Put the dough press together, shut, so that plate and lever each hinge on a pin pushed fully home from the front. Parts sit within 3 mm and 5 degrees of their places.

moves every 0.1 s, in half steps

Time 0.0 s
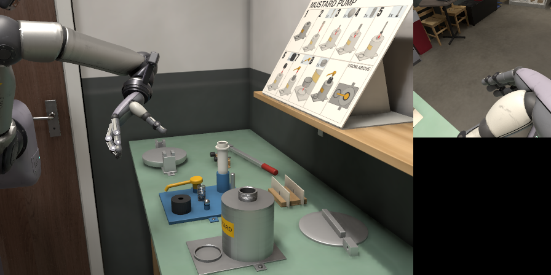C517 R464559440551564442416524451080t513490603i518589604m503590605r489590602e405508436

R498498502
hold
Ri501500500r500491501
Rm501500500r500464495
Ri502500500m502500500r502447472
Rr502458456
Rr502482465
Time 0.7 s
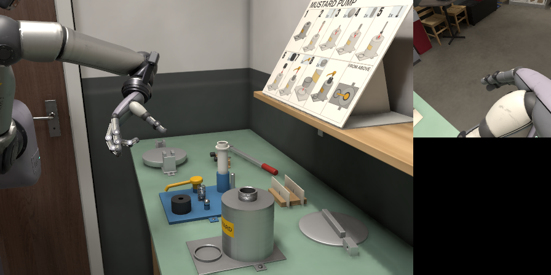C517 R464559440551564443416524451080t513490603i520589604m505590605r491536576e405508436

Rr501497483
Rr500499494
Rr500500495
B501497502
B503490507
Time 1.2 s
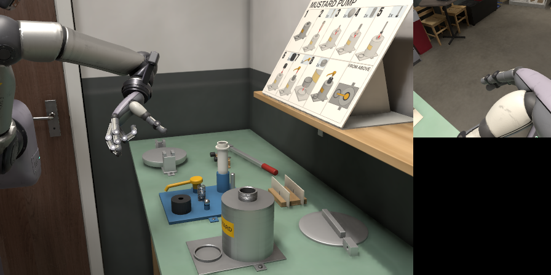C517 R464558440552564443416524451080t513489603i520589604m505590605r491533556e405508436

B505480513
B508469519
B511460525
R503502495 B513453530
B515446535
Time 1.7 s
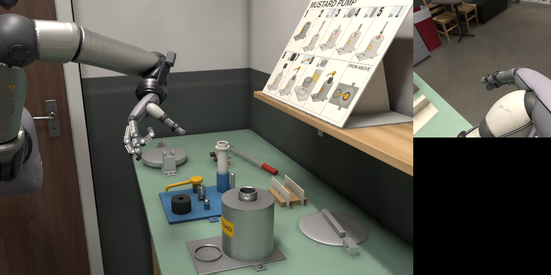C517 R477558433556563447420524444080t513489603i520589604m505590605r491534555e418508424

B517441538
B518438540
B519436542
B519435542
B518436541
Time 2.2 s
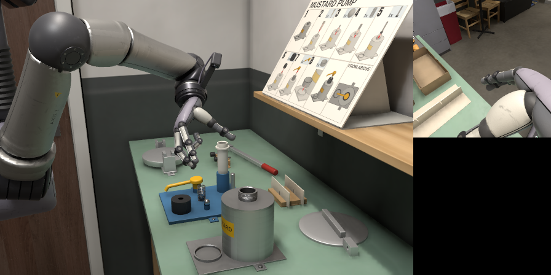C517 R503559422563564456430524433080t513489603i520589604m505590605r491534555e446508405

B517439539
B516444536
B514451532
B512458528
B509466522
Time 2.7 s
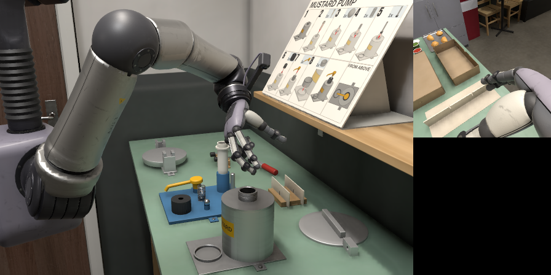C517 R526559417568564465439524424080t513489603i520589604m505590605r491534555e472508392

B506475516
B504485510
hold
hold
hold
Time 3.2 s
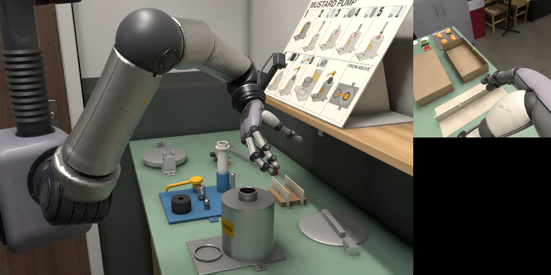C517 R532559416570564467441524422080t513489603i520589604m505590605r491534555e478508390

hold
hold
hold
hold
hold
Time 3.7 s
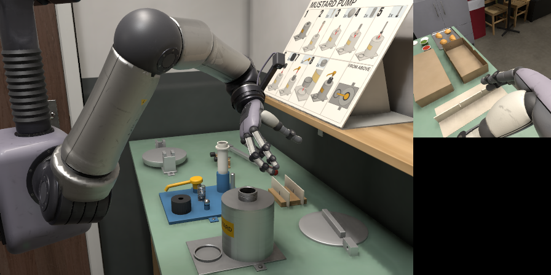C517 R532559416570564467441524422080t513489603i520589604m505590605r491534555e478508389

R503506508500492502500t500505501i500492501m500494500
R511516514501482504500t500512501i500485501m500488500
R516524522501472506500t500512501i500487500m500488500
R519530529501464508500t500512500i500489500m500488500
R522534533499460508500t500512500i500488500m500488500
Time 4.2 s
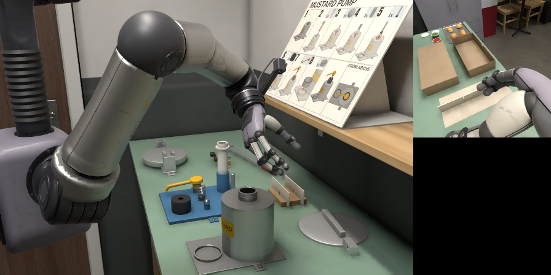C517 R534562419572566477452523415059t513503605i520573605m505576605r491534555e480510389

R524538534500456510500t500512500i500488500m500488500
R526538536500454510500t500512500i500490500m500488500
R526540536500454510500t500510500i500495500m500495500
R526540536497454509500t500503500i500497500m500495500
R526540536497454509500t500503500m500497500
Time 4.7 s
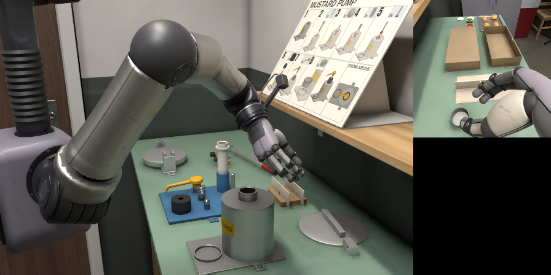C517 R540571427570571500481519404030t513518605i520559605m505562605r491534555e484513388

R526538536495454509500t500507499i500495499m500495499
R526538536495456509500t500502500i500499500m500499500
R526538536495454509500i500501500
R529538538495454509500
R528538536495454509500
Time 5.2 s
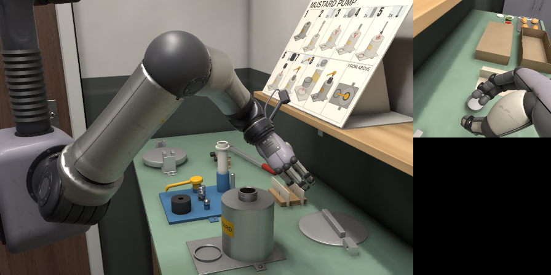C517 R546580436561576520513516402025t513521605i520558605m505559605r491534555e489516387

R528538536493456507500
R528540536493456507500
R529540538493454505500
R529538538493454505500
R531538537493454505500
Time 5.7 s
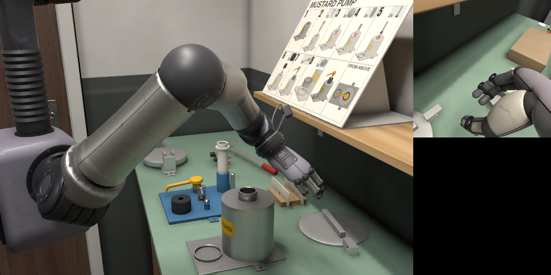C517 R553589444547581535544512411026t513520605i520559605m505559605r491534555e493521388

R531538537493454505500
R529540538491454506500
R529538538490454504500
R529538538490456502500
R531538537492456501500
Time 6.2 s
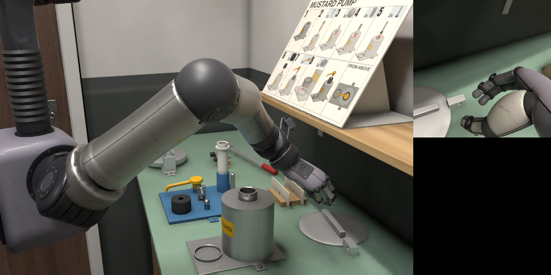C517 R559598452531585542571509430026t513520605i520559605m505559605r491534555e498526390

R531538539492456501500
R531538539490454502500
R531538539490454500500
R531538539490454500500
R531538539491454497500
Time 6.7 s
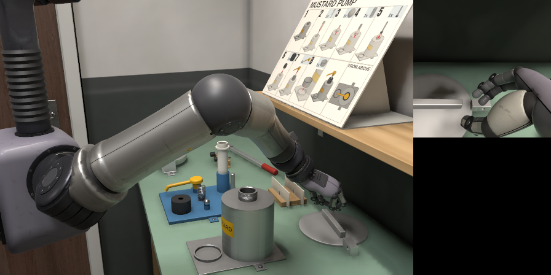C517 R566607460515589544590506457026t513520605i520559605m505559605r491534555e503532394

R531538539491454497500
R529538540491456497500
R529536540491456495500
R529536538491458495500
R526532534491460495500
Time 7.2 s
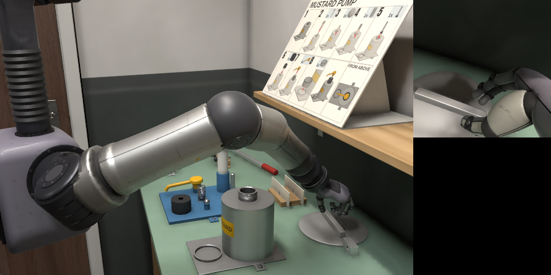C517 R572616469502592540599502489026t513520605i520559605m505559605r491534555e507540400

R523528531493466497500
R518522523495472497500
R513516518497480496500
R508508511497488496500
R503502506500494498500
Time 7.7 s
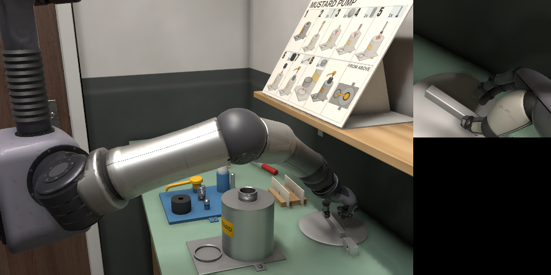C517 R576621474497593536600500509026t513520605i520559605m505559605r491534555e510547404

hold
hold
hold
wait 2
R494498501
R494496501
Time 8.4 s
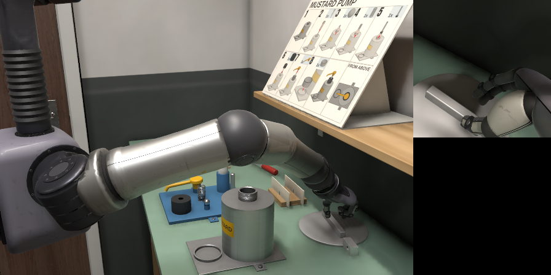C517 R576621474497593537600500510026t513520605i520559605m505559605r491534555e510548404

hold
hold
hold
R497512496498500500500
R497526494
R497536494
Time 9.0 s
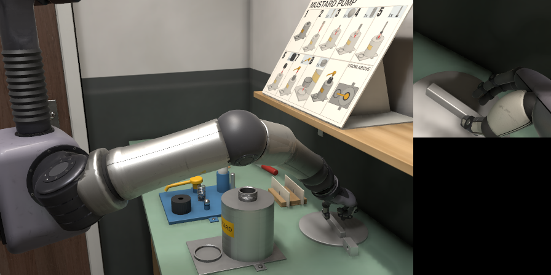C517 R576623473496593536600500510026t513520605i520559605m505559605r491534555e510548404

R498532498
R496520503
R496510503
hold
Rt500505500i500496500m500496500
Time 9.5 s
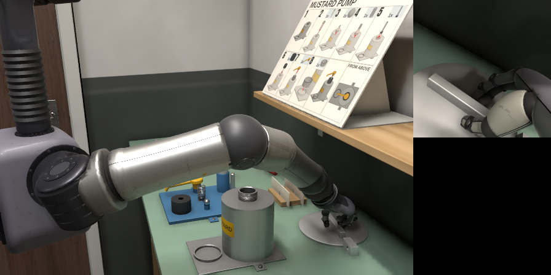C517 R576627473497593536600500510026t513520605i520559605m505559605r491534555e511550406

Rm500495500
Rt500505500i500495500m500495500
Rt500505500i500495500m500495500
Rt500505500i500495500m500495500
Rt500505500i500495500m500495500
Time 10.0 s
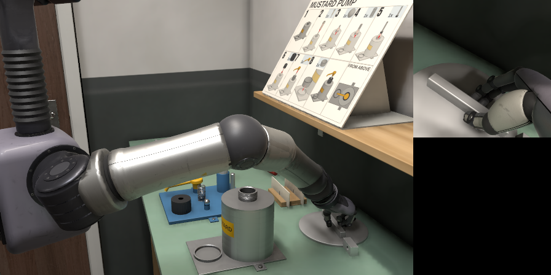C517 R576627473497593536600500510012t513527605i520552605m505552605r491534555e511550406

Rt500500499i500499500m500498501
Rt501510496i499495498m500497498r500500499
Rt502519492i498491496m499493496r500500498
Rt503526489i498488495m499489494r500500497
hold
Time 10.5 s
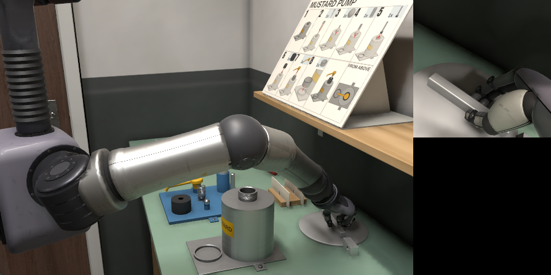C517 R576627473496593536600500510008t513530604i520551605m505551604r491534553e511550406

Rt503523490r500500498
Rr500500498
Rr500500498
hold
Rr500500498
hold
R498498500
R498496500t502521491m499491496r500501498
R498494500i498489496
R498492500t501514495i499492498m500494498
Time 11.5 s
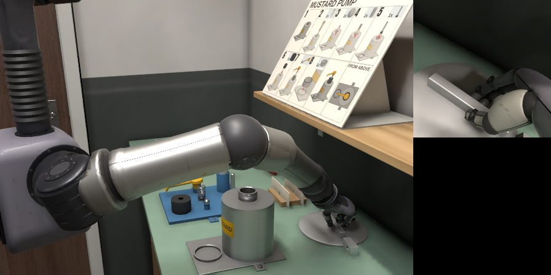C517 R576627473496593536600500510008t513530604i520551605m505551604r491534548e511550406

R498486500r500501499
R496476501500502500500
R490462500500506500500t502516494i498491496m500493496r500501500
R482448499500512498500t502518493i498491496m499491496r500501500
R473436496500520498500t504520492i498490496m499490495
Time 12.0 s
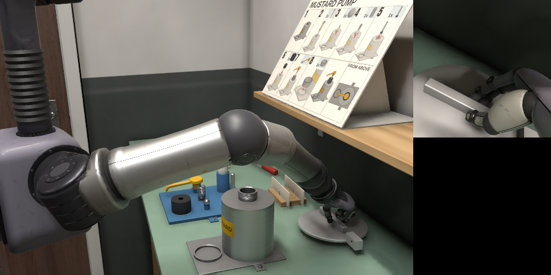C517 R575623473497593536600501506009t511529604i520550605m506552605r491536547e510546405

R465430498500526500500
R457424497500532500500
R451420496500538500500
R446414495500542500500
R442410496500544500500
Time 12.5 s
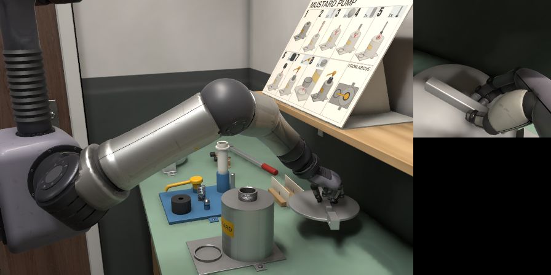C517 R567608472506593536598500482009t512529604i520550605m505551605r491536547e504533404

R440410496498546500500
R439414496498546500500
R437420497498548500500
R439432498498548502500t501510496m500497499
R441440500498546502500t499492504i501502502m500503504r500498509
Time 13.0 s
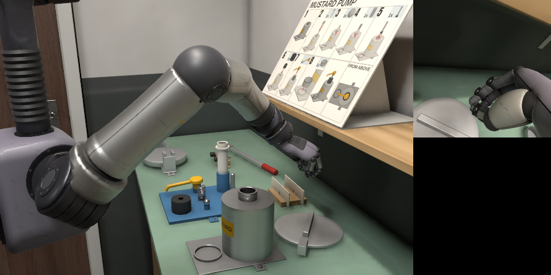C517 R555590471518593531586500450000t513540601i519546604m505545602r491536547e495521406

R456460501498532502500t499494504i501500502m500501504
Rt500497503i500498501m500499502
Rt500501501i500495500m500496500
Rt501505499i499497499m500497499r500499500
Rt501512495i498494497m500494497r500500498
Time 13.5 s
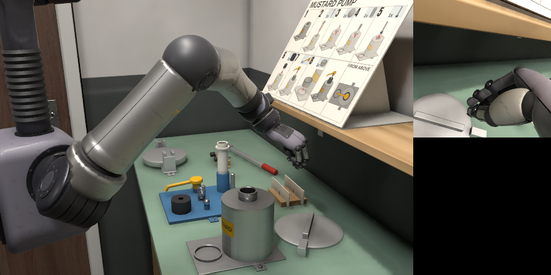C517 R550585471521594528579501438000t513536605i520544605m505544605r491534556e492518409

R502514502496496503500t501508496i499498498m500498498
R509536503491488506500t500495499i500506500m500506500r500500499
R519562503484482511500t500485501i501513501m500514501r500500501
R527582504478474514500t500483501i501513501m500514501
R531596505474470515500i500509500
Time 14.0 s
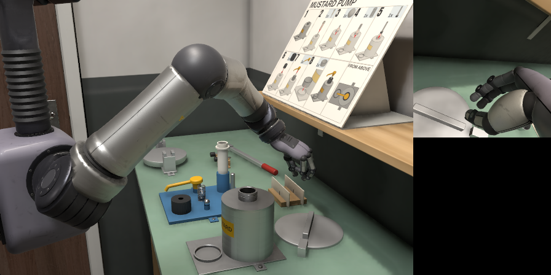C517 R553594471514597522584500446016t513526604i520554605m505555605r491534555e496523412

R532602507472468515500r500500501
R527600506476472512500
R523592504479476510500
R517578503485484505500
R509564503490490502500
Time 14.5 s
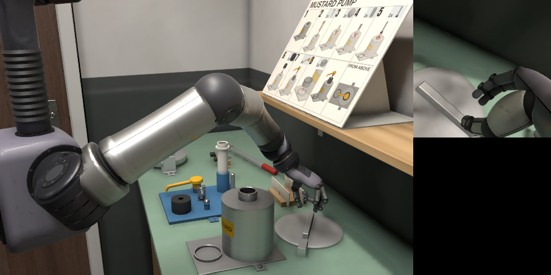C517 R559615472502600506593500463025t513520604i520558605m505559605r491534556e502536419

R502542502
R498522500
hold
hold
hold
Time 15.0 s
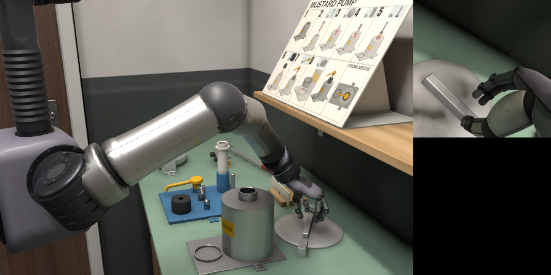C517 R559621472502600504594500465025t513520604i520558605m505559605r491534556e503539421

R496512501502500500500
R496528501
R496536501
R498534502
R498522502
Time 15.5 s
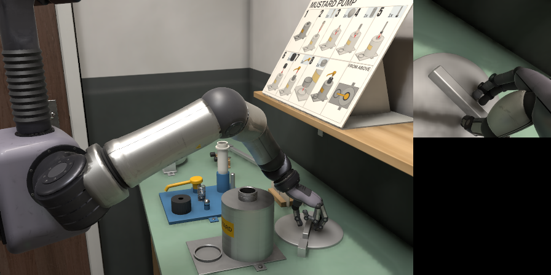C517 R559627472502600505594500465025t513520604i520558605m505559605r491534556e504542422

hold
hold
Rt500503500i500497500m500496500
Rt500504500i500496500m500495500
Rt500504500i500496500m500495500
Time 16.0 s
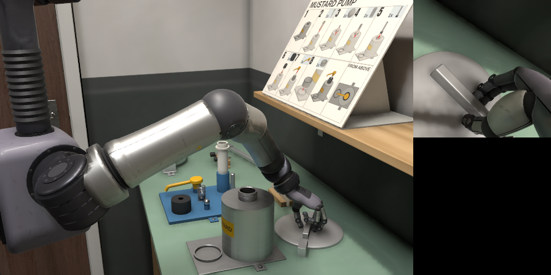C517 R559628472502600505594500465019t513523604i520555605m505555605r491534556e504542423

Rt500504500i500496500m500495500
Ri500496500m500495500
Rt500503500i500496500m500495500
Rt500503500i500496500m500501500
Rt500504500i500501500m500501500
R496500501t500507498i499496499m500495498r500500499
Rt501516494i498491497m500489496r500500497
Rt502522490i498487495m499486494
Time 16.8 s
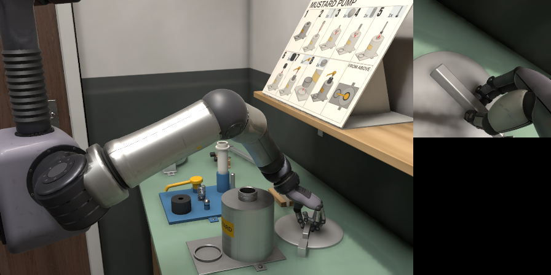C517 R559628472502600505594500465009t513529604i519550605m506550605r491534554e504542423

Rr500500498
Rt502522490i498487495m499487494r500500498
Rr500500498
Rr500500498
hold
Rr500500498
Rt502521491i499488495
R498496500
R498494500t502520492i498489496m498488495r500501498
R498492500
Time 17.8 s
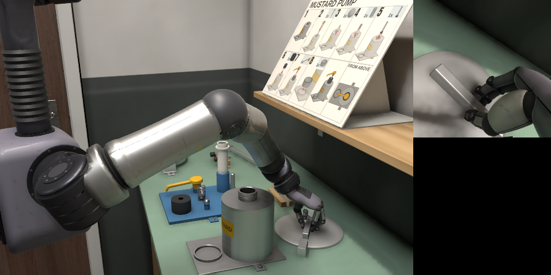C517 R559628472502600505594500465008t513529604i520550605m505550605r491535548e504542423

R496486501t502520492i498490496m499489495
R496476501r500501499
R496462503
R497448505
R495434507
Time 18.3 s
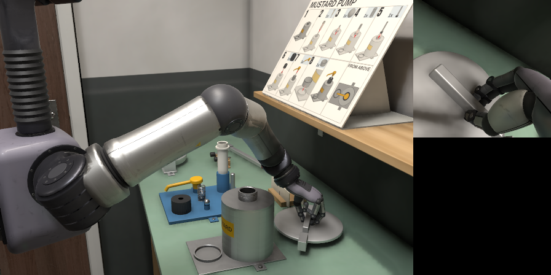C517 R559622472502600505594500465008t513528604i520549605m506549605r491536547e504540421

R492418512
R489404518
R482392525
R470384525
R453382522
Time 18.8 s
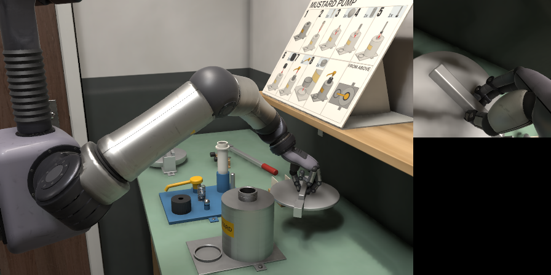C517 R556602477502600505594500465008t513528604i520549605m506549605r491536547e500532419

R433388513
R416398504
R402412496e453438473
R395424491e450440470
R396436487e454448469
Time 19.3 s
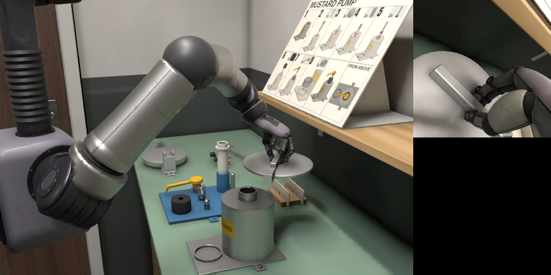C517 R537583477502600505594500465008t513528604i520549605m506549605r491536547e491519414

R403446488e458456471
R415456488e465466475
R427462488e470472479
R439470490e475478484
R454476494t503519493
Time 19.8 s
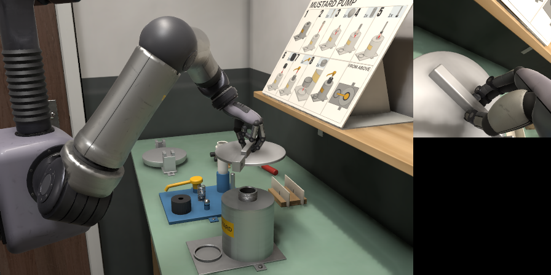C517 R521575474502600505594500465008t513528604i520549605m506549605r491536547e483511409

R469482495
hold
R492492499
hold
hold
R496490501
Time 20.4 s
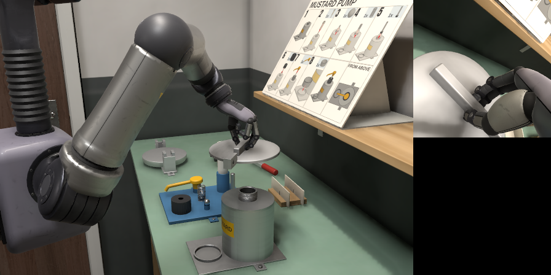C517 R519574474502600505594500465009t514528604i520549605m506549605r491536547e482510408

R496480501e498484498
R496462501e498466498
R496444501e498452498
R496434501t502520492i498491497e497446496
R496434501e497446496
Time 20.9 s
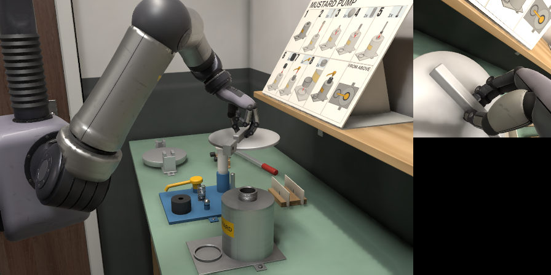C517 R518565474502600505594500465009t514528604i520549605m506549605r491536547e481503408

R498438498e500448498
R498442498e500448498
R498446500e500448500
R496452501e500448502
R496466501e502458502
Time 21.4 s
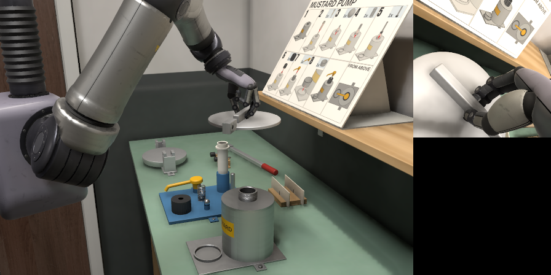C517 R519554474502600505594500465009t514528604i520550605m506549605r491536547e481492408

hold
hold
hold
hold
hold
B501501501
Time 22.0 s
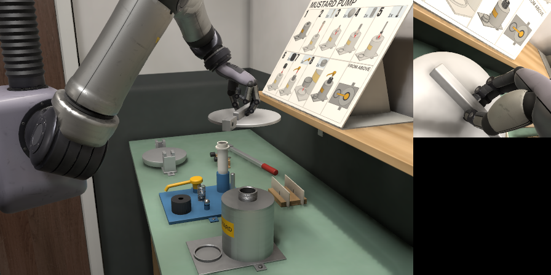C517 R519553474502600505594500465009t514528604i520550605m506549605r491536547e482489408

B505506504
B510512509
B516519515
B521526520
B525532524
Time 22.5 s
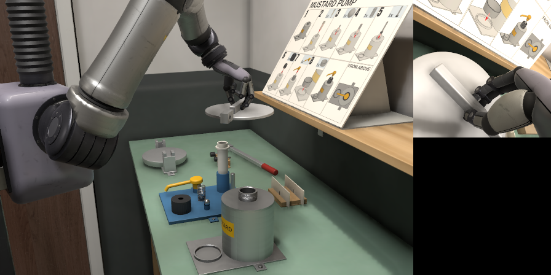C517 R517553492502600505595500470009t514528604i520550605m506549605r491536547e483489421

B529536528
B532541531
R498494500 B536546534
B539549537
B541552540
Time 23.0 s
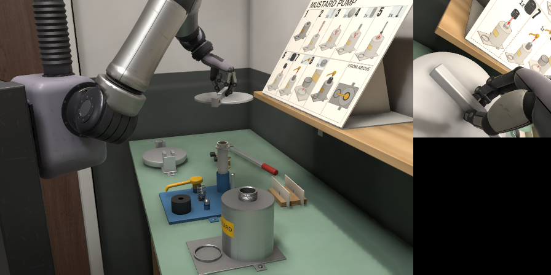C517 R508553536501600505598500482009t514528604i520550605m506549605r491536547e484489460

B542555542
B542556542
B543556542
B543555542
B542554541
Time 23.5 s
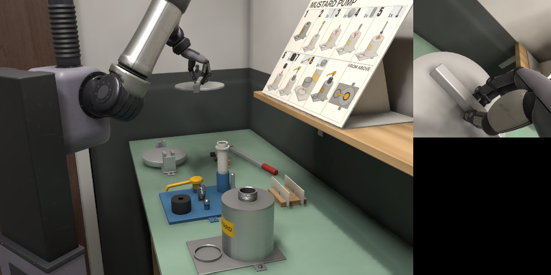C517 R489553590500600505600500498009t514528604i520550605m506549605r491536547e477489510

B540552539
B538549537
B536546535
B533542532
B529536528
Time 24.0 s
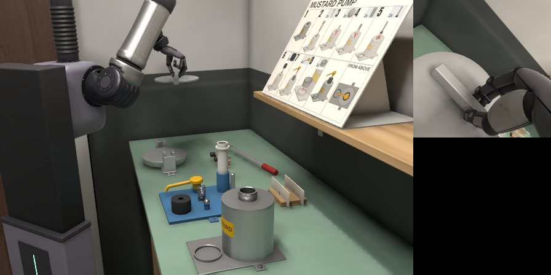C517 R467553631500600505599500511009t514528604i520550605m506549605r491536547e466489552

Rt501520492 B525531524
B520525519
B515519515
B510512510
B505506505
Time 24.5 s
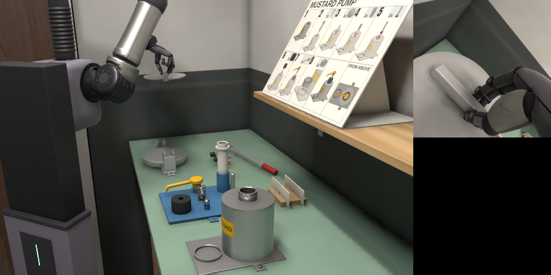C517 R455553648499600505599500517009t514528604i520549605m506549605r491536547e458489571

hold
hold
hold
hold
hold
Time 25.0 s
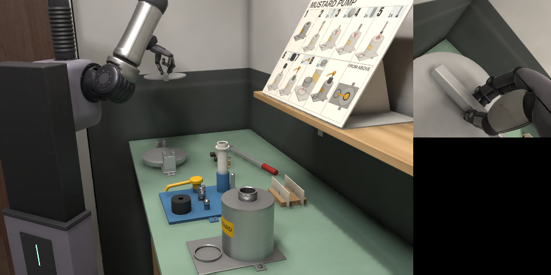C517 R456553648499600505599500517009t514528604i520549605m506549605r491536547e458489572

hold
hold
R497496496500504500500
R497500494500508500500
R497504492500514500500
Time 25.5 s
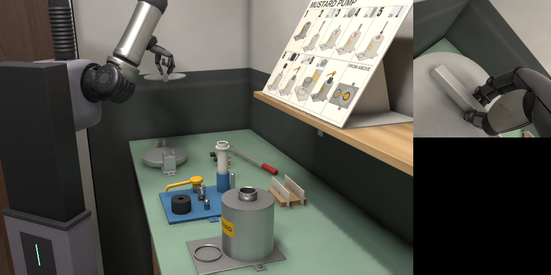C517 R456553648499600505599500514009t514528604i520549605m506549605r491536547e457489573

R496508490500520500500
R496510489500526502500
R496514487500530502500
R495516485500536502500
R495520483500540502500
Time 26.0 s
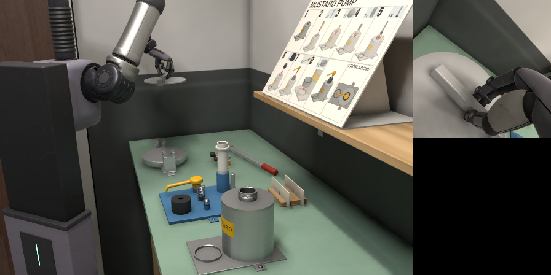C517 R456557645499600505600501493009t514528604i520549605m506549605r491536547e455489575

R495522481500544502500
R494524479501546504500
R494524479501546504500
R494524479501546504500
R495522481500546502500
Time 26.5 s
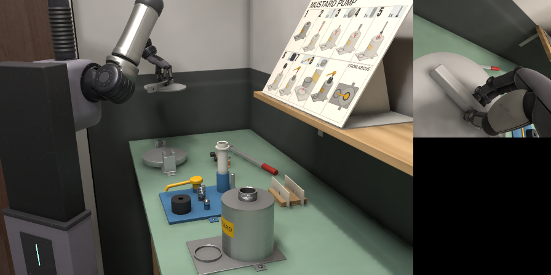C517 R455563641498600507592504460009t514528604i520549605m506549605r491536547e453491580

R495524481500548502500
R494524479500548502500
R494524479502548502500
R494524479502546502500
R496524478502546502500
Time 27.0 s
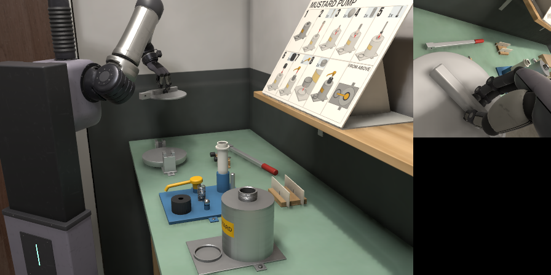C517 R454570637499600508572506431009t514528604i520549605m506549605r491536547e453493584

R494522479502546502500e500506510
R494522479502548502500e499506508
R494524479502548502500e503506508
R494524479502546502500m498490496e507508505
R496524478504546501500e509508505
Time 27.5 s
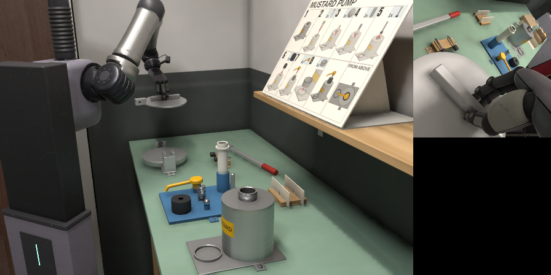C517 R454576633501600510543508410009t513528604i520550605m505549606r491536547e453495586

R494524479504546501500e511508502
R494524479504548501500e511506502
R494524479504548501500e522512500
R494522479502546502500e534516496
R494522479502546502500e545522492
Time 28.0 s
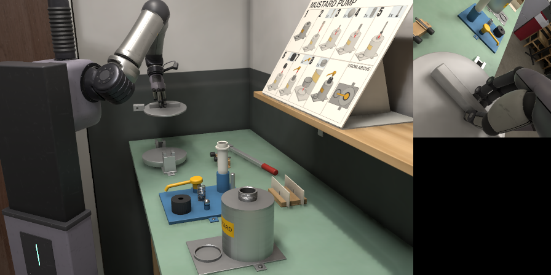C517 R453582629504599511510511401009t513528604i520550605m504549606r491536547e457497586

R494522479504546499500e547524490
R494524479504546499500e549526488
R494524479504546499500e546524486
R494524479504548499500e538520485
R494522479504548499500e540522483
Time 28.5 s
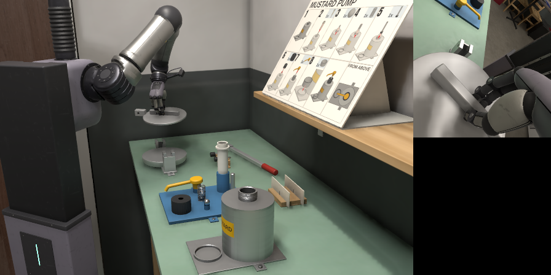C517 R453588625509599512475514404009t513528604i520550605m504549606r491536547e467502584

R494522479504548499500e537522481
R494522479502546500500e537520478
R496522478502546500500e539524477
R494522479502546500500e534520476
R494522479504546497500
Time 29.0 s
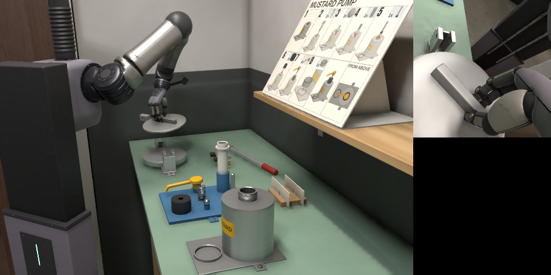C517 R453594621513599510444515419009t513528604i520550605m504549606r491536547e475507579

R496522476504546497500
R496522474504548497500e531516468
R497522472502548498500e534518464
R499522472502546498500t500520492m500491495
R499522472502546498500
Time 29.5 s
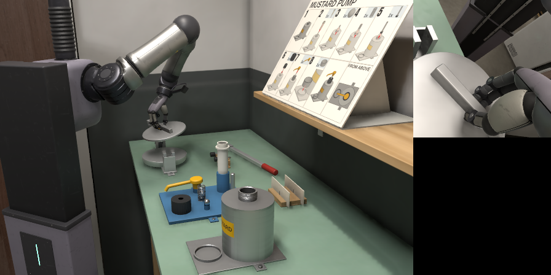C517 R453600615518598506419518444009t513528604i520550605m504549606r491536547e481510572

R499520470502544498500
R499522470502542498500
R501524471502536498500
R502528475502530498500
R501530480500526498500
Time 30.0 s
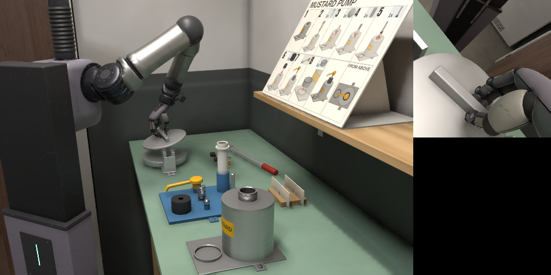C517 R454607609520598502407520469009t512528604i520550605m505550606r491536547e484511567

R500532486500518498500
R498528490500510498500
R497518496
R498506498
hold
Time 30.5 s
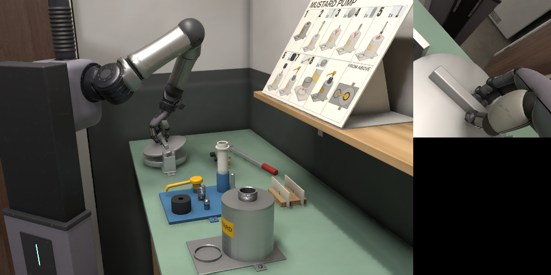C517 R454612608521598500405520475009t512528604i520550605m505550606r491536547e485513567

Rt503519492m500489495
hold
hold
R498494502498504502500
R501496506496506503500
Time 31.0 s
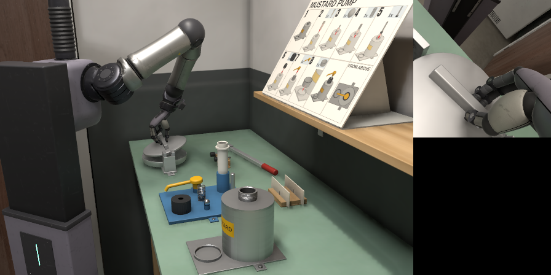C517 R455612608520598500405520475008t513529604i520550605m505550606r491536547e485513567

R501500506
R498506502
R496508501500502500500
R496510499
R494506499
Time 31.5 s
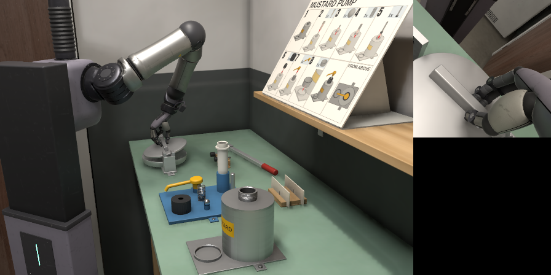C517 R455614608520598498404519477008t513529604i520550605m505550606r491536547e486515569

R492502499
R489498498
R489498498
R489498498
R491500497
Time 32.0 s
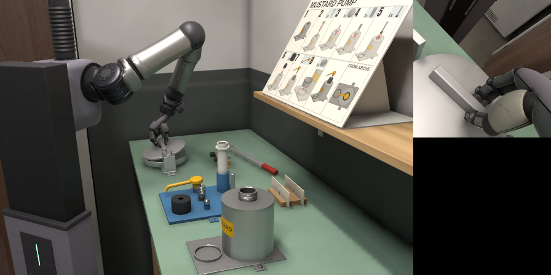C517 R453615608520598498404519477008t513529604i520550605m505550606r491536547e486515570

R494500499497500507500
R500502500496500515500
R504504501494500523500e529548481
R508506501494500525500
R509510503494500523500e528556483
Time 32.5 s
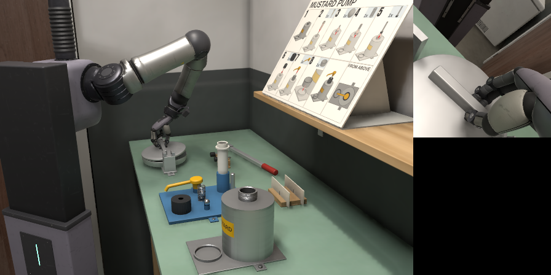C517 R454617608507600495403505477008t513528604i520550605m505550606r491536547e490521568

R506512501495500519500
R502510502
R500508502e508526499
R497504505500500502500e506520499
R497502505e506518497
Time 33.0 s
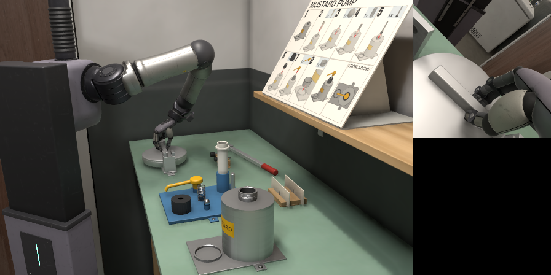C517 R454620609499600493403498477008t513528604i520550605m505550606r491536547e493529567

hold
R497498505
hold
hold
hold
R498496500
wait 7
R498498500t502514495i498493497m499492496
Rt500504499i500498499m500498499
Rt500499500i500501500m500501500
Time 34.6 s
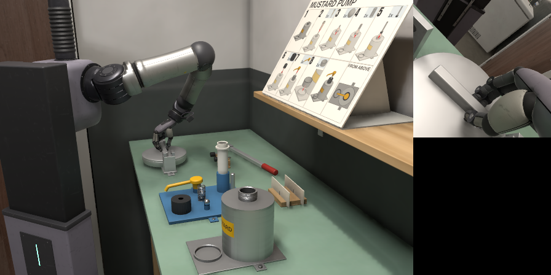C517 R454620609499600493403498477010t513527604i520550605m505550606r491536547e493530566

Rt500498500i500502500m500502500
Rt500497500i500503500m500503500
Rt500496500i500505500m500505500
Rt500493500i500508500m500509499r500499504
Rm500507499
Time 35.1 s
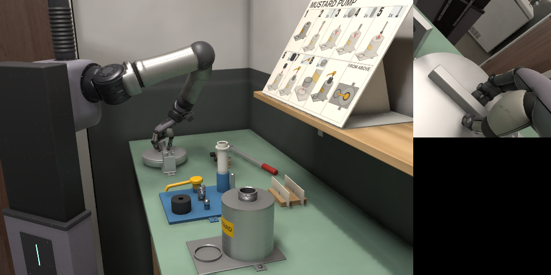C517 R454620609499600493403498477024t513521604i520558605m505558605r492535549e493530566

Rr500500505
Rm500501500r500499505
hold
hold
R500482500500496500500t500499500i500501500m500501500r500500501
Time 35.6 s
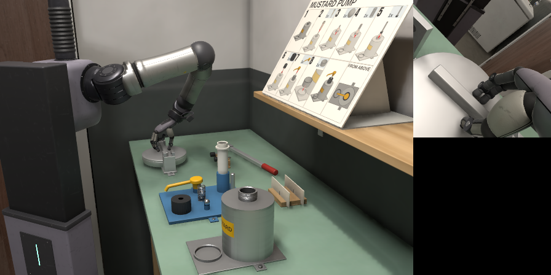C517 R454620609499600493403498477029t513519604i520560605m505561605r492534555e493530566

R504466501500492500500
R510454500502484500500
R518456499504474501500
R528466497506464501500
R534478496506458501500
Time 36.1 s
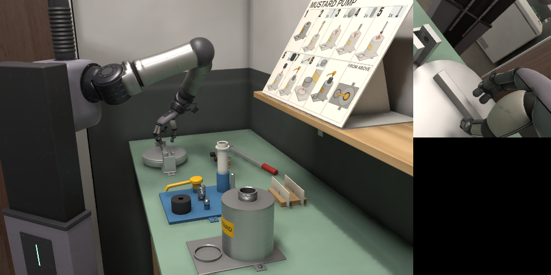C517 R458612609500600496408498460030t512518604i520561605m505561605r492534555e493527564

R536488496505456503500
R536494496505454503500
R536498496505454503500
R538500496507452503500
R538502496505452503500
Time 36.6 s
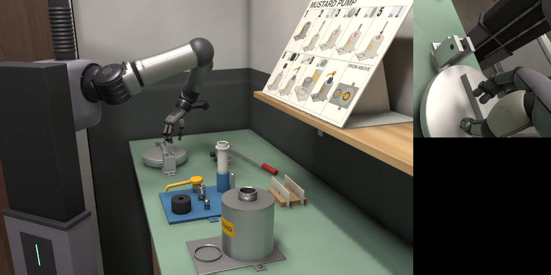C517 R467611608498600500427498431030t512518604i520561605m505561605r492534555e492527566

R538502498505452503500
R536502498505454505500
R538502498505454505500
R538502496503454506500
R538502496503454506500
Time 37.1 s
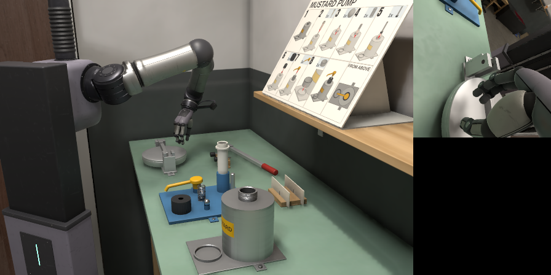C517 R475612608493600501455498411030t512518604i520561605m505561605r492534555e492528568

R536502498503452506500
R538500498503452506500
R538500498503452506500
R538502498501454506500
R538502498501454506500
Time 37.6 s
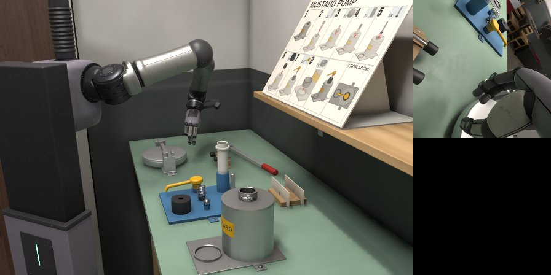C517 R484612607488599500489499401030t512518604i520561605m505561605r492534555e491529570

R536502498501454506500
R536502498499454506500
R538502498499454506500
R538502498499452506500
R538500498499452506500
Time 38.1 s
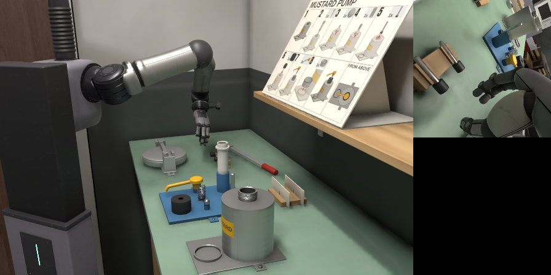C517 R492613607483598495525499403030t512518604i520561605m505561605r492534555e491529570

R538500496499452506500
R536500498497454505500
R536500498497454505500
R536500500497454505500
R536502498497454505500
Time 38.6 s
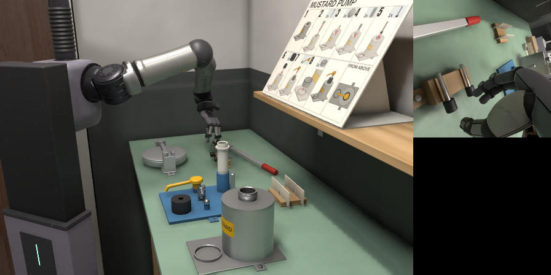C517 R501613606482597486556499417030t512518604i520561605m505561605r492534555e491529570

R536502498497452505500
R536500498497452505500
R536500498495452505500
R536500498495454505500
R536500498494454503500
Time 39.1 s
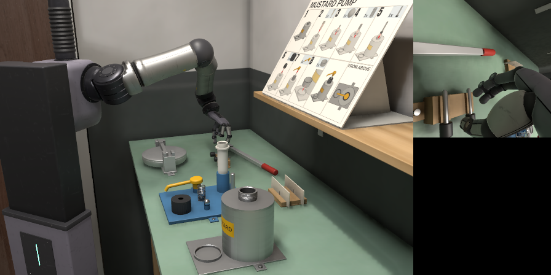C517 R509614605484596477582499442030t512518604i520561605m505561605r492534555e492528568

R536500498494454503500
R536500498494452503500
R534502498494452503500
R534502498494452501500
R536500498494454501500
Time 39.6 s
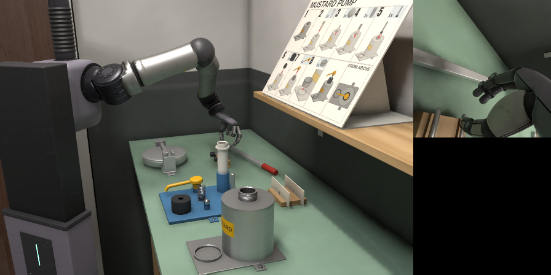C517 R518615605492595468597500474030t512518604i520561605m505561605r492534555e493527564

R536500498494454501500
R534500498492454501500
R534500498492454499500
R534500498494454499500
R536502496494452499500
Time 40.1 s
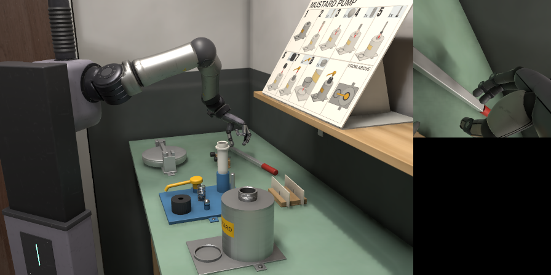C517 R526615604504593463600500509030t512518604i520561605m505561605r492534555e494527559

R534506496494452499500
R534510494494454499500
R530514495494460499500
R527520493496464499500e508518476
R521528494497474496500
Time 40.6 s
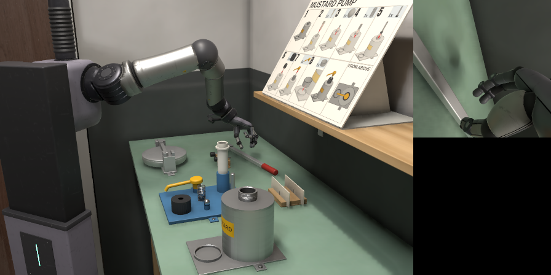C517 R534618603516591461592500539030t512518604i520561605m505561605r492534555e495528554

R515534493498482498500
R507526495
hold
hold
hold
R500514498
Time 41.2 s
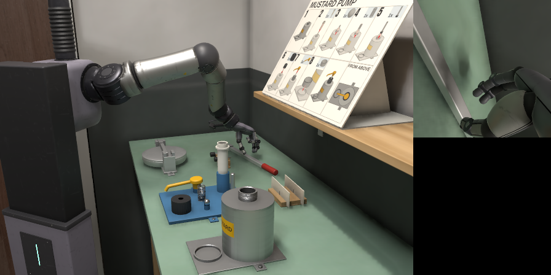C517 R535622602519590462590500544030t512518604i520561605m505561605r492534555e496530553

R501528496500498498500
R503536495
R501534496
R499522496
hold
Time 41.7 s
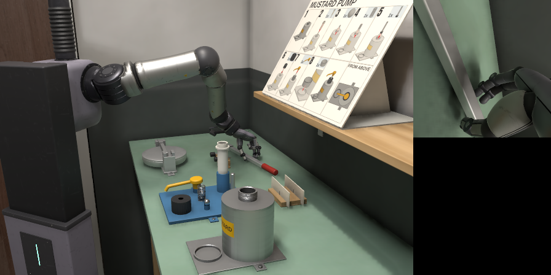C517 R536629601520590461589500545030t512518604i520561605m505561605r492534555e496533556

hold
Rt500503500i500496500m500496500
Rt500504500i500495500m500495500
Rt500504500i500495500m500495500
Rt500504500i500495500m500495500
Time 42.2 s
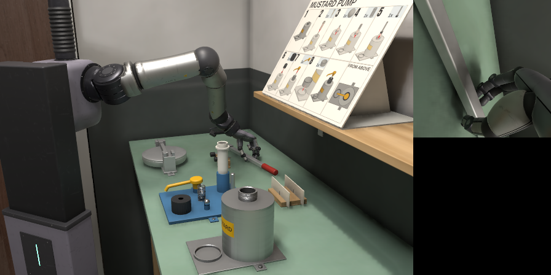C517 R536629601520590462589500545023t513521604i520557605m505557605r492534555e496533556

Ri500495500m500495500
Rt500503500i500494500m500495500
Rt500503500i500494500m500497500
Rt500503501i500494500m500501500
Rt500502500i500497499m500498499
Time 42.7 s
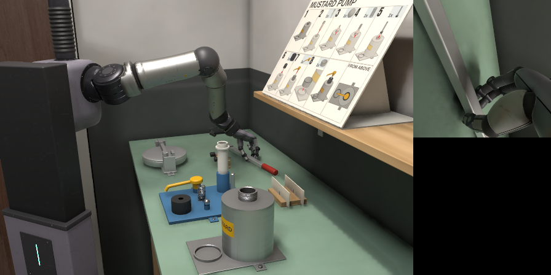C517 R536629601520590462589499545016t513524605i520552606m505553606r492534555e496533556

Rt501509497i499494497m500494497r500500499
Rt502516494i498491496m500491496r500500497
Rt502518494i498490497
Rm499491497r500500498
Ri499490497r500500498
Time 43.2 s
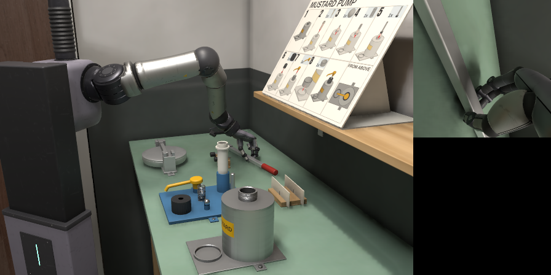C517 R536629601520590462589500545013t513526604i520551606m505551605r492534552e496533556

Rr500500498
Rt502517494r500500498
hold
Rr500501498
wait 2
R498498500r500501498
R498496500
R498494500
R498486500t501512496i499493498m500495498
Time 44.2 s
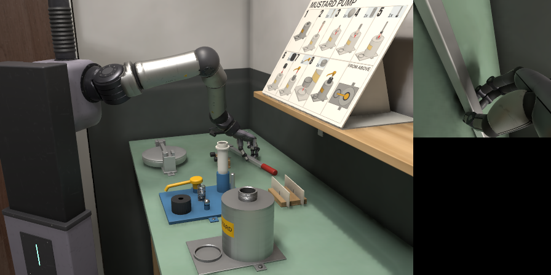C517 R536629601520590462589500545013t513525604i520551606m505551605r491536547e496533556

R496476501
R492466501500494500500
R486458502500488500500
R479454506500480502500t500514496m500494498
R471456507500474502500t501515495i498492497m500493497e498484454
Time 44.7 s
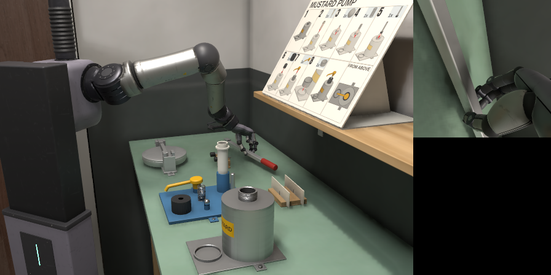C517 R535622602521590463586500550013t513525604i520551606m505551605r491536547e496530551

R465462508498466502500t501517494i498491496m500492496e498486452
R459466509498462502500t501518494i498490496e498490450
R455468510498456502500
R451472510498454502500
R451476510496454503500
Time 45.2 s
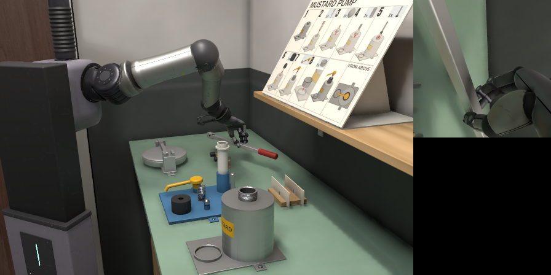C517 R527615604530591470568502573013t512525604i520551605m506551605r491536547e495527541

R451478510496454501500
R451478510496452501500
R449478511496452501500
R449480509496452503500
R449482509496452503500
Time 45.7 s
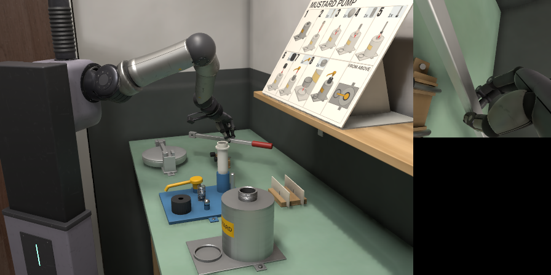C517 R517611606538590479538505592013t512525604i520551605m506551605r491536547e493522536

R449484509496452503500e480458501
R449484509496454501500e481458505
R449484509496454501500e482464503
R449486509496454501500e484468503
R449486509498452500500e484470503
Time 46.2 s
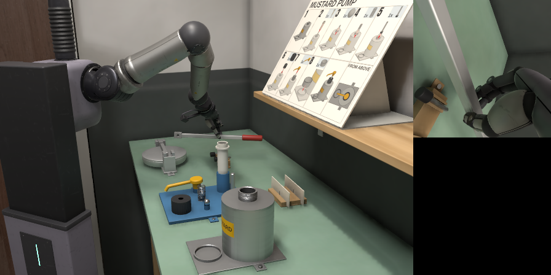C517 R506608608542590491504508600013t512525604i520551605m506551605r491536547e489514536

R450488506498452500500e485472505
R448486507498452500500e483472507
R448488507496452499500t503518494i499491498e485474509
R449488509496452499500
R449490509496454499500
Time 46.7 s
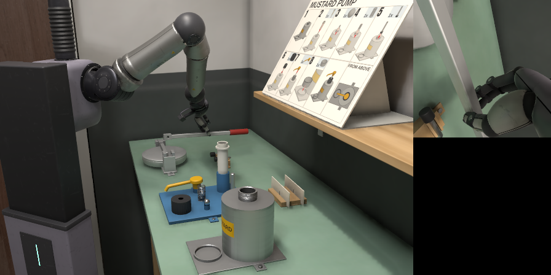C517 R496606610544590505468510594013t513526604i521551606m506551605r491536547e486508537

R451490508498454498500
R451490508498452498500
R451490508498452498500
R450490506496452499500
R450492506496452499500
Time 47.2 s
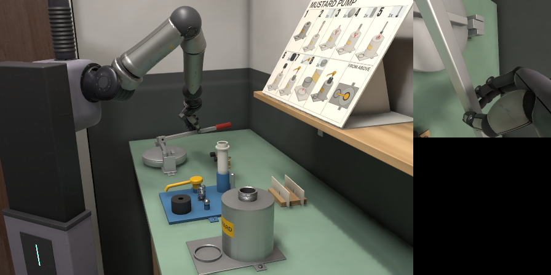C517 R485604613540590518438512577013t513526604i521551606m506551605r491536547e483504541

R450492506498452498500
R451492508498452498500
R451492508498454498500
R451492508497454496500
R452494506499452496500
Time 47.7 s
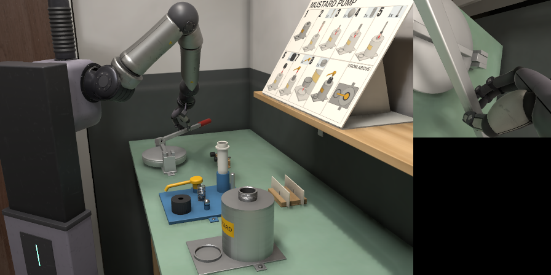C517 R475603615533589530415515551013t514526604i521551606m506551605r491536547e481501546

R452494506499452496500
R452494506500452498500i498490496m499492497e493494528
R453494508500452498500
R453494508500452498500
R455496508499454496500
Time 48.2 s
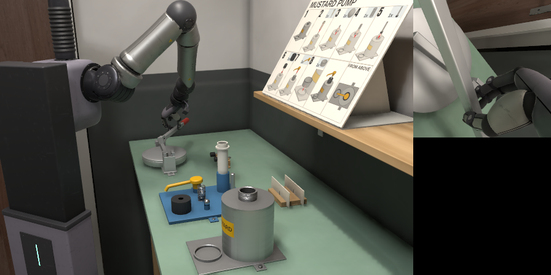C517 R464602616523589540403517517013t513526604i521551606m506551606r491536547e480500552

R454498506499454496500
R456500505499456496500
R461504507500460498500e504510524
R465508506500466498500e510518521
R470514505502472498500e515524518
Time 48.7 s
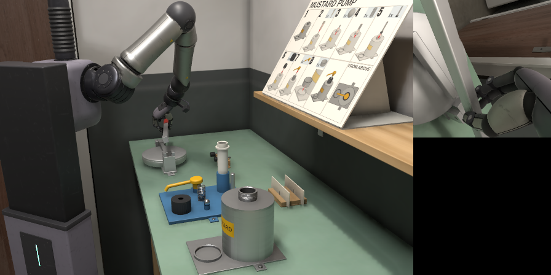C517 R455603618511589544403519486013t513526604i521551606m506551606r491536547e479501558

R478520504502478498500e515524518
R484524501502484500500
R490522500
R494514499500496500500
hold
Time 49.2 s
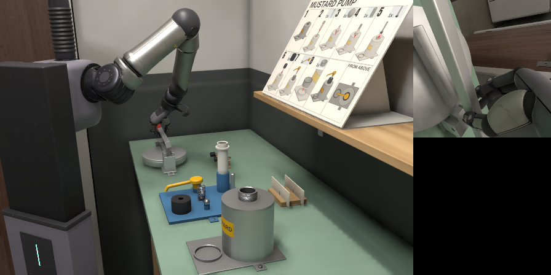C517 R452608618507588546405520475013t513526604i521551606m506551606r491536547e482506562

hold
hold
R498498500502498500500
R498498500504498501500
R498498498507496503500
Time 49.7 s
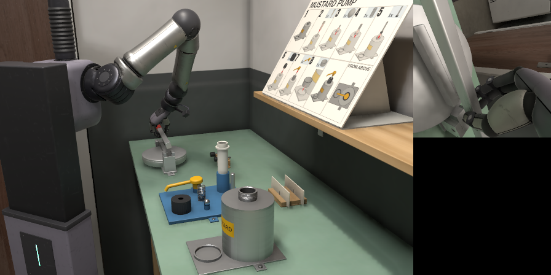C517 R452608619506588547405520475013t513526604i521551606m506551606r491536547e483506562

R498500498507496503500
R498504498e516516487
R498508498e515518491
R498510500
R498512498
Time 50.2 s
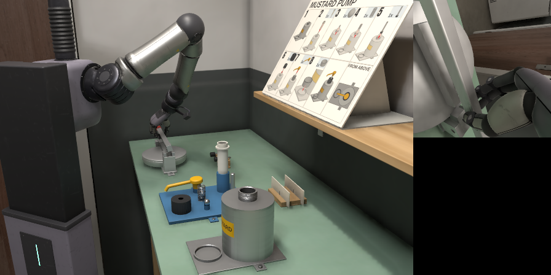C517 R452609618504587550406520473013t513526604i521551606m506551606r491536547e486509559

R496510499
R492506499
R489502498
R489500498
R489500498
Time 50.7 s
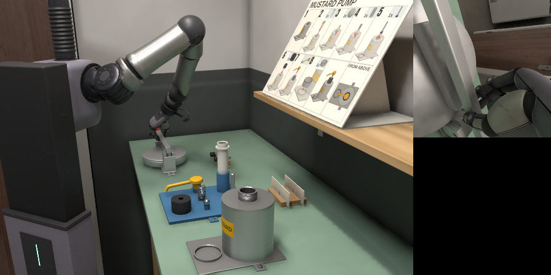C517 R451611618504587550406520474013t513526604i521551606m506551606r491536547e486510560

R491502497
R494504499499500508500
R500504500496500515500
R504506501494500523500
R508510501494500525500
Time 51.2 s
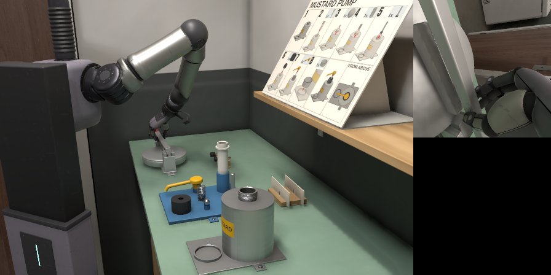C517 R451612618498588548404512473013t513526604i521551606m506551606r491536547e488514559

R507512503494500523500
R506514501495500519500
R502512500
R500510498
R499506496e507516493
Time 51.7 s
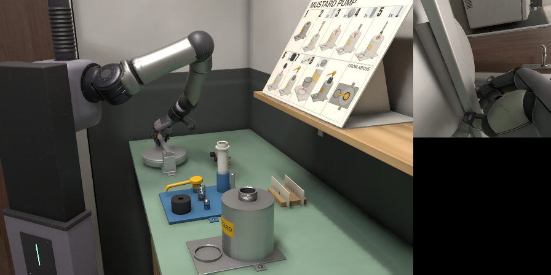C517 R452615618487588545404499473013t513526604i521551606m506551606r491536547e492522558

R499504496e508514488
R499502494
hold
R499500496
hold
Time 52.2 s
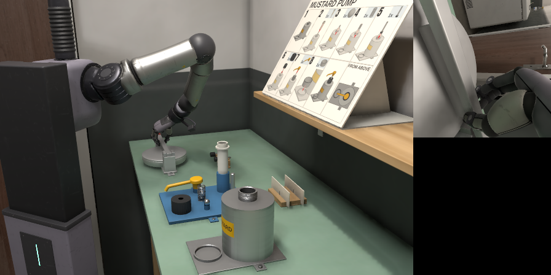C517 R452616618487588545404500473013t513526604i521551606m506551606r491536547e493524557

hold
R498498498
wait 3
Rt501511497i498494498m500495498
Rt500502500i500499500m500499500
Rt500499500i500501500m500501500
Rt500498500i501503500m500503500
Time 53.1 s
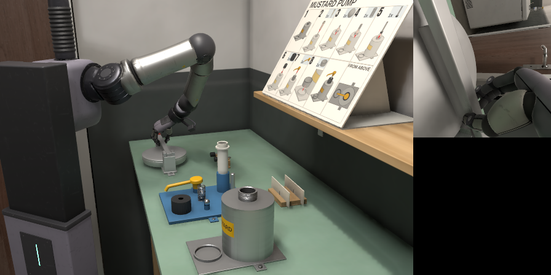C517 R452616617487588545404500473015t513524605i521552606m506552606r491536547e493524557

R498500500t500497500i500504500m500504500
Rt500495500i500508500m500507500r500499501
Rt500495500m500506500r500499504
Rt500497500r500499505
Rt500499500i499501500r500499505
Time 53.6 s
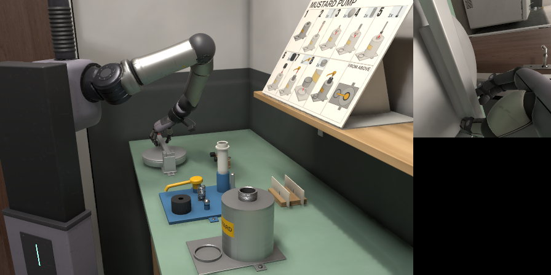C517 R452616617487588545404500473029t512518605i521560606m506560606r492535550e493524557

Rr500499504
R498492500r500499503
R500478498r500500502
R500460498
R498438498r500500501
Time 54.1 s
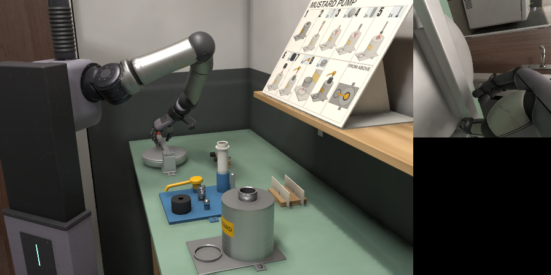C517 R452613617487588545404499473029t512518605i520560606m506560606r492534555e493522555

R498426500
R498424498
R498436500
R498460500
hold
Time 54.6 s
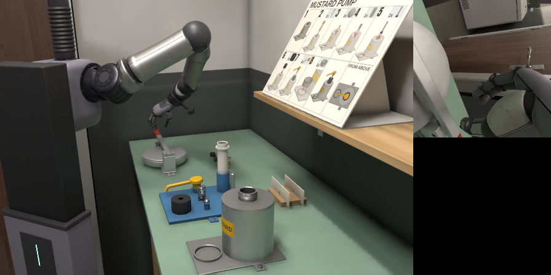C517 R452599617487588545404500473029t512518605i520560606m506560606r492534555e490514549

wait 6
R498500502
hold
hold
hold
hold
Rt500498500i500503500m499498498
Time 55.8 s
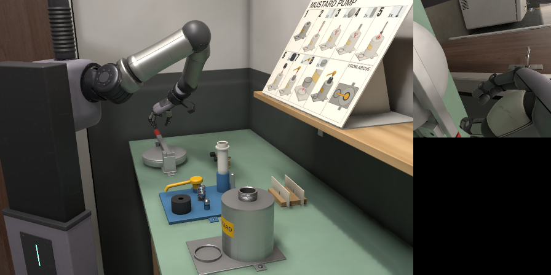C517 R452599617487588545404500473029t512518605i520560606m506560606r492534555e490514549

Rt500491501i498512501m499489492
Rt500481501i496521500m499479477
Rt500476499i494523498m500481468
Rt501480497i495517497m501489471
Rm501497483
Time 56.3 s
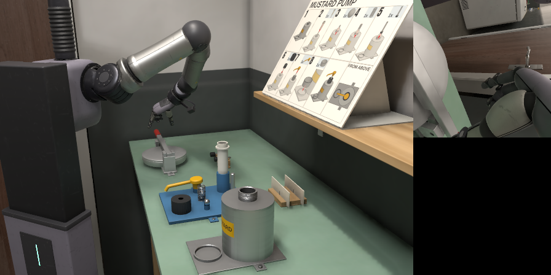C517 R452599617487588545404500473055t513494605i514586605m505537572r492534555e490514549

Rt500495499m500499493
Rm500500495
hold
B496498502
B487492506
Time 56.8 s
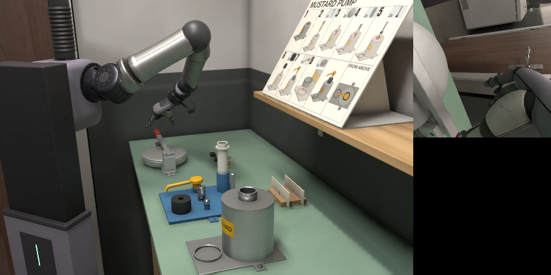C517 R452599617487588545404500473061t513489603i513589604m505536563r492534555e490514549

B475485511
B465479515
B457475518
B451471521
B447468523
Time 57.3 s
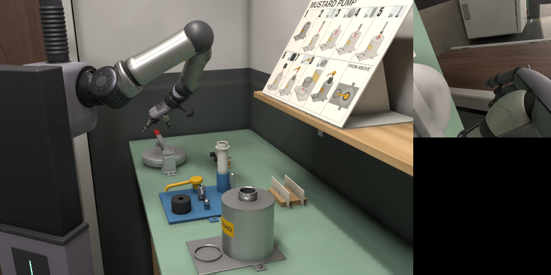C517 R450599598484588544406500467061t513489603i513589604m505536563r492534555e492514532

B446467524
B447468523
B450470522
B455473519
R496500503 B463478516
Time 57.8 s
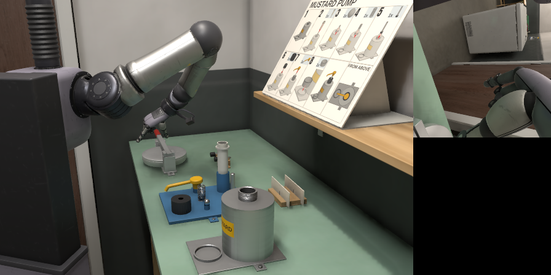C517 R450599571480588543409500459061t513489603i513589604m505536563r492534555e497514509

B472483512
B483490508
B493496503
hold
hold
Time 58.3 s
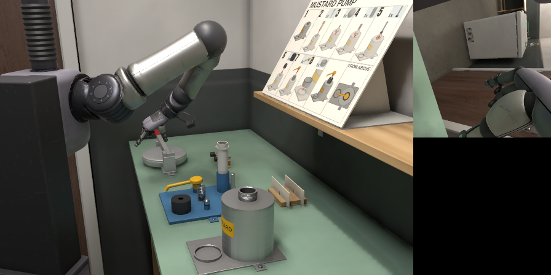C517 R450599563479588543410500457061t513489603i513589604m505536563r492534555e499514503

hold
hold
hold
hold
hold
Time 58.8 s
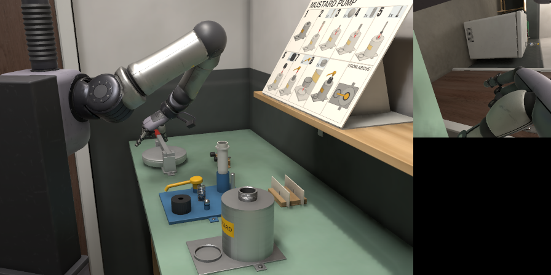C517 R450599563479588543410500457061t513489603i513589604m505536563r492534555e499514502

R507500505500510500500t500507501i500495501
R518502509500520500500t500511499i499489498
R529504515500530500500t500512494i499488494
R536506520500536498500t500509494i500487487
R541508526498542498500i501489489
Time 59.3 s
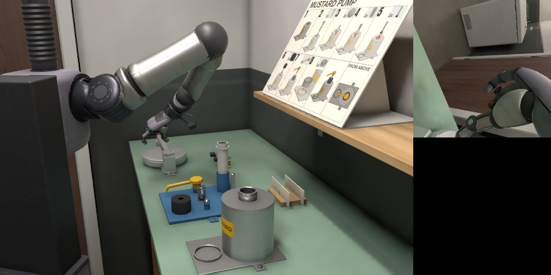C517 R455600566486588545404500471034t510508603i512573598m505537563r492534555e500515500

R543508527498546500500t503497492i501490493
R545508527498548500500i501490498
R547510527500548500500t499501489i500495500
R547510528500548498500t500509493i500496500
R547510528500548498500t501510496i500498500
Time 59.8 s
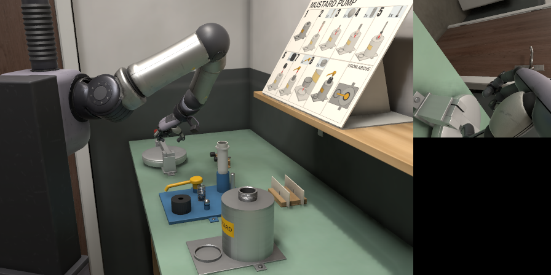C517 R466602572502589546400499506026t513510592i514561591m505536563r492534555e501516497

R545510529498548498500i500499500
R545510527498548500500t500500499i501496499m500500499r500500499
R545512527500548500500i500499500m500500499r500501500
R545514527500548500500t500502500i500501501m500501500r500500501
R545514527500548500500t501504500i500502501m500500501r500500501
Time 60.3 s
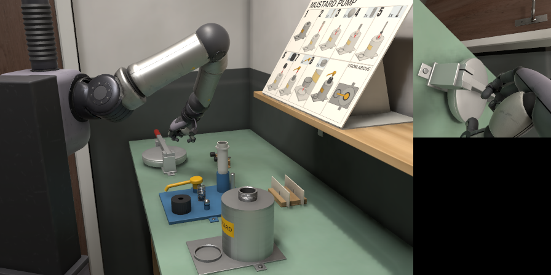C517 R476605577518589541409499541019t513515591i514558591m505537562r492534555e501516497

R545514529500548500500t501504500i500501500
R543516529498548500500t500503499i500496498m500500499r500500499
R543516529498548500500t500501500i499500500m500500499
R543516529500548500500i500501500m500499500
R543516527500548500500m500500501
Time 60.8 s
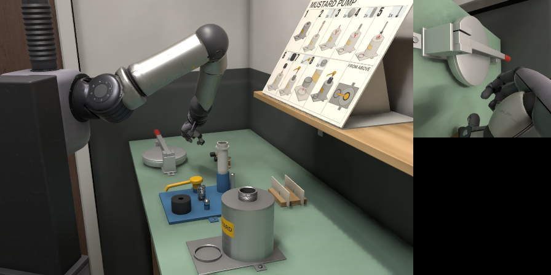C517 R487608583531590531429500570015t514520590i514558591m505536562r492534555e500516502

R545516527500548500500
R545516529500548500500
R543516529500546500500e494508536
R541516528500546500500e492512538
R541524524500542500500e496518535
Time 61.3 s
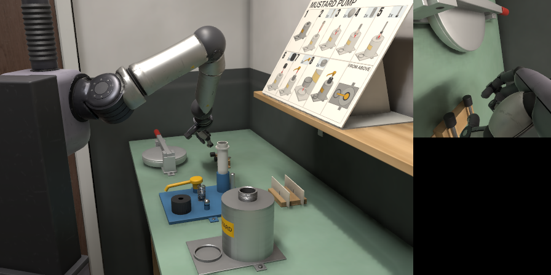C517 R497612589539590519458500591016t514519591i514559591m505537563r492534555e499518510

R538534520500536500500e498528537
R529542515500524500500e505538530
R520544511500514500500e509540519
R511530504
R504514501
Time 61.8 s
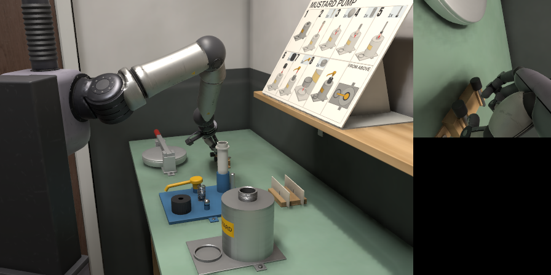C517 R504620592541590511474500597016t514519591i514559591m505537563r492534555e499524516

hold
hold
hold
R500508500
R502518500
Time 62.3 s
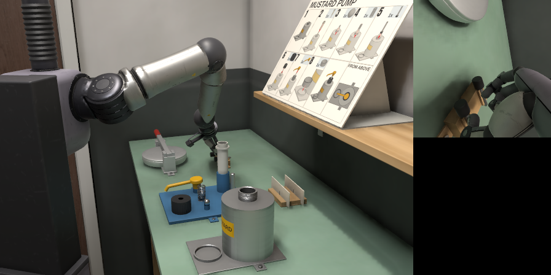C517 R504621592541590511474500597016t514519591i514559591m505537563r492534555e500525516

R504528499
R504532501500502498500
R504530501
R502524502
hold
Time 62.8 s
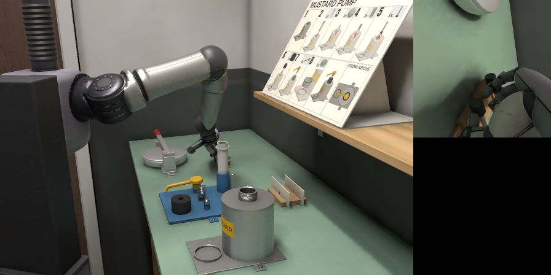C517 R505628593542590511475500597016t514519591i514559591m505537563r492534555e500531518

hold
hold
R498498498t500504500i500496500
Rt500505500
Rt501504500i501495500
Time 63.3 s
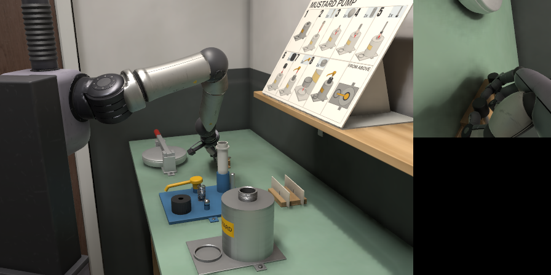C517 R505628592542590511475500597011t514523591i514556591m505537563r492534555e501531518

Rt501503500i501495500
hold
Rt500502500i500495501
Rt500499500i500499500
Rt500501498i500497498m500500498r500500499
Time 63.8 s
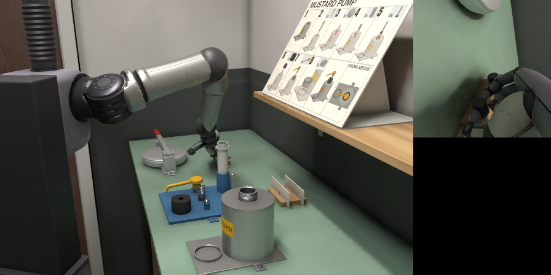C517 R505628592542590511475500597008t514524591i515552592m505537563r492534555e501531518

Rt500503498m500500497r500500497
Rt501504498i501495498
Rt501504499i501496499m500500497r500500498
Rt500504499r500500498
Rm500500497r500500498
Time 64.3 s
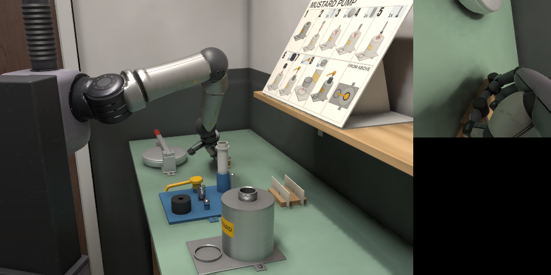C517 R505628592542590511475500597006t515525590i515551592m505537558r492534551e501531518

Ri500496498r500500498
hold
R498492500m500500498r500501498
R496478499
R485462496
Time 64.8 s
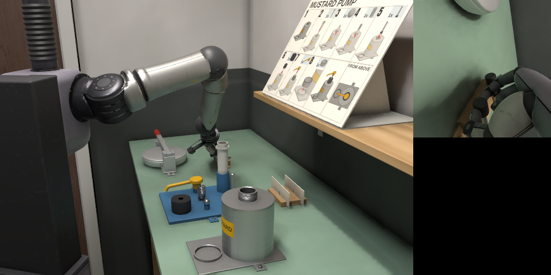C517 R505626593542590511475500597006t514525590i515551591m505537555r492535549e501530518

R470448493m500501498r500501499
R449442488
R426440484e481444493
R408440481500500498500e477446496
R393442480
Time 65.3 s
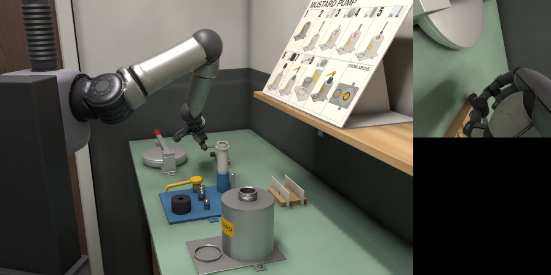C517 R492614590543590511475500597007t514525590i515551591m505538553r492536548e497519516

R387446479499500496500
R383450477499500496500
R379458478501500496500e458460529
R377466478e456470538
R374480477501500496500e450482551
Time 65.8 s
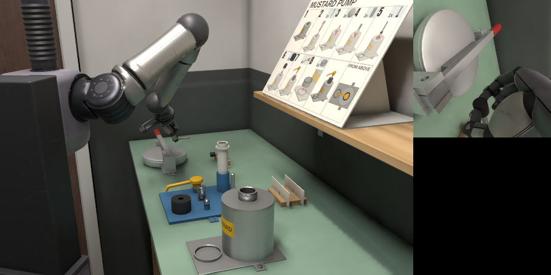C517 R466605585545589512475500597007t514525590i515551591m505538553r492536548e489509521

R374496477e440492567
R380516472499500496500e438510577
R389536468499500496500
R413552464
R439560464
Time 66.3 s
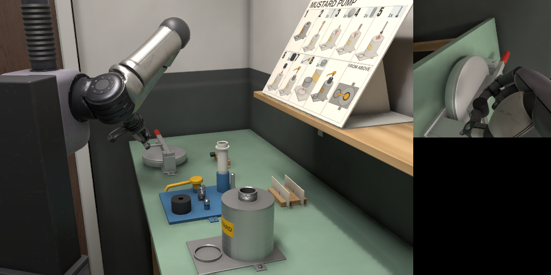C517 R444611579548587511476501597007t514525590i515551591m505538553r492536548e476512537

R471556472502500500500
R497546484
R509532494
hold
R504506499
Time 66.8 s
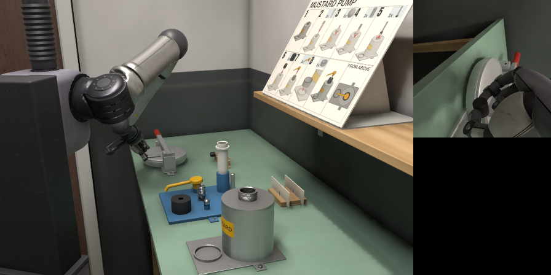C517 R443619576548587512476500597007t514525590i515551591m505538553r492536548e473520544

hold
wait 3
R500498500500500498500
R502500502
R507500503
R511500502
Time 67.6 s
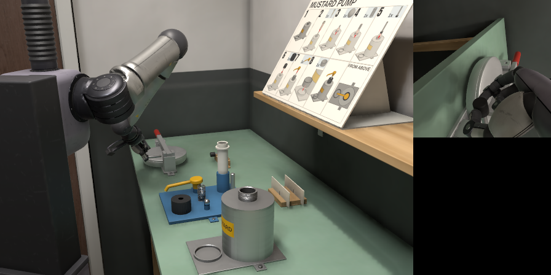C517 R444619577548587512476500597007t514525590i515551591m505538553r492536548e473520544

R512498502
R513498504
R511498504
R511498504
R511498502
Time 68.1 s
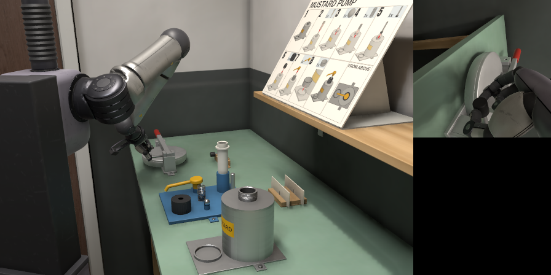C517 R447619577548587512476500597007t514525590i515551591m505538553r492536548e475519542

R512498502
R512498502
R513498504e514502489
R511498504
R511500504
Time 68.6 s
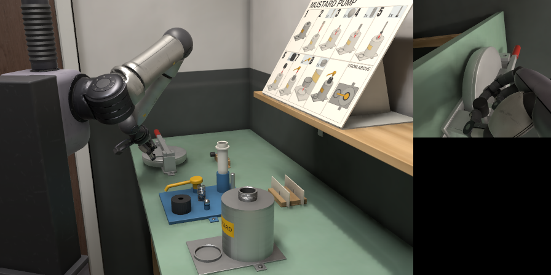C517 R450619578548587512476500597007t514525590i515551591m505538553r492536548e477519540

R511500502
R512498502
R512498502
R511498504
R511498504
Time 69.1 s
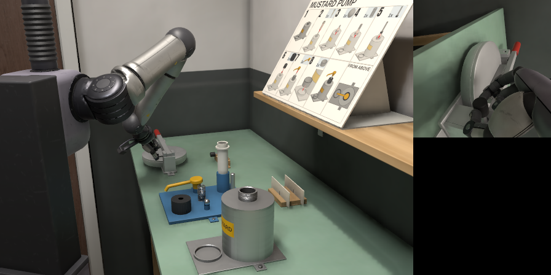C517 R453619579548587512476500597007t514525590i515551591m505538553r492536548e479518539

R511498504
R512498502
R512500502
R511500502
R509500503
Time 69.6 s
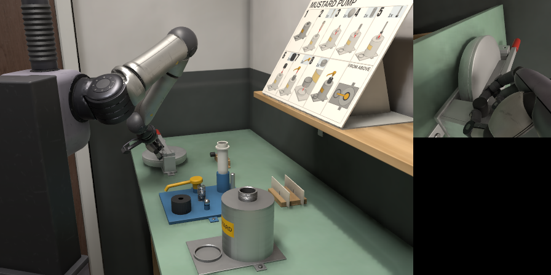C517 R455619580548587512476500597007t514525590i515551591m505538553r492536548e480518537

R506498501
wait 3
Rt500502499i500497499
Rt500501500i500499500
Rt500499500i500501500
Rt500497500i500503500
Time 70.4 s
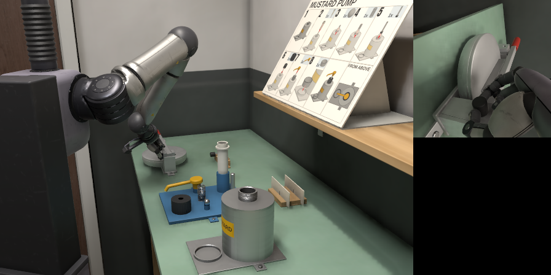C517 R456619580548587512476500597008t515524591i515552592m505538553r492536548e481518537

Rt499495501i499504500
Rt499494501i499506500m500500501r500500501
Rt499498500i499505500m500499504r500499504
Rm500500505r500499504
Rm500500505r500499505
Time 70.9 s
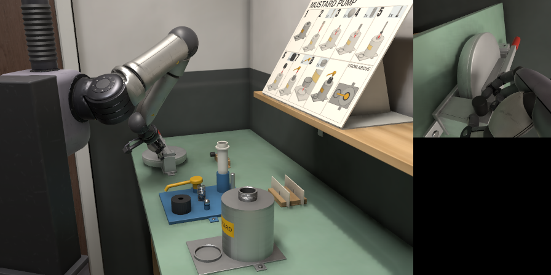C517 R457619580548587512476500597016t514519591i514559592m505537558r492535551e481518537

Rm500500505r500499504
Rm500499504
hold
Rr500500501
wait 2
R490486500
R483470497
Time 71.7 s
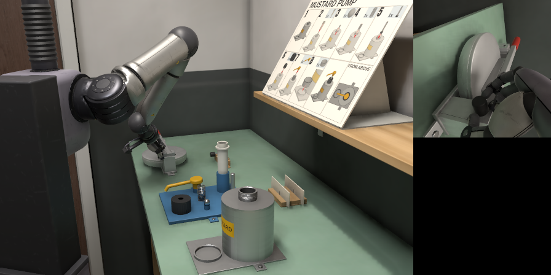C517 R456619580548587512476500597015t514520591i514559592m505536562r492534555e481518537

R487448504
R500434512498498502500e501448459
R533436529e517450444
R568448543499500504500
R596472555499500504500
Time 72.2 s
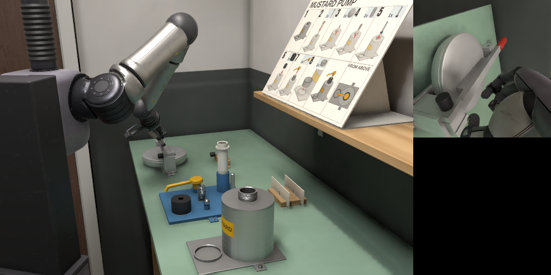C517 R460607584547587512475500597015t514520591i514559592m505536562r492534555e482508528

R609494559499500504500
R612514560499500504500
R612524560501500504500
R610528561e527542506
R607530557500500502500e524546510
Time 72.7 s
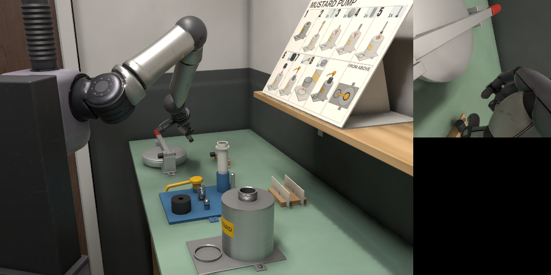C517 R484610597544589511475500597015t514520591i514559592m505536562r492534555e488512525

R594534549498498502500
R578542540
R553544527
R533544515
R515530506
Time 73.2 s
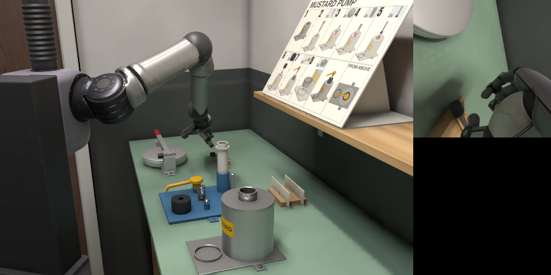C517 R500619605543590510474501597015t514520591i514559592m505536562r492534555e491522529

R504516501
hold
hold
hold
hold
R500508500
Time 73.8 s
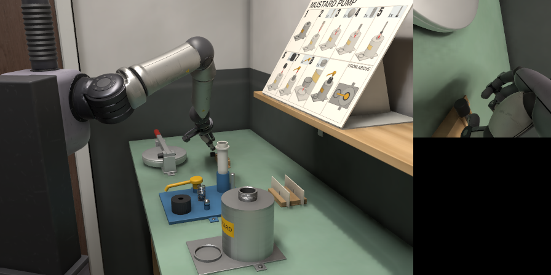C517 R500621605543590511474501597015t514520591i514559592m505536562r492534555e492525529

R502518500500502502500
R504528501
R504532501
R504528501
R502522500
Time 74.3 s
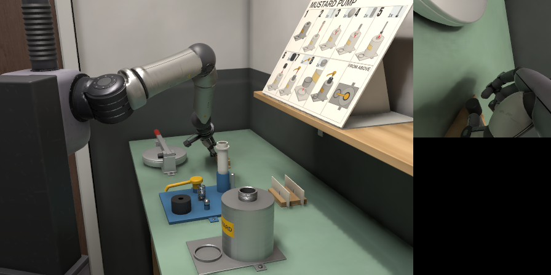C517 R501626606542590510475500597015t514520591i514559592m505536562r492534555e493530530

R502514498
hold
hold
R498498500t501504500i501496500
Rt501505500i501495500
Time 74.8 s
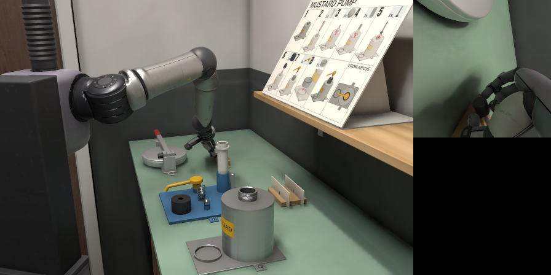C517 R502628606542590510475500597014t514520591i514558592m505536562r492534555e493532530

Ri501495500
Ri500495500
Rt500502500i500495500
Rt500501500i500499500
Rt500500499i500499499
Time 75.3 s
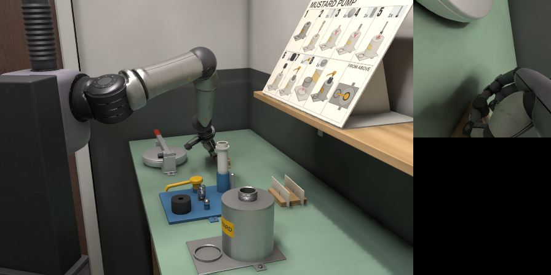C517 R502628606542590510475500597007t514524591i515552592m505536562r492534555e493532530

Rt500502498i501496498m500500497r500500497
Ri501496498
Rt501504498i501495498m500500497
Rm500500497r500500498
Rt500504499r500500498
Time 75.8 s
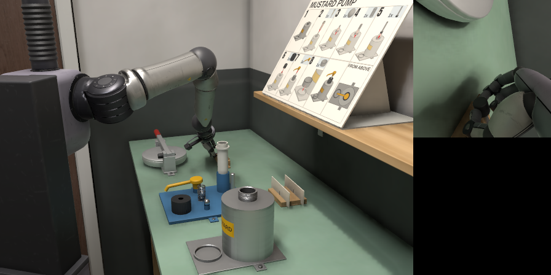C517 R502628606542590510475500597006t515525590i515551591m505536558r492534552e493532530

Rm500500497r500500498
Rr500500498
hold
R496490499m500501498r500501498
R494476499
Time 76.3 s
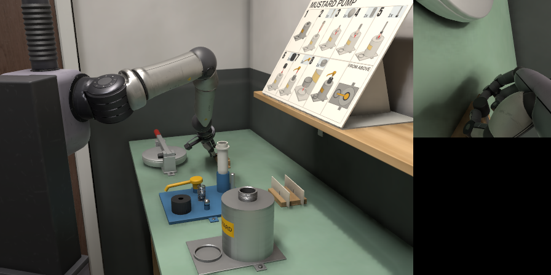C517 R502628606542590510475500597006t514525590i515551591m505537555r492534549e493531530

R484462503
R469448507
R445442513500500498500m500500499r500501499e466446514
R422440519497500496500e449440525
R402442523e431438536
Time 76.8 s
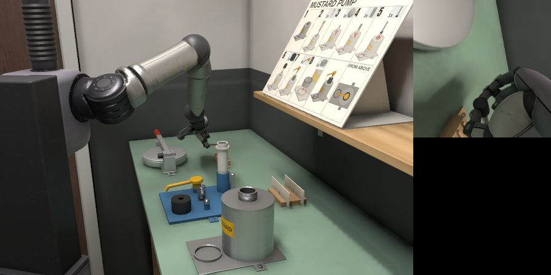C517 R494618608542590510475501597006t514525590i515551591m505537553r492536548e488522532

R391444527495500497500e414436543
R383446528495500497500
R379450529495500495500
R377456527495500495500
R375462527495500495500e372464534
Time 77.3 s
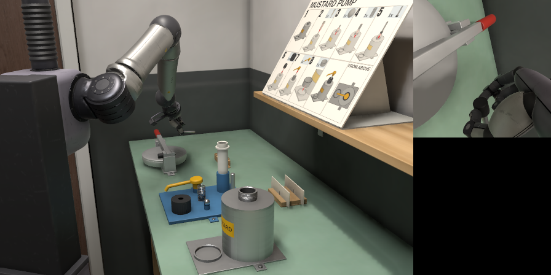C517 R470607614545589507475505597006t514525590i515551591m505537553r492536548e466509542

R373472528495500495500e369478528
R371486528495500495500
R371502530495500495500
R373520530493500495500e424536531
R383542530493500495500e464560539
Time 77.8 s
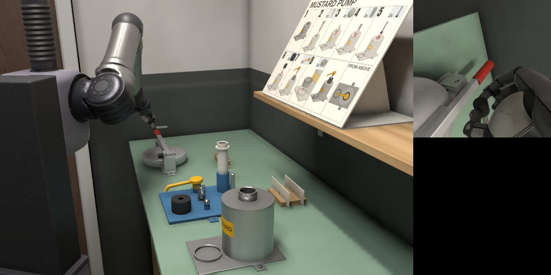C517 R443605620549587504476509596006t514525590i515551591m505537553r492536548e440509548

R399562529493500497500e485580545
R425574527495500497500e497592543
R451576524e496590537
R479568520500500498500
R503552516
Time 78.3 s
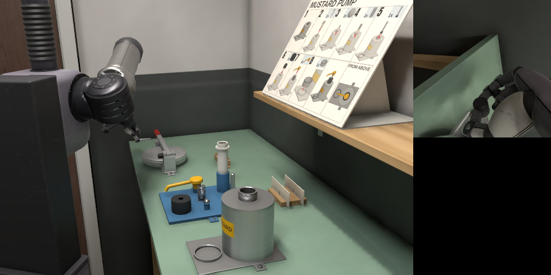C517 R428620626551586500476514596006t514525590i515551591m505537553r492536548e438526556

R512534510
R511516504500500500500
hold
hold
hold
hold
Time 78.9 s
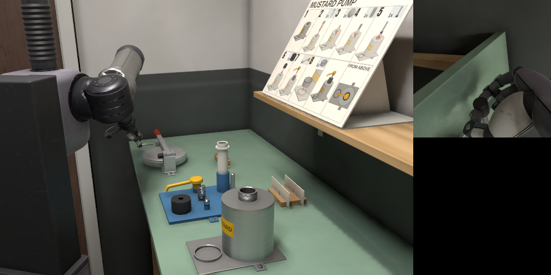C517 R430624628551586500476514596006t514525590i515551591m505537553r492536548e439531557

hold
hold
R500496498
hold
Rt501504498i500496499
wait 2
R500500498
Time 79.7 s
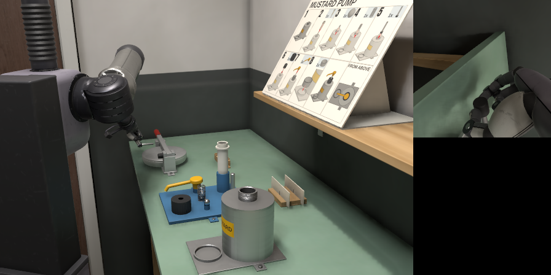C517 R430624628551586500476514596006t515525590i515551592m505537553r492536548e439530557

R502500500
R504502499
R508500501
R511500502
R512498502
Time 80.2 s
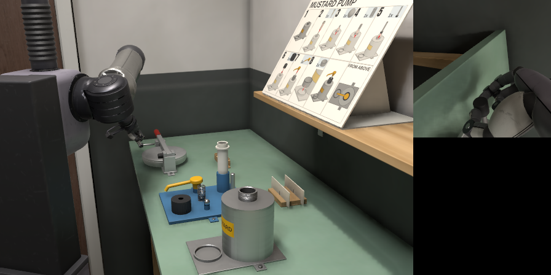C517 R431625628551586500476514596006t515525590i515551592m505537553r492536548e440531557

R512498502
R512498502500500498500
R515498504
R515498504i501495498
R512498502502500498500t500502500i501498499m500500501
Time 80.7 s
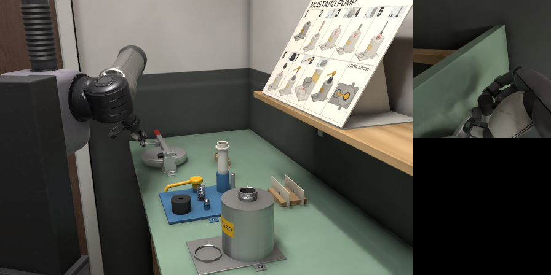C517 R434625629552586500476514596004t515527589i515549591m505538553r492536548e441531557

R512498500501500496500i500498499m500500502r500500501
R510498500503500491500
R511498502502498489500t500503499i500497499
R511498502504498487500
R512498502504498487500
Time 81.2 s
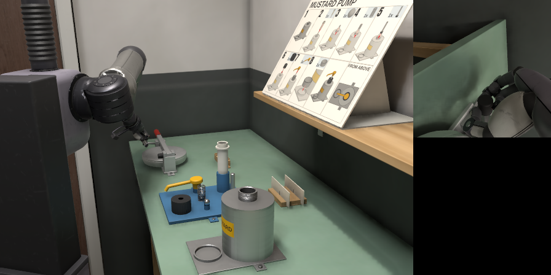C517 R436624630556583502476514596003t516527590i515548591m505538554r492536548e440532558

R514498502504498487500t499504499r500499501e502508502
R517498503504498489500i501496499e511510502
R517498503504500489500i501496498r500500499e510508500
R514498502502500489500t499504499m500500499
R511498502502498489500i500498500m500500499
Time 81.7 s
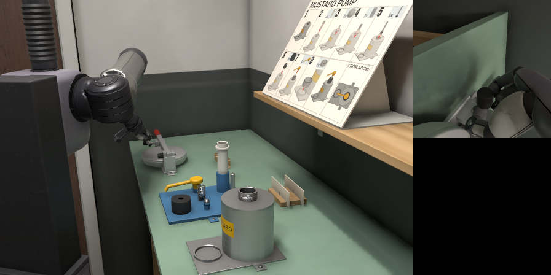C517 R440624630563577504477514596000t515530589i516545590m505538554r492535548e441533558

R511498502502498489500t500501500i500500501m500500501r500500501
R512498502i500499501r500500502
R514498502i500498500m500499502
R514498502t500501500m500499502
Rr500499501
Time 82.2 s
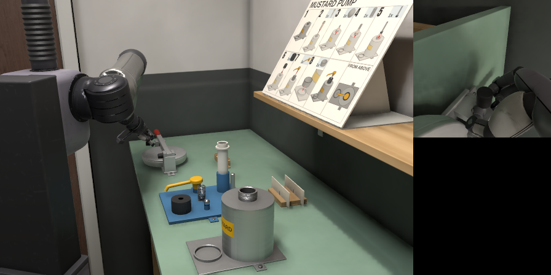C517 R443624631567574506476514596000t515530590i516545592m505537556r492535550e441534558

Rt500502500i501497499
R500496498t500503499
Rt500504499i501496498m500501500
Rt500504498m500501499r500501499
R498496498t500505498i500495497m500501498
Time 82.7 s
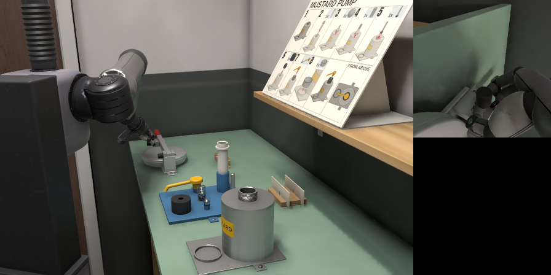C517 R443624631567574506476514596000t515531590i517544592m505537556r492535550e441534558

R491496497m500500498r500501498
R479496493m500500498
R466496490t500504498
R457496487e496504501
R455496487e498508502
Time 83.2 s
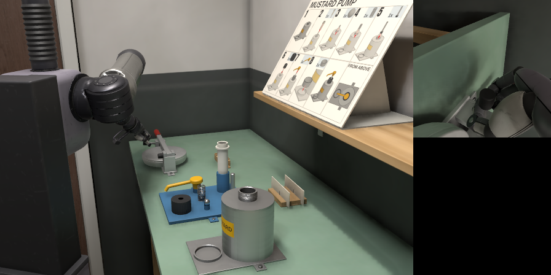C517 R438624630567574506476514596000t515532590i516542591m505537554r492536548e439534558

R453496486e500508502
R457498487e500510502
R459500487e498508500
R470500491e496510503
Rt500504499r500500499
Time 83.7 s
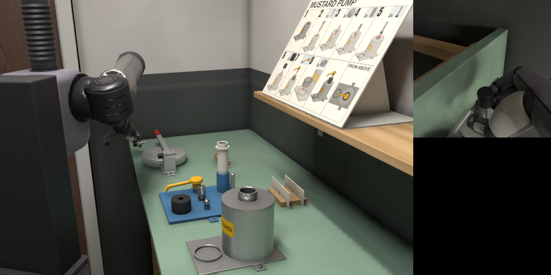C517 R430624628567574506476514596000t515533590i516541590m505537554r492536548e439536558

hold
hold
hold
R498500502501500504500
R498500511502500510500
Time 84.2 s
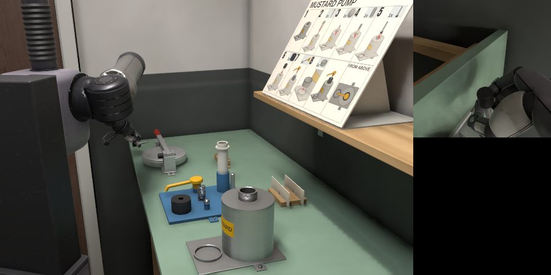C517 R430624628566575506476514596000t515533590i516542591m505537554r492536547e439536559

R497502519501500518500
R496504527502500524500
R494506534503500530500
R495508539504502534500i501496498
R493508542504502536500
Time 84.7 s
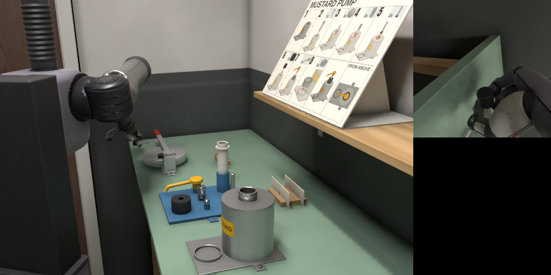C517 R428626635550587506475507597000t515533590i517542591m505537554r492536547e443539559

R495508541504502536500
R494510536503500532500
R497516529502500526500
R497522519501500518500
R497522509502500510500
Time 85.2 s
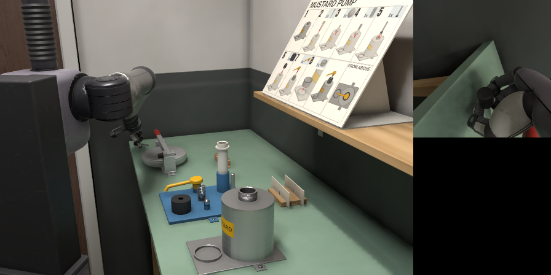C517 R427630642531595507475501597000t515533590i517542591m505537554r492536547e447547559

R498516502
hold
hold
hold
hold
Rt500500499i499501499m500500502r500500502
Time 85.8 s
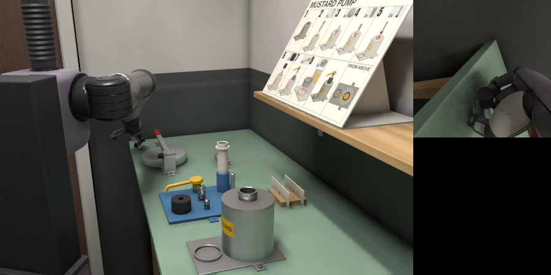C517 R427632642530595508475500597000t515533590i517542591m505537554r492536547e446549559

Rt500492500i499510501m500500505r500499504
Rt500487501i498516501m500499505r500500506
Rt500488502i498516501m500500503r500499505
Rt499493501m500500504r500499504
Rt499497500i499503500m500500504
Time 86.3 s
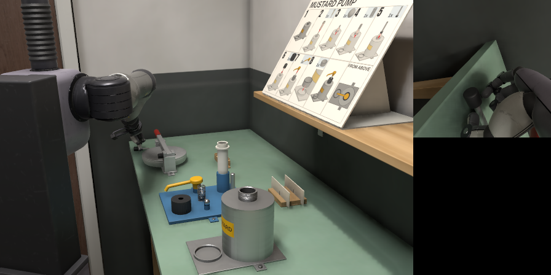C517 R427632642531595508475500597015t514520591i514560592m505537561r492534555e446549559

hold
hold
hold
hold
R498490498
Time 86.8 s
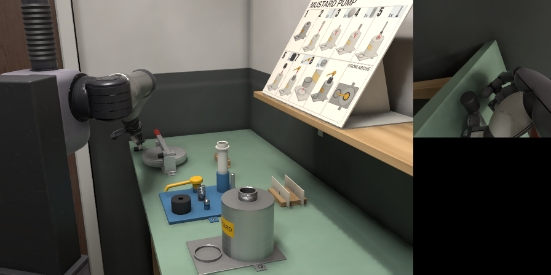C517 R427632642531595508475500597016t514520591i514559592m505537563r492534555e446549559

R498480498
R496470499
R495464497
R493466497
R495468497
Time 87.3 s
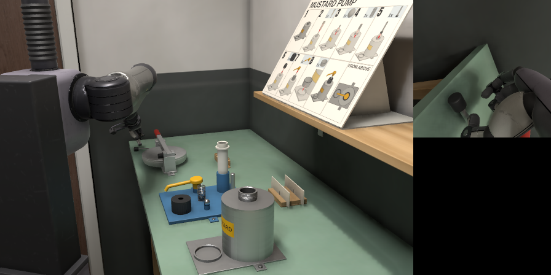C517 R426626642531595508475500597016t514520591i514559592m505537563r492534555e447545559

R495480497
hold
hold
hold
R493506493500496498500
R486514488500490498500
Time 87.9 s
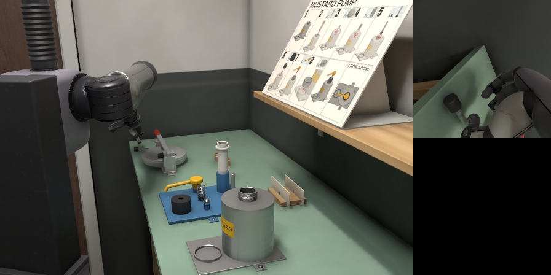C517 R426624642531595508474500597016t514520591i514559592m505537563r492534555e448543559

R481528485501486496500
R481534485502486498500
R488536490502490498500
R497530494
R500520498
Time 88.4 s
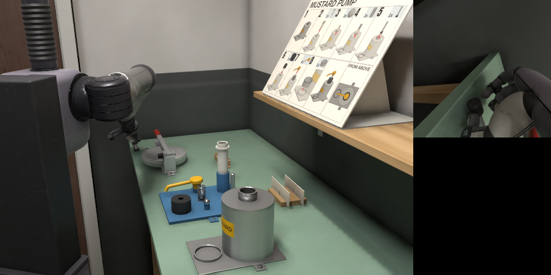C517 R423631639532594511466500594016t514520591i514559592m505537563r492534555e447546559

R500508498
hold
Rt501505500i501496500
Ri501495500
Ri501495500
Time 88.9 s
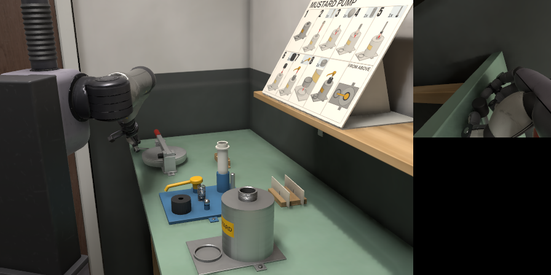C517 R423632639532594511466500594011t514523591i515556592m505537563r492534555e446547559

Ri500495500
Rt500501500i500495500
Rt500502500i500495500
Rt500500499i500499499
Rt501502498i501497498m500500497r500500498
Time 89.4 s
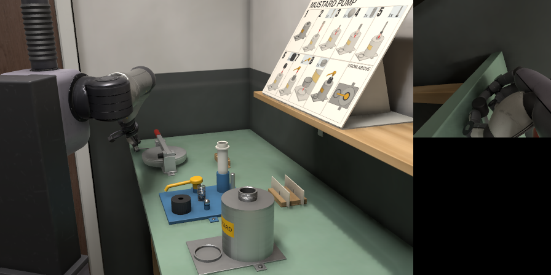C517 R423632639532594511466500594007t514524591i515552592m505537563r492534555e446547559

hold
Rt501505498i501495498r500500497
Rm500500497
Rt500504499r500500498
Rm500500497r500500498
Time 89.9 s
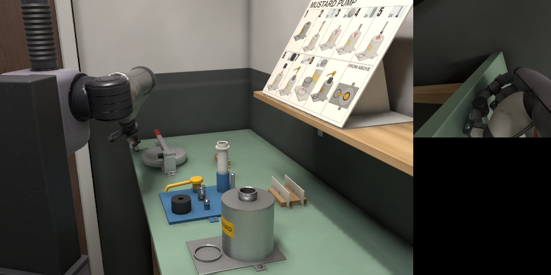C517 R423632639532594511466500594006t515525590i515551591m505537558r492534552e446547559

Rm500500497r500500498
hold
R500492498m500500498r500501498
R500480498
R501466492499502496500
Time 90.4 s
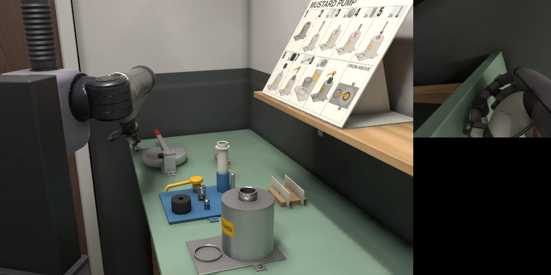C517 R423632639532594511466500594006t515525590i515551591m505537554r492535549e447546559

R503458483496504490500
R506462466493506485500m500501499r500501499
R510468454492508477500
R513476447491510473500
R513480447489510473500
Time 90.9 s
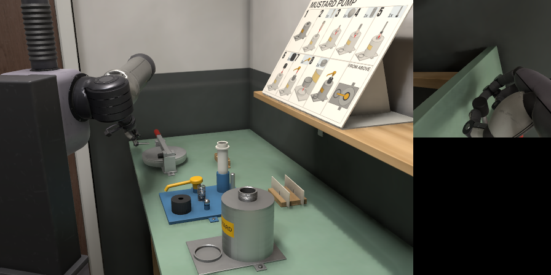C517 R425624633543590506471508595007t515525590i515551591m505538553r492536548e446537558

R517490459490508479500
R523502478494506487500
R521508492
R514508500
R506502499
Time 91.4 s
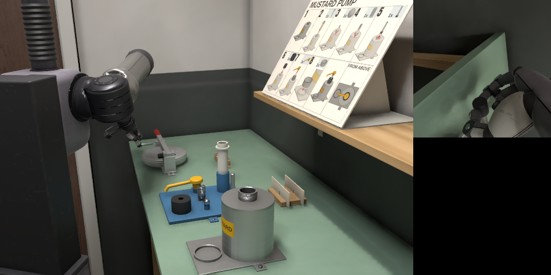C517 R429624628552586500476514596007t515525590i515551591m505538553r492536548e446534558

hold
hold
hold
R500498500
R500498502
R504500501502500498500
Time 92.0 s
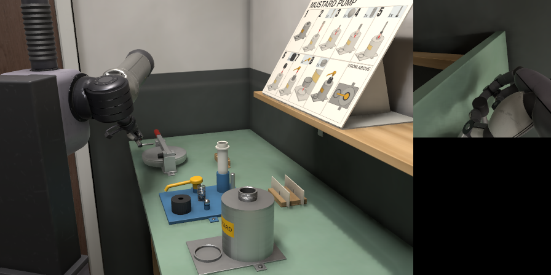C517 R430624628552586500476514596007t515525590i515551591m505538553r492536548e446534558

R506500501
R508498501
R508498501500498500500
R508498501
R506498501
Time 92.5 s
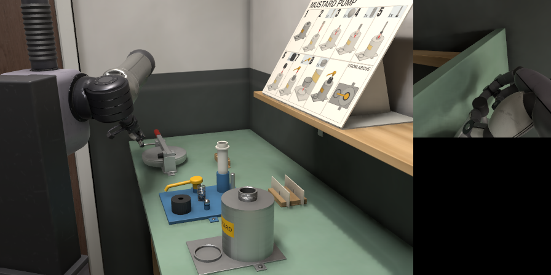C517 R432624628552585501475514596007t515525590i515551591m505538553r492536548e447534558

R506498501
R504498501
R504498499
R502498500
hold
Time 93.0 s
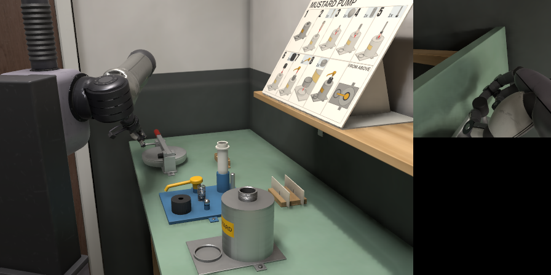C517 R433624629552585501475514596007t515525590i515551591m505538553r492536548e447534558

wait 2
R502498498
R504498499
R508498501
R511498502
R512498502501500496500
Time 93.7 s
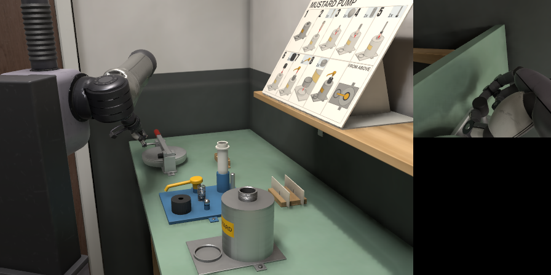C517 R434624629552585501475514596007t515525590i515551591m505538553r492536548e448534558

R512498502503500491500
R511498502502500489500
R511498502502498489500
R510498500504498489500
R512498500504498487500
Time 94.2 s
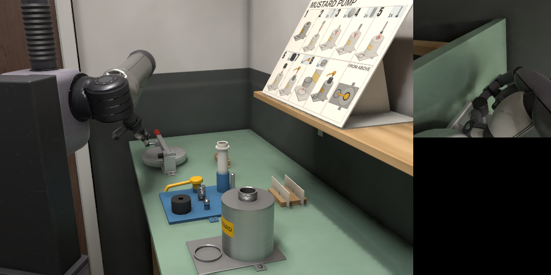C517 R437624630558582503476514596007t515525590i515551591m505538553r492536548e447535558

R511498502504498487500
R511498502502498488500
R511498502502498488500
R512498502504498487500
R512498502504500489500
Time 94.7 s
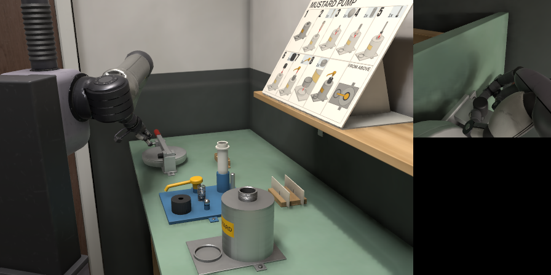C517 R440624631565576505476514596007t515525590i515551591m505538553r492536548e445535558

R512498502
R512498502501500496500
R512498502
R510498500
hold
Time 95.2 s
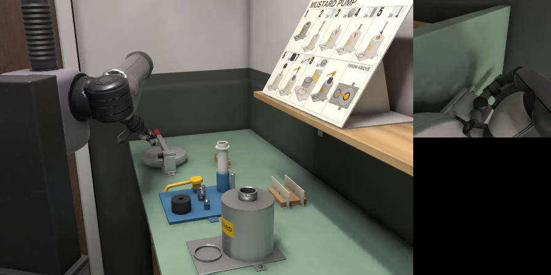C517 R443624631567574506476514596007t515525590i515551591m505538553r492536548e445536558

R504498499
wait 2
Rt500502499i500498499
Rt500501500i500499500
Rt500499500i500501500
Rt499497500i500503500
Rt499495501i500504500
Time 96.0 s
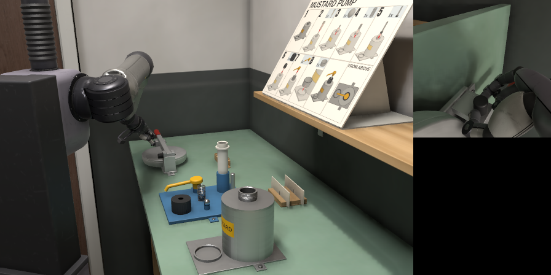C517 R444624631568573506476514596009t515523590i515552592m505538553r492536548e445536558

Rt499494501i499507500m500499502r500499502
Rt500496500i499507500m500499504r500499504
Rt499498499i499506500m500499506r500498505
R495494497t499501499i499504500m500500505r500499504
R489484496m500500504r500499504
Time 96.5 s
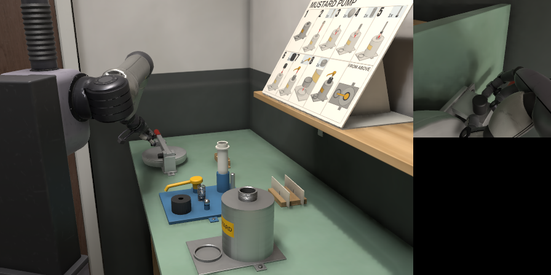C517 R444624631568573506476514596017t514518590i514561591m505537559r492534553e446536558

R479470493t500501500m500500503
R470458491i500498500
R461444488
R457432487
R455424487
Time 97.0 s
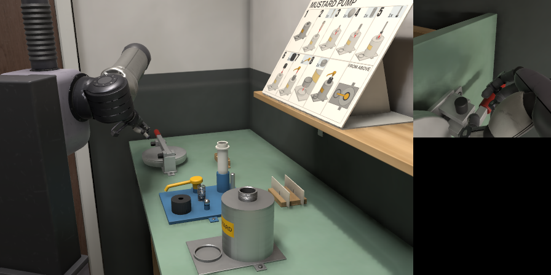C517 R438615630568573507476514596016t514519590i514560591m505537562r492533555e444528557

R457422487
R461428488
R468438489
R474454492
R485472496
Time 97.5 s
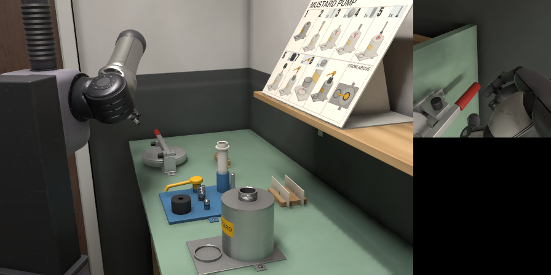C517 R430600628568573507476514596016t514519590i514560591m505537562r492533555e441519554

hold
hold
R500498498
hold
hold
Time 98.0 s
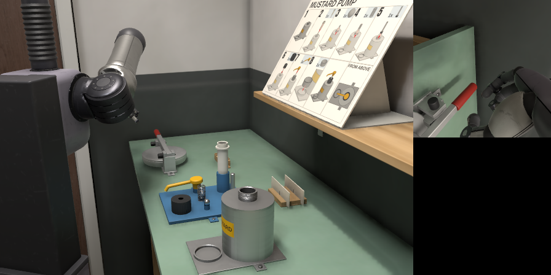C517 R429599628568573506476514596016t514519590i514560591m505537562r492533555e441518553

hold
hold
hold
hold
hold
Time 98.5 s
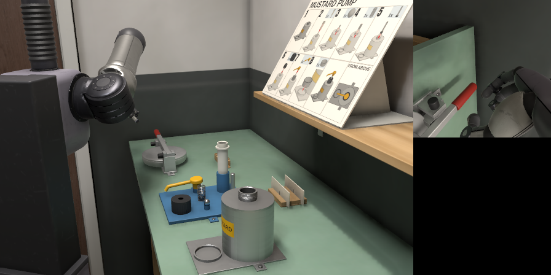C517 R429599628568573506476514596016t514519590i514560591m505537562r492533555e441518553

done
